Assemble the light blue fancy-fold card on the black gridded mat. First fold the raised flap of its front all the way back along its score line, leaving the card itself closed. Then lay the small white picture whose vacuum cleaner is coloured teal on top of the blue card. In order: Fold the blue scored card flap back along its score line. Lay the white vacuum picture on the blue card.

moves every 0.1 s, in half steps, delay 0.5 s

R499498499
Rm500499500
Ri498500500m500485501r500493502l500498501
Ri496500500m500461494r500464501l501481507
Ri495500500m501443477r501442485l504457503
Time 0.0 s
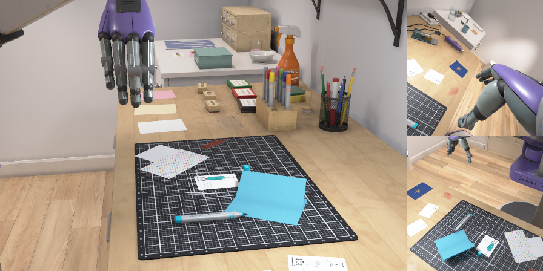C520 R479546426500600500515500401093t515490622i521603619m504605623r487605619l472601598e448506453

Rm502450466r503441464l509441481
Rm502472471r504464462l509453467
Rm501490485r503485473
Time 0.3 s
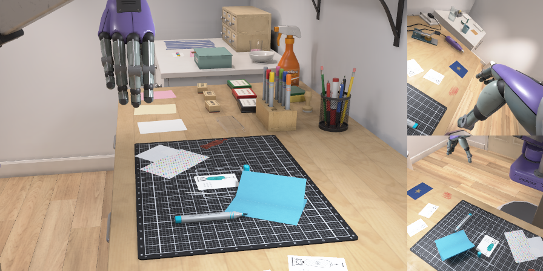C520 R479546426500600500515500401093t515490622i521603619m504604623r487605620l472601598e448506453

Rm501498494l503494489
Rr500499495l502499494
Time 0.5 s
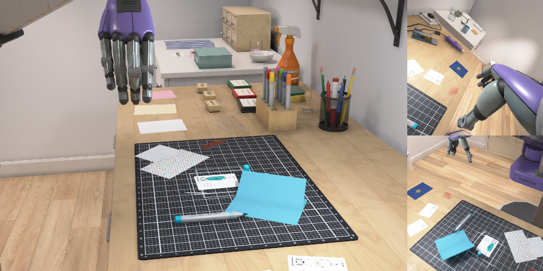C520 R479546426500600500515500401085t515490622i518603619m504576621r487581622l472589604e448506453

R505506510501492501500t500504500i500497501
R518516525502482504500t500508500i499494502r500500498
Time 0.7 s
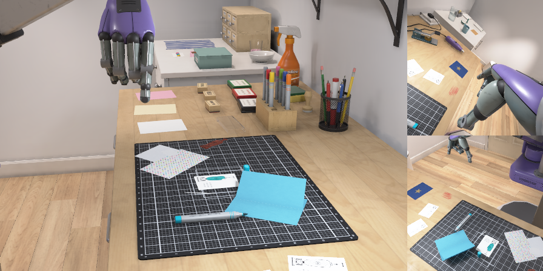C520 R479546426500600500515500401067t515490622i516603619m505541597r490539597l477546594e448506453

R532524539503472506500t500510500i499491503
R539528549505466507500t500510500i500490502
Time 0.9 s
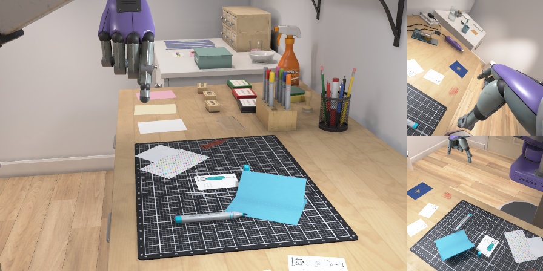C520 R479546426500600500515500401065t515490622i516603619m506537588r491532581l481533574e448506453

R541532553506462508500t500510500i500490502
R541532553506462508500t500511500i500491502
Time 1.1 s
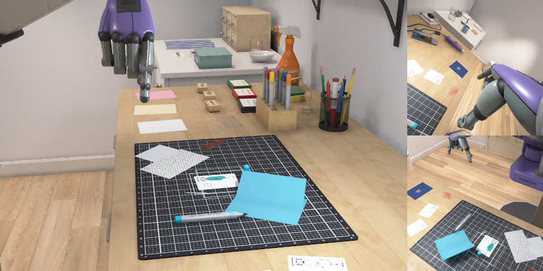C520 R479546427499600500517500401064t515491622i516603619m507537587r491532579l482533571e448506454

R544532553505462507500t500510500i500493501
R545532552505462507500t500507500i500492501
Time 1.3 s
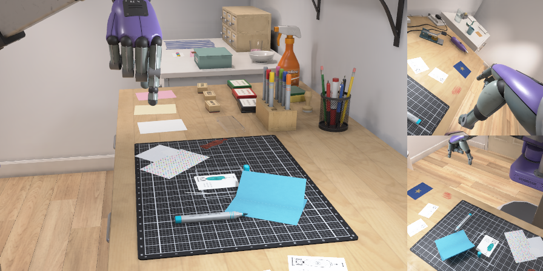C520 R481548430498600501523501403057t515496622i515599620m507537587r491532579l482533570e449507455

R545532552506460508500t500506500i500496500
R544532550506460508500t500505500i500495500
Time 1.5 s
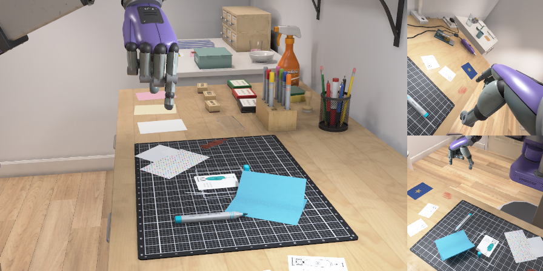C520 R486551435495600502535504406047t515502622i515592622m507537587r491532578l482533570e451509458

R544532550505462507500i500498500
R545534549505462507500t500499500i500498500
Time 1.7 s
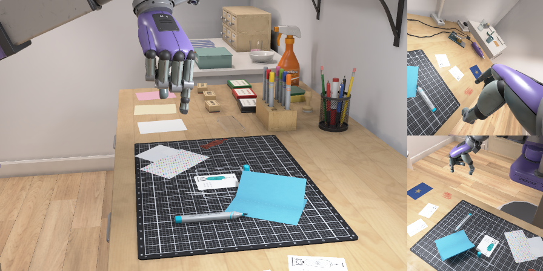C520 R490555441491600503548507412038t515509622i515586623m507537587r491532578l482533570e454511460

R545534549506462508500t500499500i500499500
R546534550506460508500t500501499i500497500m500499500
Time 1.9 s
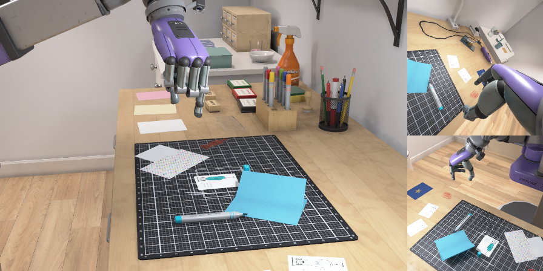C520 R495558447487599502559509420031t515513622i515582623m507537587r491532578l482533570e457514463

R546534547506462508500t501518496i501481498m500498497r500499496l501499498
R546536547506462508500t500501500i499500500m499500500r500500499l500500501
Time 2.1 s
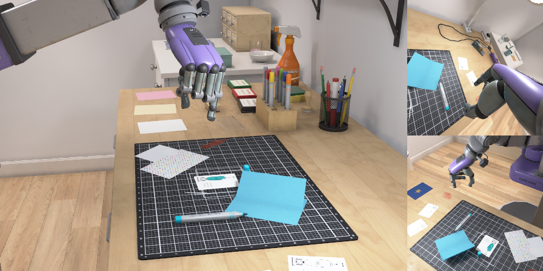C520 R500562452484599502569513429026t515517622i515579623m507537587r491532578l482533570e461516465

R545538546506462508500l500500501
R548538546505460507500r500500501
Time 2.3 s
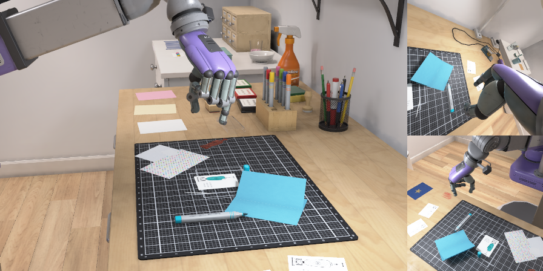C520 R504566457480598501578516440026t515516622i515579623m507537587r491532578l482533570e465518468

R546542544505462507500i500503500m500500501
R546544542506462508500
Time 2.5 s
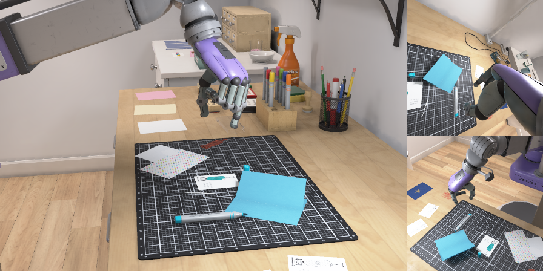C520 R509569462477597499585520452023t515518622i515576623m507536587r492532578l482533570e470521470

R544548540506462508500
R544550537507462507500
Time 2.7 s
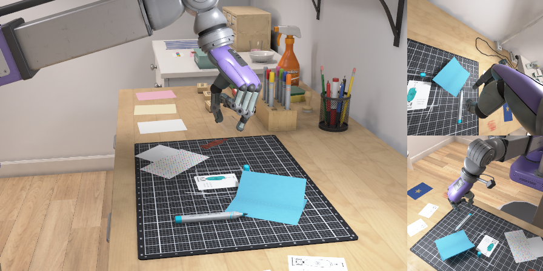C520 R514573467474596498590524464015t515523621i515571623m506536586r492531577l482532570e475523471

R539554535505464507500
R532556527505464507500
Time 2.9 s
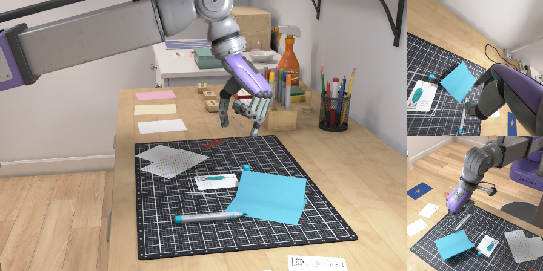C520 R519578472471596495594527477023t515518622i515577623m506537587r492531578l482532570e481526473

R522550517506472505500
R512538505504480504500
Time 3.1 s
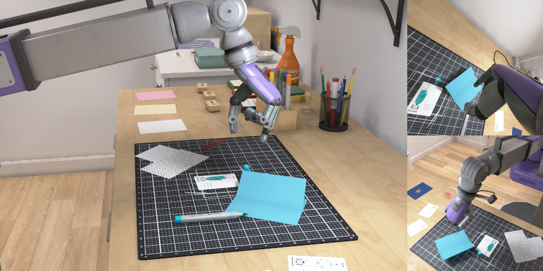C520 R524583477469595492595531491024t515518622i515577623m506537587r492531578l482532570e487530475

R503522500501488501500
R500508497
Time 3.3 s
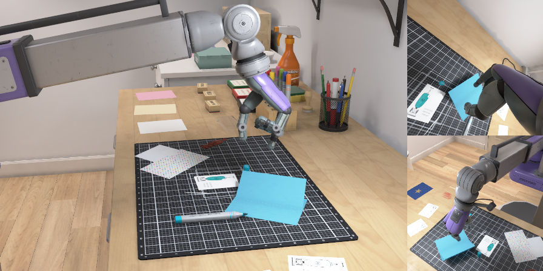C520 R528588481467594490594533505024t515518622i515577623m506536587r492531578l482532570e492534477

R499500499
hold
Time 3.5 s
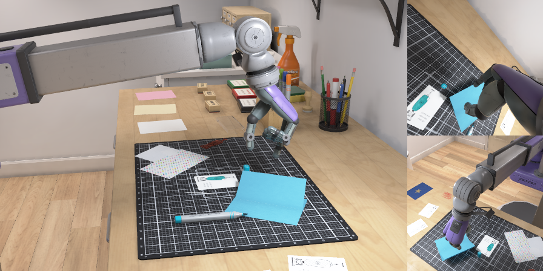C520 R532594483466593487592536517024t515518622i515577623m506536587r492531578l482532570e498539478

hold
hold
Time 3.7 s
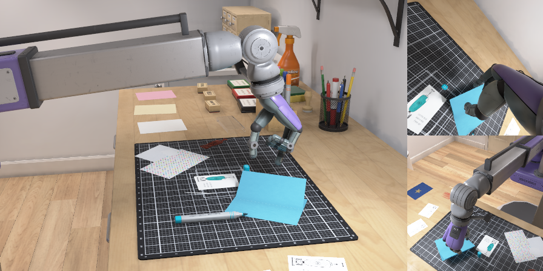C520 R533598484466593486590537523024t515518622i515577623m506536587r492531578l482532570e501543477

hold
R497496497
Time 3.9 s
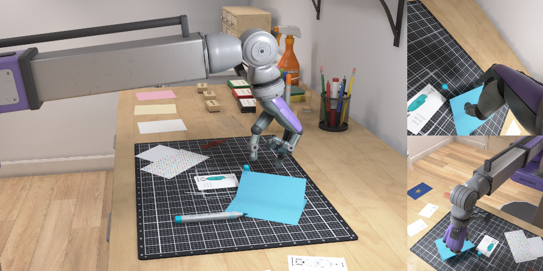C520 R533599484466593485590537524024t515518622i515577623m506536587r492531578l482532570e501544477

hold
hold
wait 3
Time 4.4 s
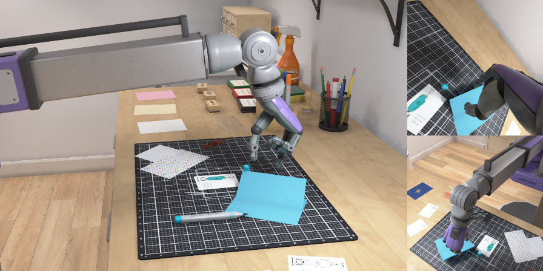C520 R533599484466593486590537523024t515518622i515577623m506536587r492531578l482532570e501544477

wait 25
R501512496503486503500
R502526491505472507500
R502532489505466510500
R499530489505470507500
R495522482503482503500
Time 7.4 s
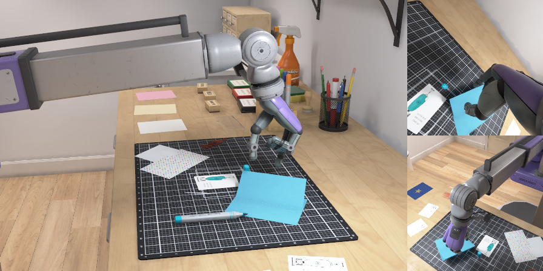C520 R533598484466593486590537523024t515518622i515577623m506536587r492531578l482532570e500543477

R489512471
R487492467
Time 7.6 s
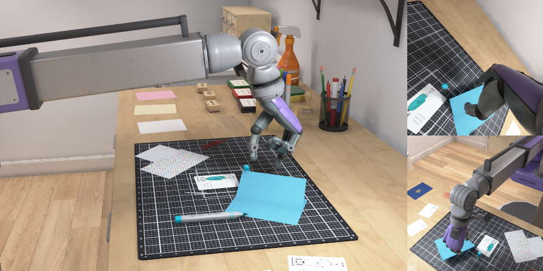C520 R533599483466593485589537527024t515518622i515577623m506536587r492531578l482532570e501544477

R487474467
R486464465
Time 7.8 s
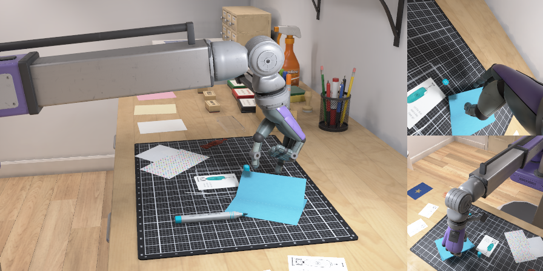C520 R533603482465592482584540538024t515518622i515577623m506536587r492531578l482532570e504547474

R484464458
R481472453503494497500
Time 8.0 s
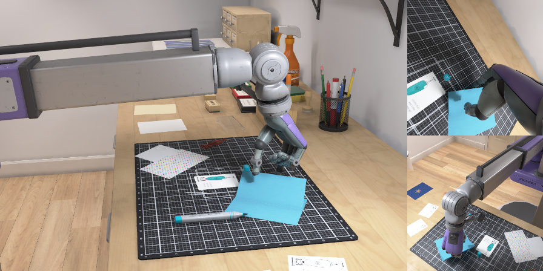C520 R533606481465591480580540545024t515518622i515577623m506536587r492531578l482532570e505550472

R479482449505488494500
R477492444509482490500
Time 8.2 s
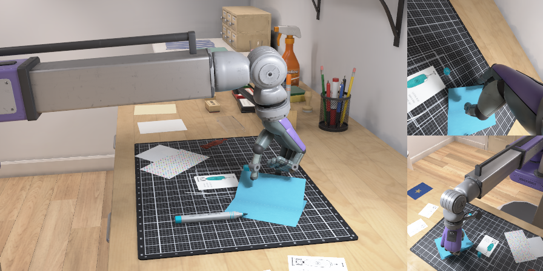C520 R532606477465592480580540545024t515518622i515577623m506536587r492531578l482532570e503550469

R479500446512478487500
R479510446513476485500
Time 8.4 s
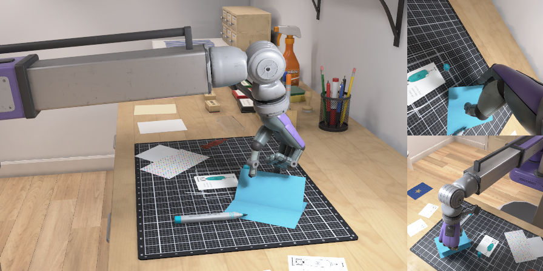C520 R530602474465592480580540545024t515518622i515577623m506536587r492531578l482532570e502547466

R482518449513476485500
R483526453513476485500
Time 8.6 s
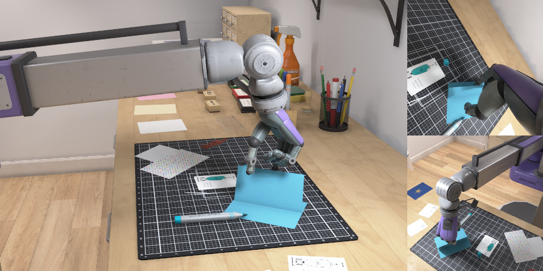C520 R528599468467592481579538548024t515518622i515577623m506536587r492531578l482532570e498544458

R487532458513476485500
R489532468511480488500
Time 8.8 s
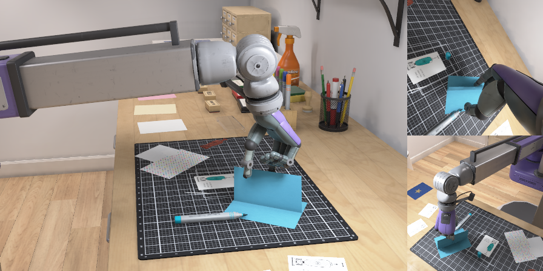C520 R527598464471594481578535553024t515518622i515577623m506536587r492531578l482532570e496544455

R492530476509484490500
R495522485508488491500
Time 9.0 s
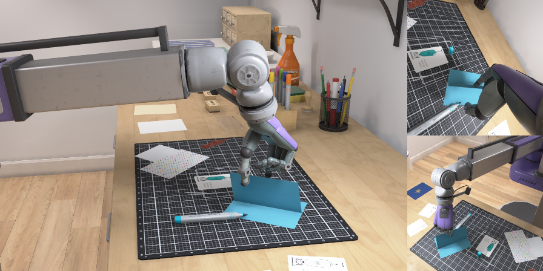C520 R524600457479597484573526563024t515518622i515577623m506536587r492531578l482532570e491547444

R498516490507490493500
R507508504511488491500
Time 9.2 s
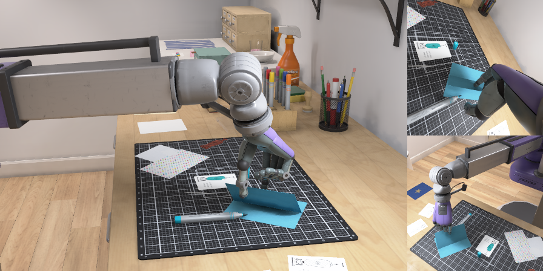C520 R523602453484598487570521568024t515518622i515577623m506536587r492531578l482532570e489549440

R519502517516486488500
R523500526515490489500
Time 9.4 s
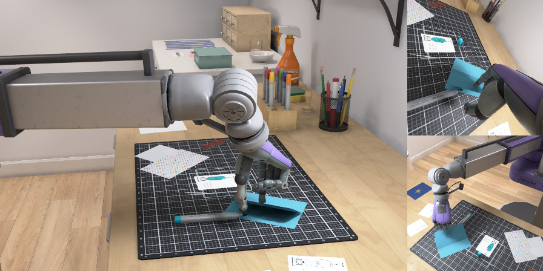C520 R523606450489599490565515575024t515518622i515577623m506536587r492531578l482532570e487553435

R518500530508494494500
R514500532504498498500
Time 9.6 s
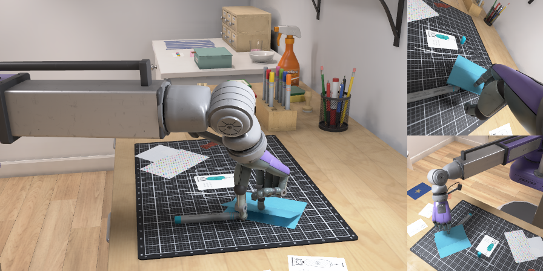C520 R522609448493599492562510578024t515518622i515577623m506536587r492531578l482532570e486556432

R510500531
R507500522501500499500
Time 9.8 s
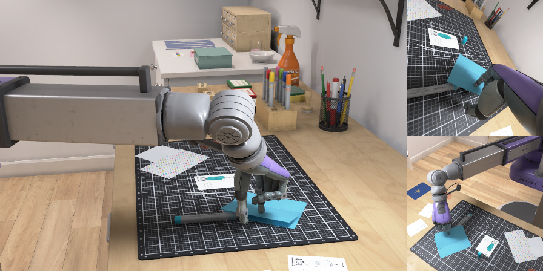C520 R523610448497600496559506581024t515518622i515577623m506536587r492531578l482532570e486558430

R505498515499500499500
R503496506490496505500
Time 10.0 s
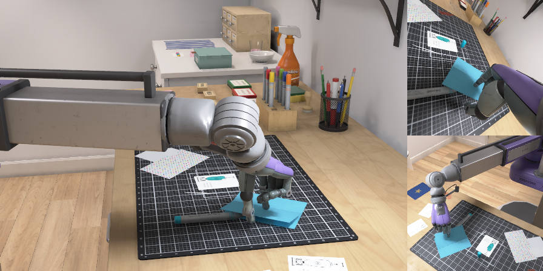C520 R526610451501600501555499583024t515518622i515577623m506536587r492531578l482532570e488560429

R500498497482492511500
R498504493482490511500
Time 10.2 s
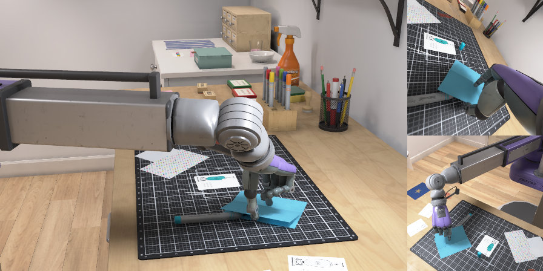C520 R528610455501600503554497584024t515518622i515577623m506536587r492531578l482532570e490561432

R500508494486492509500
R500512497492496506500
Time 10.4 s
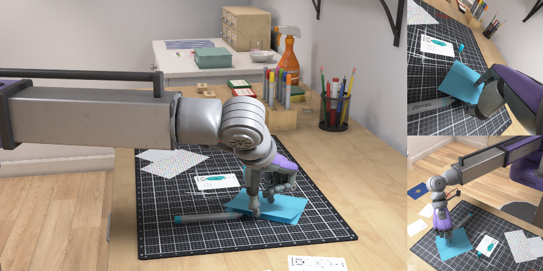C520 R529611457502600503554497584024t515518622i515577623m506536587r492531578l482532570e491561434

R499512499496498502500
R499510499i500501500
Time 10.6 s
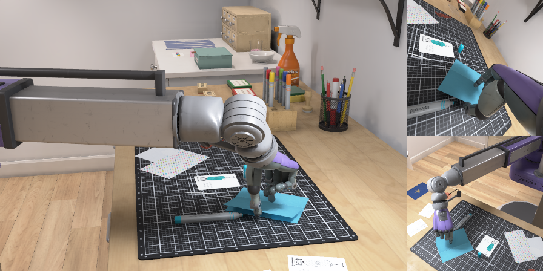C520 R529610458500600500554500584024t515518622i515577623m506536587r492531578l482532570e492560435

hold
hold
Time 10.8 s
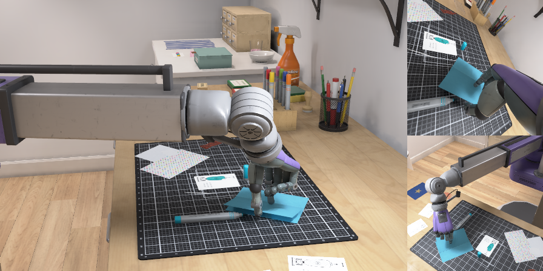C520 R529611457496600493550508586024t515518622i515577623m506536587r492531578l482532570e495559437

hold
R497510497m500499504
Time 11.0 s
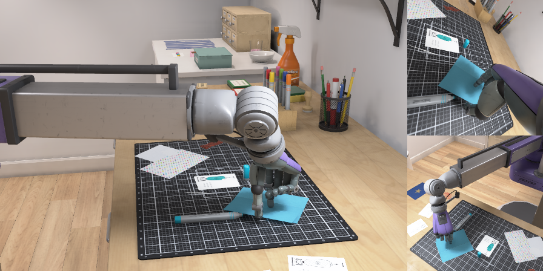C520 R529612457494599490549511587024t515518622i515577623m506536587r492531578l482532570e496559438

Rm499507511
Rm499509512
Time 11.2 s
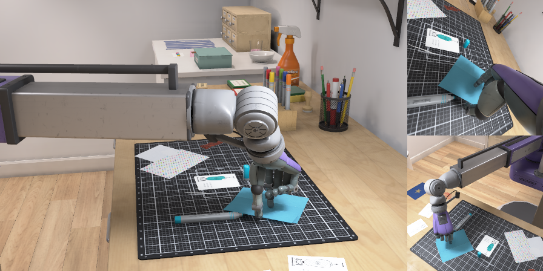C520 R529612457495599490548511587024t515518622i515576623m506536587r492531578l482532570e496559438

Rm499511512
Rm500512511
Rm499513510
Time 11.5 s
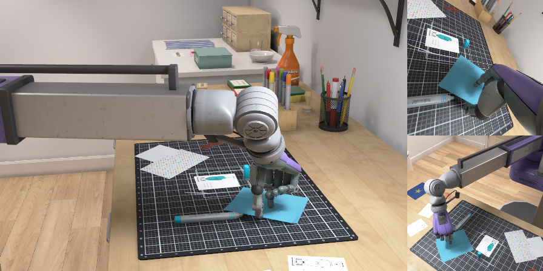C520 R529612457495599490548511587024t515518622i515576623m506536588r492531578l482532570e496559438

Rm500514509
Rm500514508
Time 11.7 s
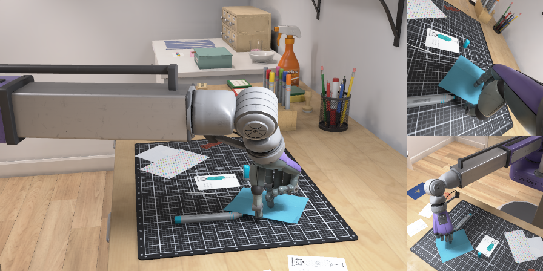C520 R529612457495599491548511587026t515518622i515577623m505540595r492531578l482532570e496559438

Rm500511506
Rm500509505
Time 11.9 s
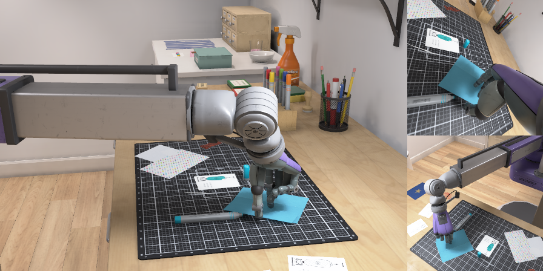C520 R529612457495599491548511587029t515518622i515577623m505547602r492531578l482532570e496559438

Rm500507504
Rm500505504
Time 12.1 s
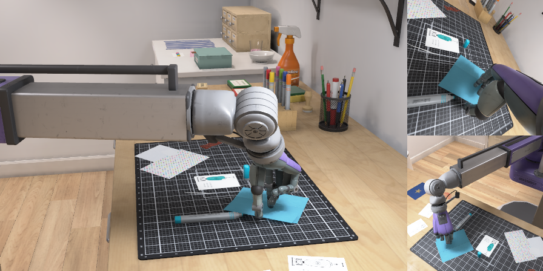C520 R529612457495599491548511587033t515518622i515577623m504555609r492531578l482532570e496559438

R497508500m500505504
R496494502496496499500m500505503
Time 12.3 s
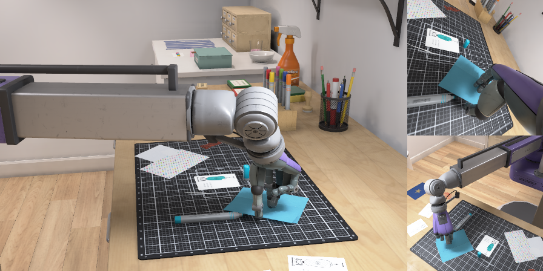C520 R529612457495599491548511587038t515518622i515577623m504564614r492531578l482532570e496559438

R490476505497490494500m500505503
R485460513497480492500
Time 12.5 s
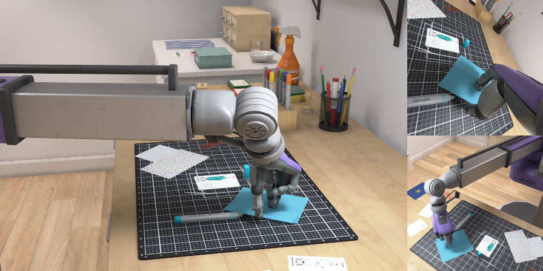C520 R529612457495599491548511587040t515518622i515577623m504569617r492531578l482532570e496559438

R478454521495470490500
R474462528494466492500
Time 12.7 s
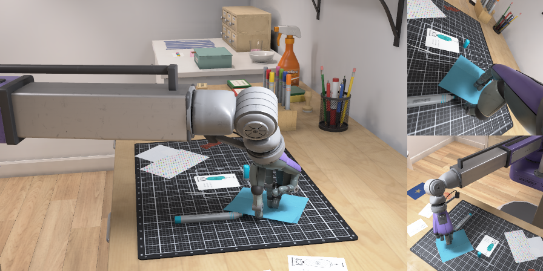C520 R529612457495599491548511587042t515518622i515577623m504572620r492531578l482532570e496559438

R470468533494464495500
R468474536494464495500
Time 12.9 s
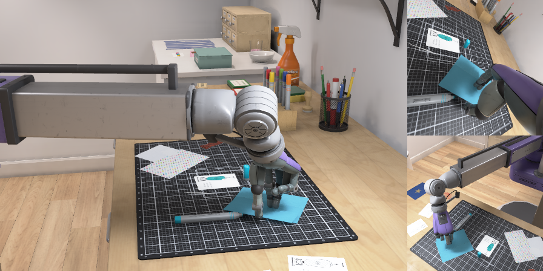C520 R529611457496599489547511588044t515518622i515577623m504575621r492531578l482532570e496559438

R468480538494464497500
R467484540493464499500
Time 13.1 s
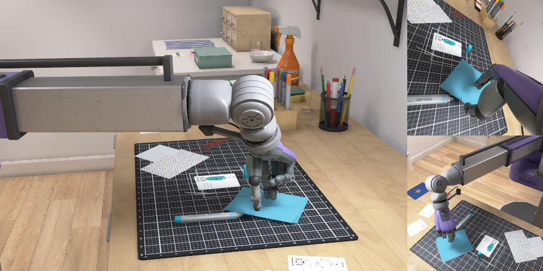C520 R527606459502599488537511592045t515518622i515578623m504577623r492531578l482532570e494553441

R468488541494464500500
R467492543494464503500
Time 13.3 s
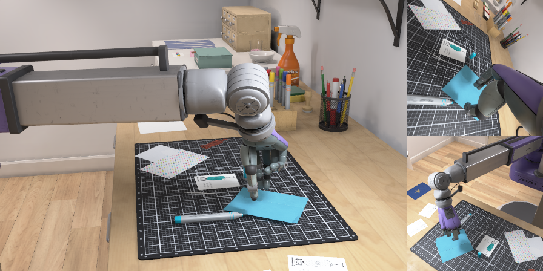C520 R525603462505599486528512595045t515518622i515578623m504578623r492531578l482532570e493552442

R467498543495464506500
R468504544493464507500
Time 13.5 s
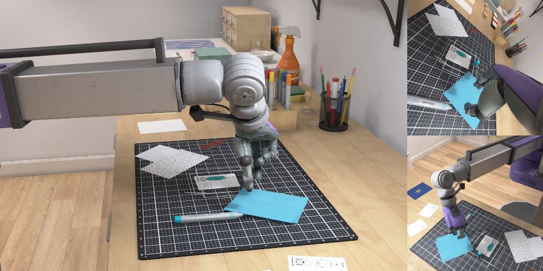C520 R522601466509598485515514598045t515518622i515578623m504578623r492531578l482532570e492549446

R471510541495464509500
R476518538495466509500
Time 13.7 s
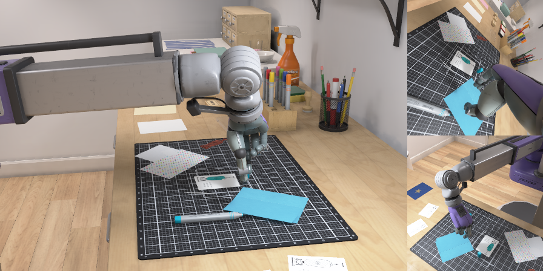C520 R518599470511598483502516599045t515518622i515578623m504578623r492531578l482532570e491547450

R479526532495468509500
R486528522498480509500
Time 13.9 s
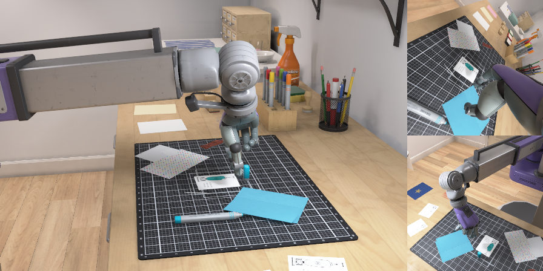C520 R515599474513598483489518598045t515518622i515578623m504578623r492531578l482532570e490546455

R492524509499492507500
R497514503
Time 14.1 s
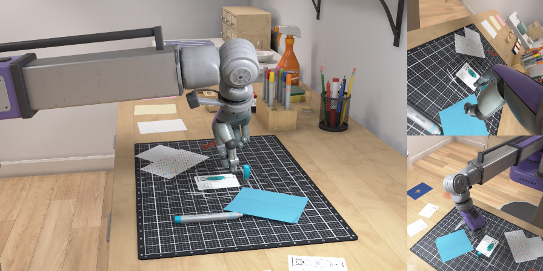C520 R512600479512598482476520595045t515518622i515578623m504578623r492531578l482532570e490546460

hold
hold
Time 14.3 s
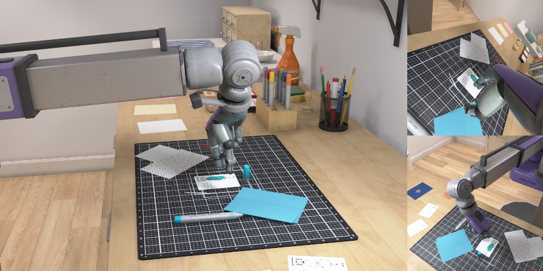C520 R510602483512598482464521591045t515518622i515578623m504578623r492531578l482532570e492548465

hold
R503502508500498500500
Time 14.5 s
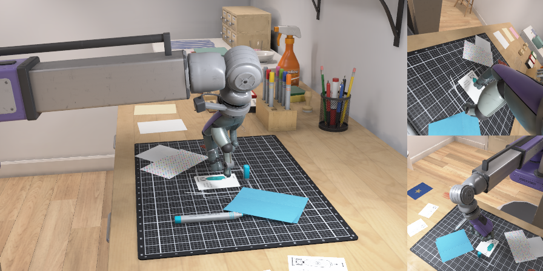C520 R508605485510598482458521588045t515518622i515578623m504578623r492531578l482532570e493550469

R506508517500494500500
R505516515500494500500
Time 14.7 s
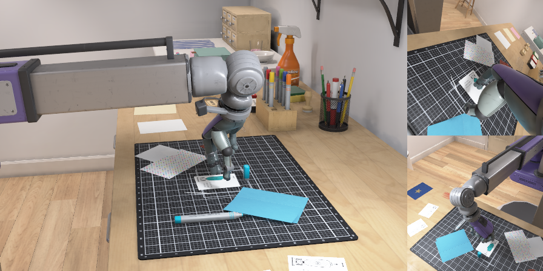C520 R508606485509598481457521588045t515518622i515578623m504578623r492531578l482532570e494552469

R502522507500496500500
R499522501
R497518500500498500500
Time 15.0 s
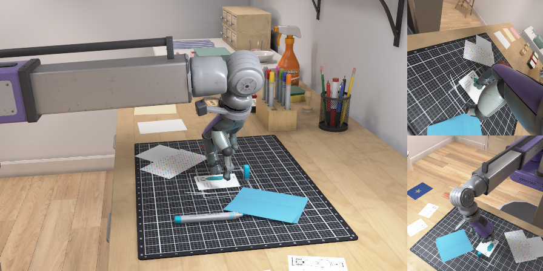C520 R508606485509598482457521588045t515518622i515578623m504578623r492531578l482532570e494552469

R487508502501494499500
R476502503500490500500
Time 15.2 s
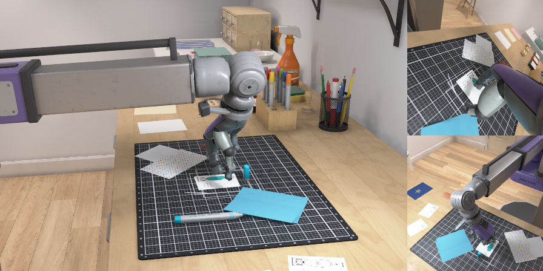C520 R509608488509598482455521587045t515518622i515578623m504578623r492531578l482532570e495553471

R459502503500482500500
R446502503500478500500
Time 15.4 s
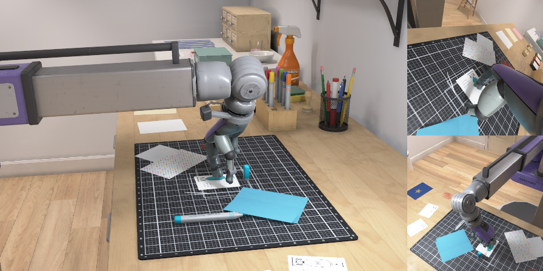C520 R510610488509598482454521586045t515518622i515578623m504578623r492531578l482532570e495555472

R439502496500478500500
R438502487497482500500
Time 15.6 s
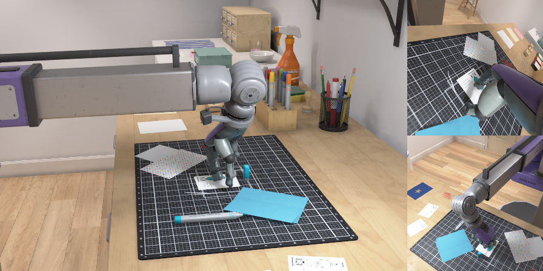C520 R509612488510598482453521586044t515518622i515577623m503576623r492531578l482532570e495557472

R441502482497486500500
R441502479499490501500
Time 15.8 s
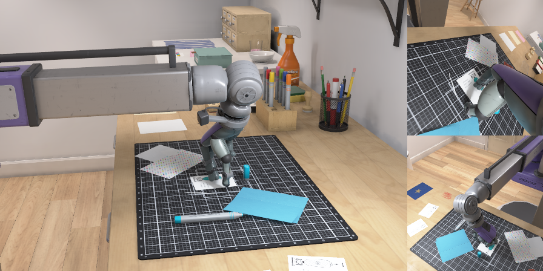C520 R507612489511598483449520584043t515518622i515576623m503576623r492531578l482532570e494557473

R442502477
R444502476
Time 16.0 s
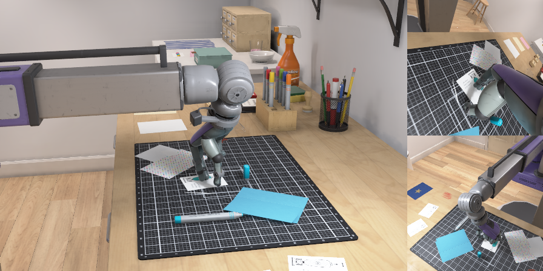C520 R501612489512598484443520580043t515518622i515576623m503575623r492531578l482532570e490557474

R444502476499504499500
R442502475499510499500
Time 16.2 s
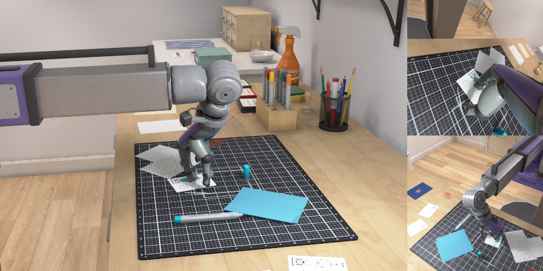C520 R495612488514598484438521576043t515518622i515576623m503575623r492531578l482532570e484557474

R443502473499518501500
R443502473499524501500
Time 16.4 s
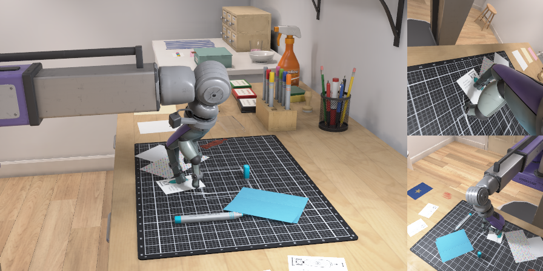C520 R489612486514598485436520574043t515518622i515576623m503575623r492531578l482532570e479557473

R442502475499530501500
R441502476499532501500
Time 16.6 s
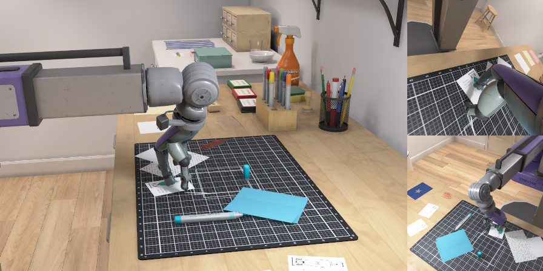C520 R484612484514598485436520574043t515518622i515576623m503575623r492531578l482532570e474557471

R442504477499528501500
R445506483500522500500
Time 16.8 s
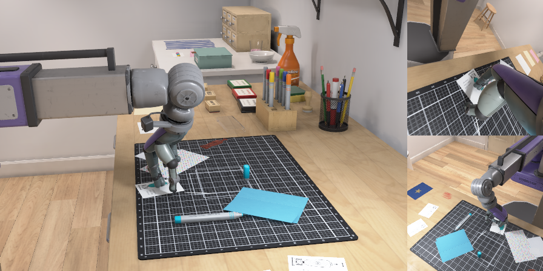C520 R478612481514598484440521577043t515518622i515576623m503576623r492531578l482532570e467557468

R453506487499514499500m501503501
R464502489497508500500m501503501
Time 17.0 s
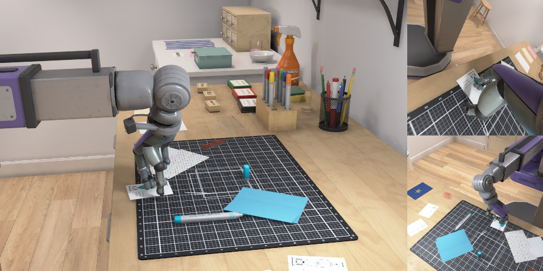C520 R472612479512598483447520583043t515518622i515576623m503576623r492531578l482532570e461557465

R480492493
R491482495499500501500
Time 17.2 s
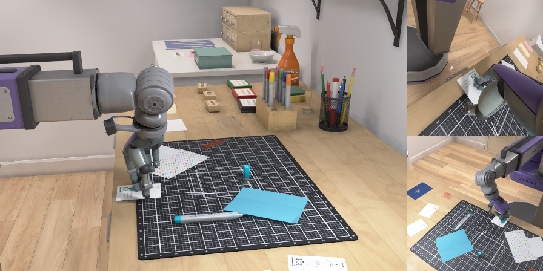C520 R467612476509598482457520588043t515518622i515576623m503575622r492531578l482532570e454557462

R497484497m500501500
hold
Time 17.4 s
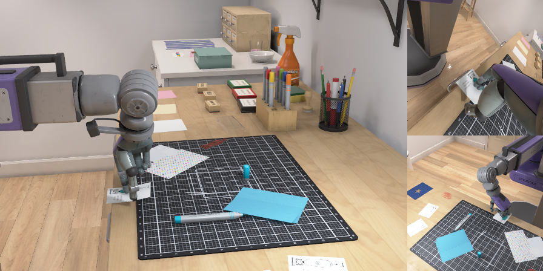C520 R461612475508598482464520591044t515518622i515577623m503576623r492531578l482532570e447558460

hold
R491496495513506501500t500502500i500503500m501476488
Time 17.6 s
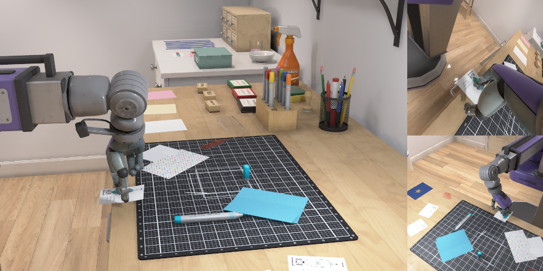C520 R458612474508598481466521592044t515518622i515577623m504576623r492531578l482532570e442558459

R482496490527510503500t500505500i500499500m503459464
R477498487533512505500i499496500
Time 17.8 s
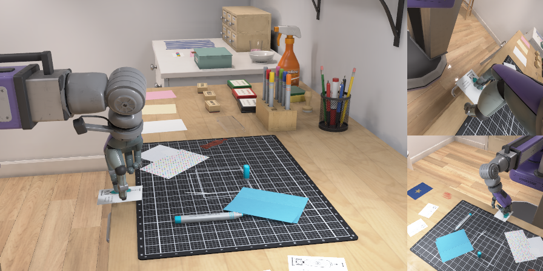C520 R458610474508598481465521591045t515518622i515578623m504578623r492531578l482532570e442557459

R478500486534514507500t500504500i500493500
R480500487536514505500t500504500i500495500
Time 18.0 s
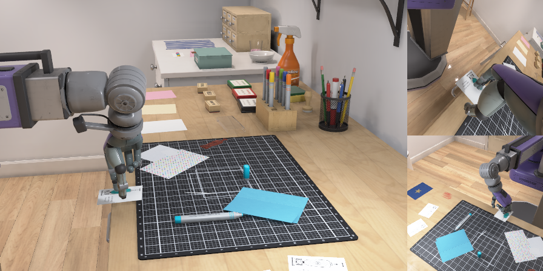C520 R458610474507598481465521591045t515518622i515578623m504578623r492531578l482532570e442556459

R481502488534514504500t500501500i500494500m500499498
R482504490534514504500t500503500i500496500
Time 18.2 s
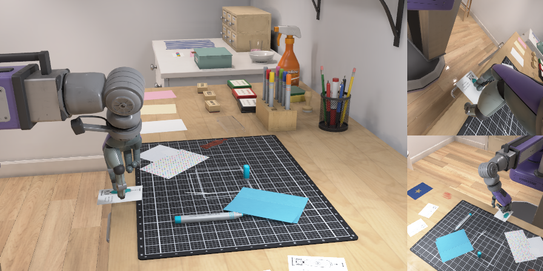C520 R457610474506599486468515593037t515519622i516579623m504562617r492531578l482532570e441556457

R484506488533514505500
R487508488534514507500
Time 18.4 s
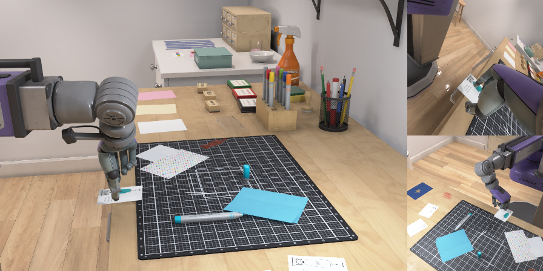C520 R454610473504600498472503596020t515522622i515576623m506538590r492531578l482532570e439558451

R488508489536514505500
R488510492534514504500
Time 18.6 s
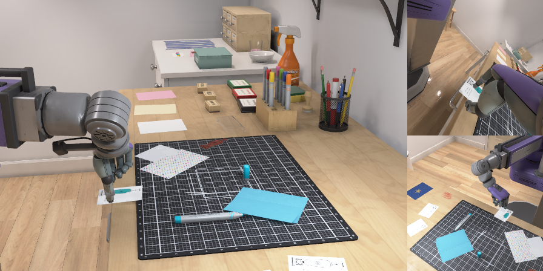C520 R452610472502599511477490597015t515524622i515572623m506537587r492531578l482532570e437561445

R488512492534512504500
R491514492536512505500
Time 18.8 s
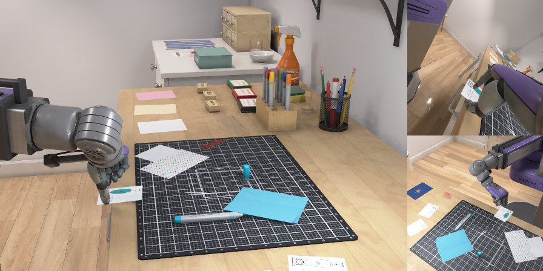C520 R451610471502597523482478596013t515525622i515569623m506536587r492531578l482532570e434565440

R494516492533514505500
R496518496533514505500
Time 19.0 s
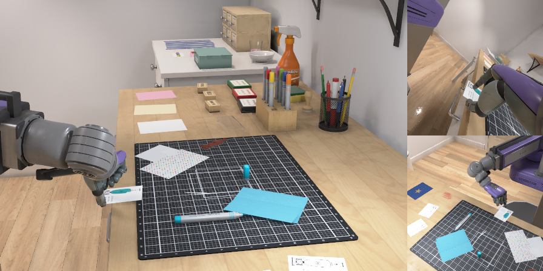C520 R449611471501594535487466593012t515526622i515569623m506536587r492531578l482532570e432569435

R499520501531512504500
R502516513521508503500
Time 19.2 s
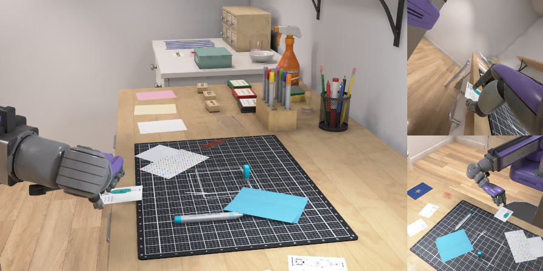C520 R448612470502589546493454589011t515526622i515569623m506536587r492531578l482532570e430574430

R504510522
R504502531
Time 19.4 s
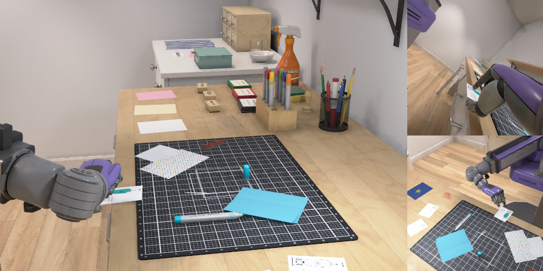C520 R448614470503582557497443582011t515526622i515569623m506536587r492531578l482532570e428581427

R506496529
R502484521
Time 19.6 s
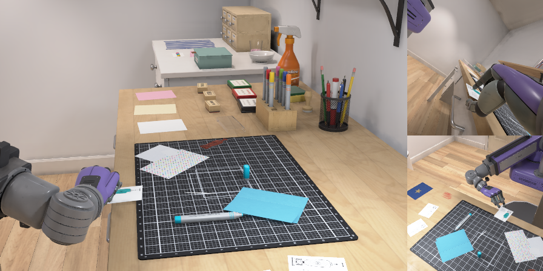C520 R447615470504575566503434575011t515526622i515569623m506536587r492531578l482532570e426587424

R501474511
R499470504
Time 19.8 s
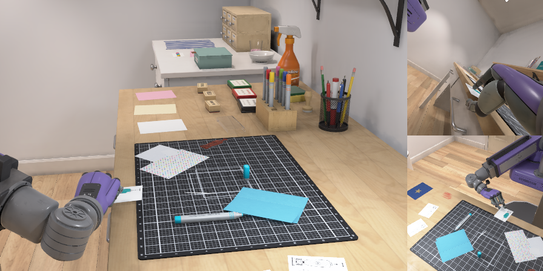C520 R448617472505570571505429570011t515526622i515569623m506536587r492531578l482532570e425593424

R499472501
R499482499
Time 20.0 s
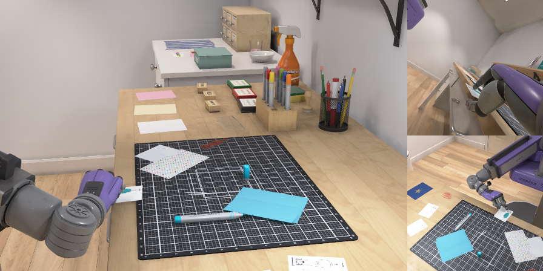C520 R449617475505570571505429570011t515526622i515569623m506536587r492531578l482532570e426593426

hold
hold
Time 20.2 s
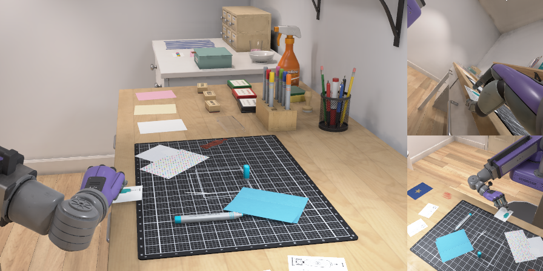C520 R449615477505571571505429570011t515526622i515569623m506536587r492531578l482532570e426592428

hold
hold
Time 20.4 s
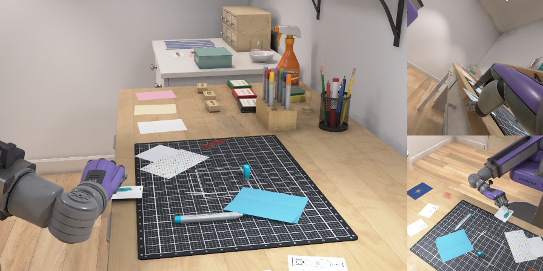C520 R449612478505571571505429570011t515526622i515569623m506536587r492531578l482532570e426589429

Rt503507500i504499500
Rt503515500i505483497
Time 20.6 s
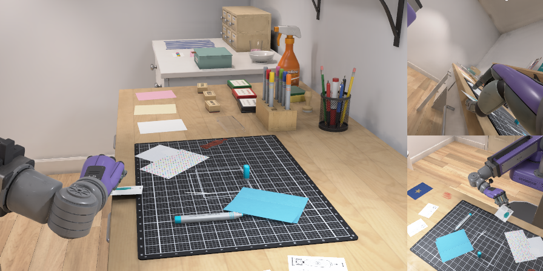C520 R449611477505571571505429570011t515526622i515569623m506536587r492531578l482532570e426588429

Ri504482496
Rt501509499i502484495
hold
Ri500492496
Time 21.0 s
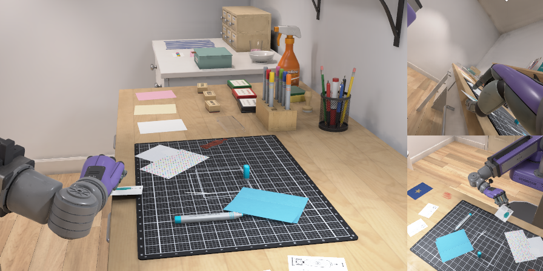C520 R449611477505571571505429570011t515526622i515569623m506536587r492531578l482532570e426588429

Ri499491495
Ri499491495
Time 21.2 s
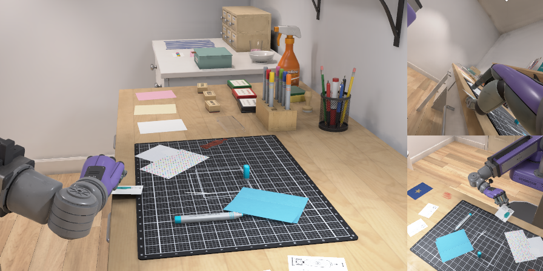C520 R449611477505571571505429570002t517533622i519564623m506536587r492531578l482532570e426588429

Ri499491495
Ri499491495
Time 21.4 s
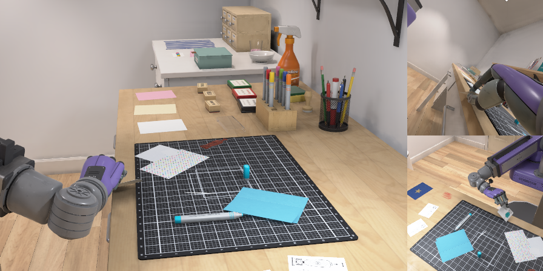C520 R449611477505571571505429570000t518539622i521552620m506536587r492531578l482532570e426588429

hold
hold
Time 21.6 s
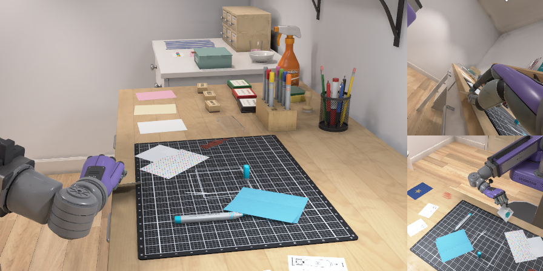C520 R449611477505571571505429570000t518538622i521551619m506536587r492531578l482532570e426588429

hold
hold
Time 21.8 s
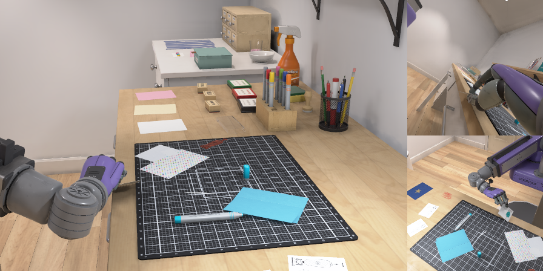C520 R449611477505571571505429570000t517537623i521549618m506536587r492531578l482532570e426588429

R500490500
R501480501
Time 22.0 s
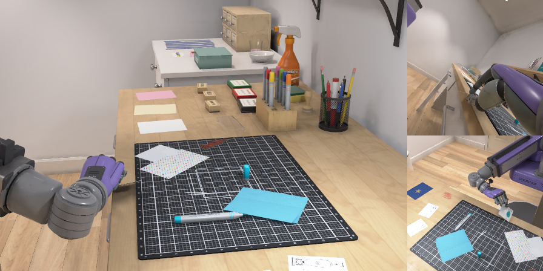C520 R449611477505571571505429570000t517536623i520548617m506536587r492531578l482532570e426588429

R510466501
R517458502
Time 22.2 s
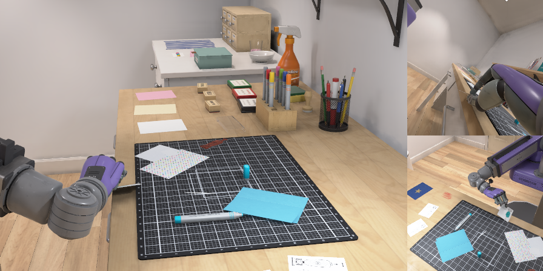C520 R449611477505571571505429570000t517536623i518547616m506536587r492531578l482532570e426588429

R513468501
R504486501
hold
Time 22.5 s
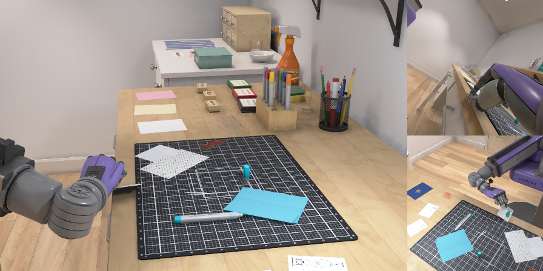C520 R449610477505571571505429570000t517536623i518547616m506536587r492531578l482532570e426587429

hold
hold
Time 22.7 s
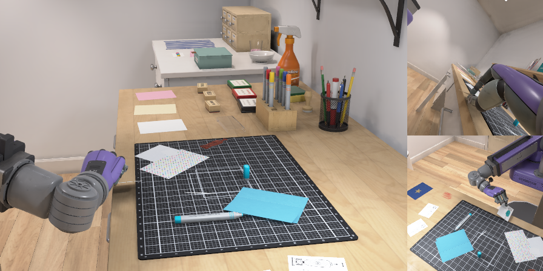C520 R450607478505571571505429570000t517536623i518547616m506536587r492531578l482532570e427585429

hold
R514488496500506500500
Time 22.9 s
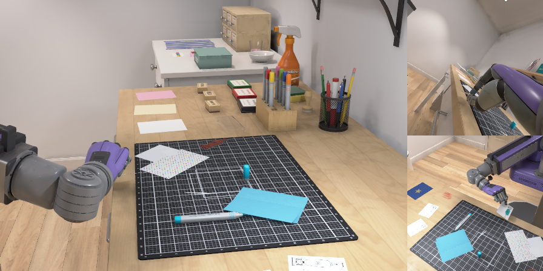C520 R452604478505571570505429571000t517536623i518547616m506536587r492531578l482532570e428582429

R534476495500514500500
R561470493500524500500
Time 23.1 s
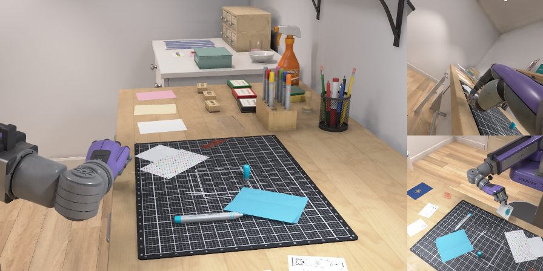C520 R452603478505571571505429570000t517536623i518547616m506536587r492531578l482532570e428582429

R580470489500532500500
R594472488501536499500
R597478488500538497500
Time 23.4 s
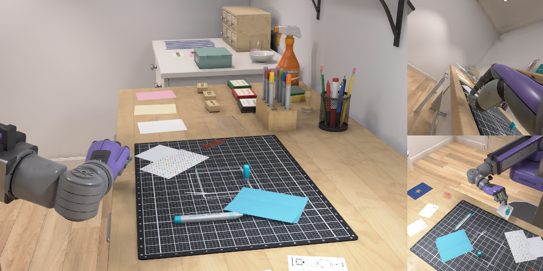C520 R452603478505571571505429570000t517536623i518547616m506536587r492531578l482532570e428582429

R600484488500540497500
R600490488501540499500
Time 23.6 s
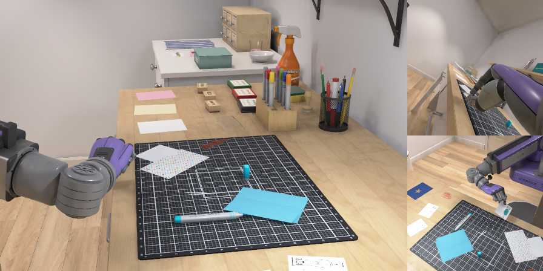C520 R456601478508571570508429570000t517536623i518547616m506536587r492531578l482532570e429580429

R601494489501538499500
R601500489499538499500
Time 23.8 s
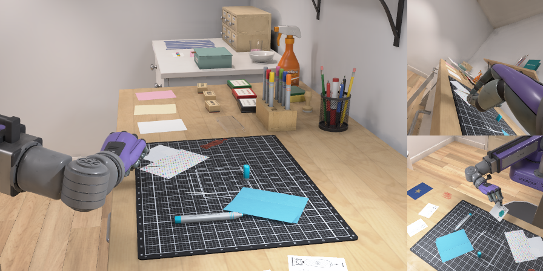C520 R464598477515571569516429569000t517536623i518547616m506536587r492531578l482532570e432578429

R601504489499534499500
R601510489500526497500
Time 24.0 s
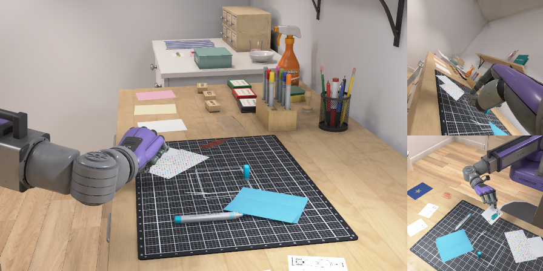C520 R475596475524571566525429566000t517536623i518547616m506536587r492531578l482532570e435576429

R597520488500516497500
R591530488
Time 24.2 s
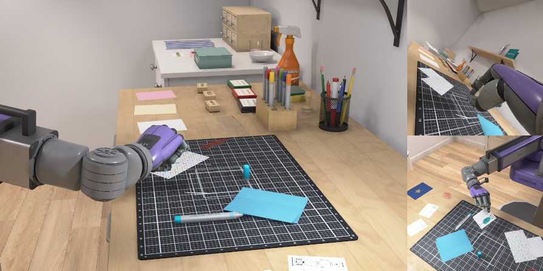C520 R489595474535571562536429561000t517536623i518547616m506536587r492531578l482532570e442575430

R573536491
R551540495
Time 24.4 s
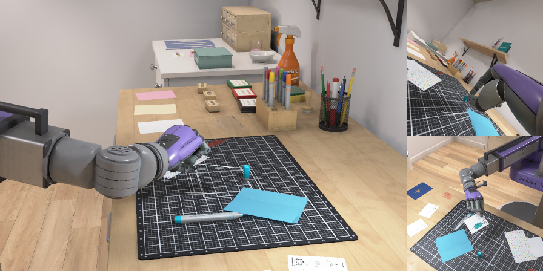C520 R497595473540571558541429558000t517536623i518547616m506536587r492531578l482532570e444575431

R527536497
R510526498
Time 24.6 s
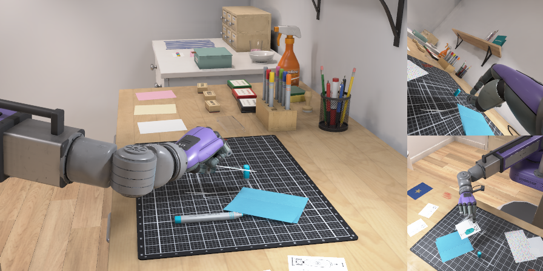C520 R508596471546571554546429554000t517536623i518547616m506536587r492531578l482532570e450576432

R501514499
hold
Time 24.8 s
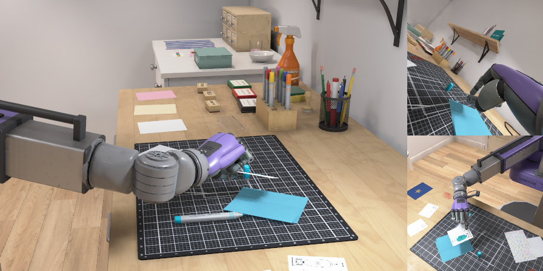C520 R518599470547571553548429552000t517536623i518547616m506536587r492531578l482532570e459579431

hold
hold
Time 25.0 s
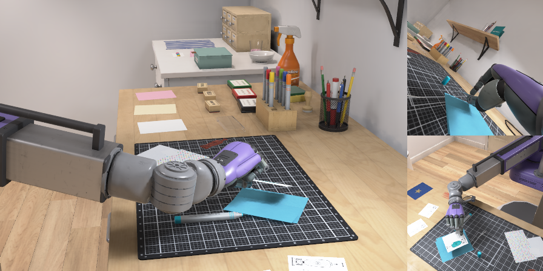C520 R525605470548571553547429552000t517536623i518547616m506536587r492531578l482532570e466585431

R499496499491500510500t498490499i496523507
R497496497478500521500t498485498i496533507
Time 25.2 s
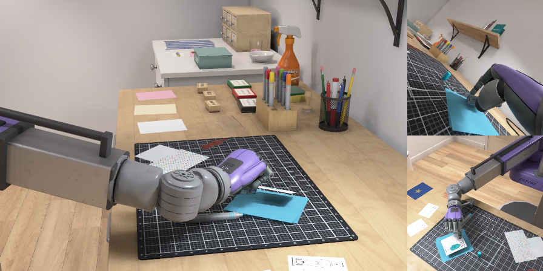C520 R525607469548570552547429552000t517536623i518547616m506536587r492531578l482532570e466586431

R494494495473500524500t498481498i496535504
R493494493473500524500t499487499i499515500
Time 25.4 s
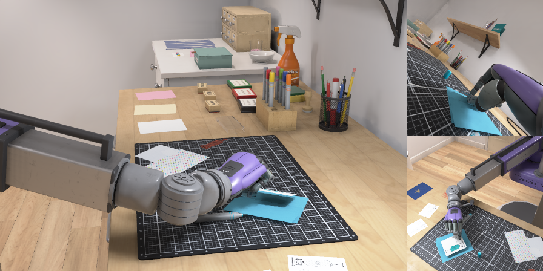C520 R525607469548571552548429552000t517536623i518547616m506536587r492531578l482532570e466587431

R491496492473500524500t500492501
R491494492473500524500i501498500
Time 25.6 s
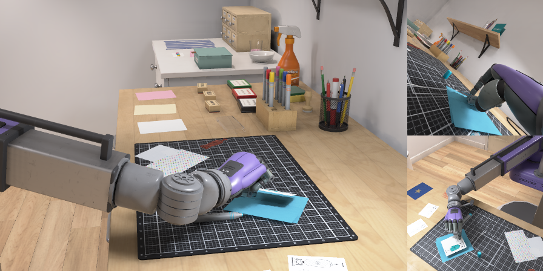C520 R525608469548571552548430552000t516535623i518547617m506536587r492531578l482532570e466586431

R491486492473500524500
R488476489476500521500
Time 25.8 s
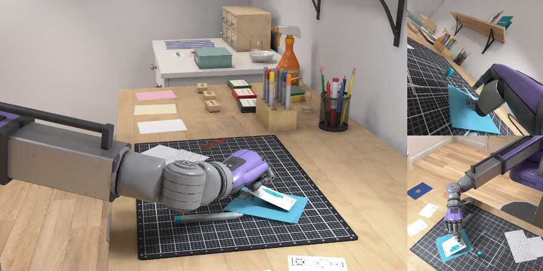C520 R525608469539581543555442560019t515522621i514577623m506536587r492531578l482532570e468579432

R478456486486500512500t500501500
R467434483
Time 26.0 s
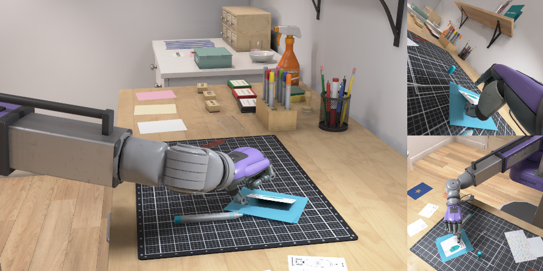C520 R524608468534586537558450564027t515517621i514582623m506536587r492531578l482532570e468576433

R458426484
R455428487
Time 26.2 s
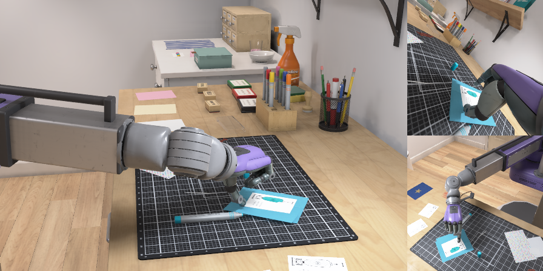C520 R523607467526592529562461568029t515515622i515580623m506536587r492531578l482532570e470571434

R457436491
R463446493
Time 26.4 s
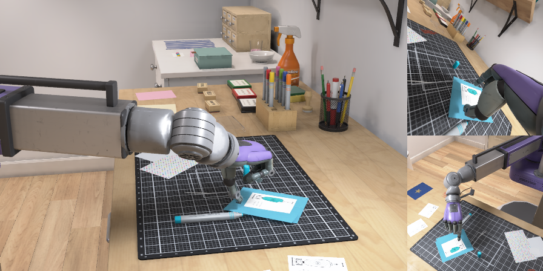C520 R521605465519596521565471571029t515514622i515580623m506536587r492531578l482532570e471565436

R470460494
R479474497
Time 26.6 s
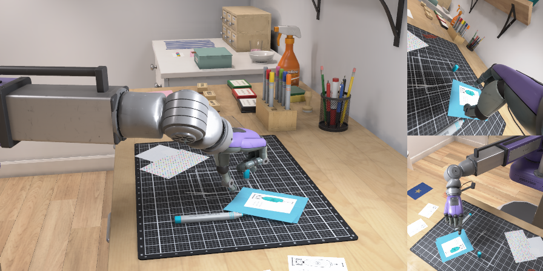C520 R518597464519596521565472571028t515515622i515580623m506536587r492531578l482532570e469559435

R489484498
R496494499
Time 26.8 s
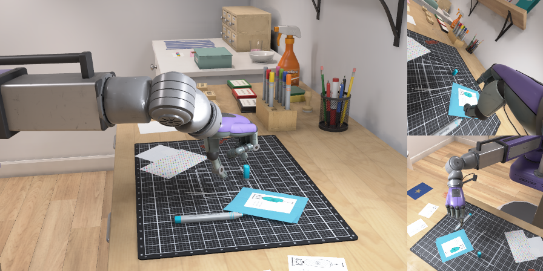C520 R513590462519596520565472571028t515515622i515580623m506536587r492531578l482532570e464553434

hold
hold
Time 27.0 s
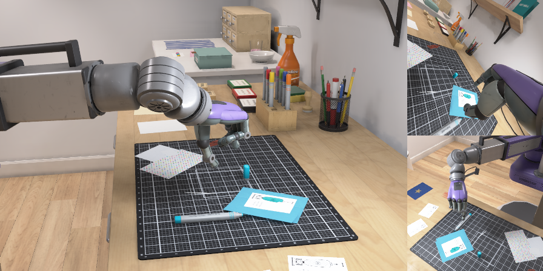C520 R509585462519596520565472571028t515515622i515580623m506536587r492531578l482532570e460548434

hold
hold
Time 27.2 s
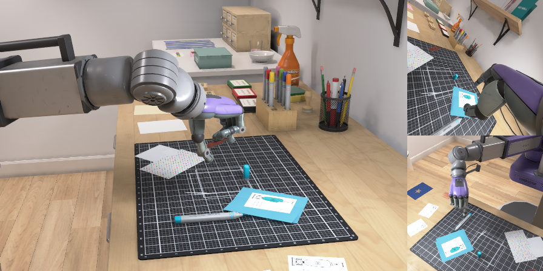C520 R508583461519596521565472571028t515515622i515580623m506536587r492531578l482532570e458545433

hold
hold
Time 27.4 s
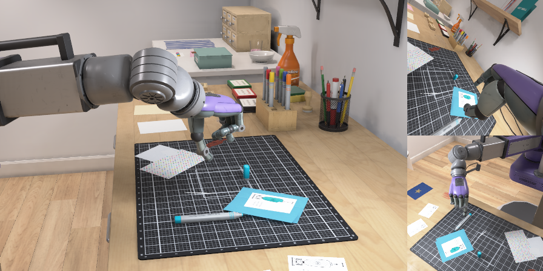C520 R507583461519596521565472571028t515515622i515580623m506536587r492531578l482532570e458545433

hold
hold
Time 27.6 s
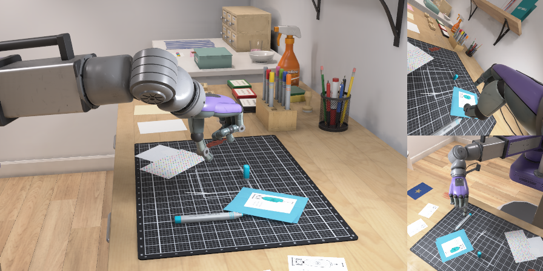C520 R508583461519596521565472571028t515515622i515580623m506536587r492531578l482532570e458545433

hold
hold
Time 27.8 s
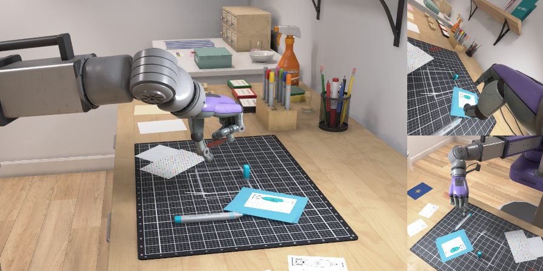C520 R508583461519596521565472571028t515515622i515580623m506536587r492531578l482532570e458545433

hold
hold
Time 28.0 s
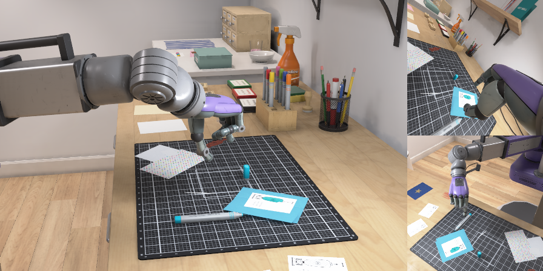C520 R508583461519596521565472571028t515515622i515580623m506536587r492531578l482532570e458545433

done
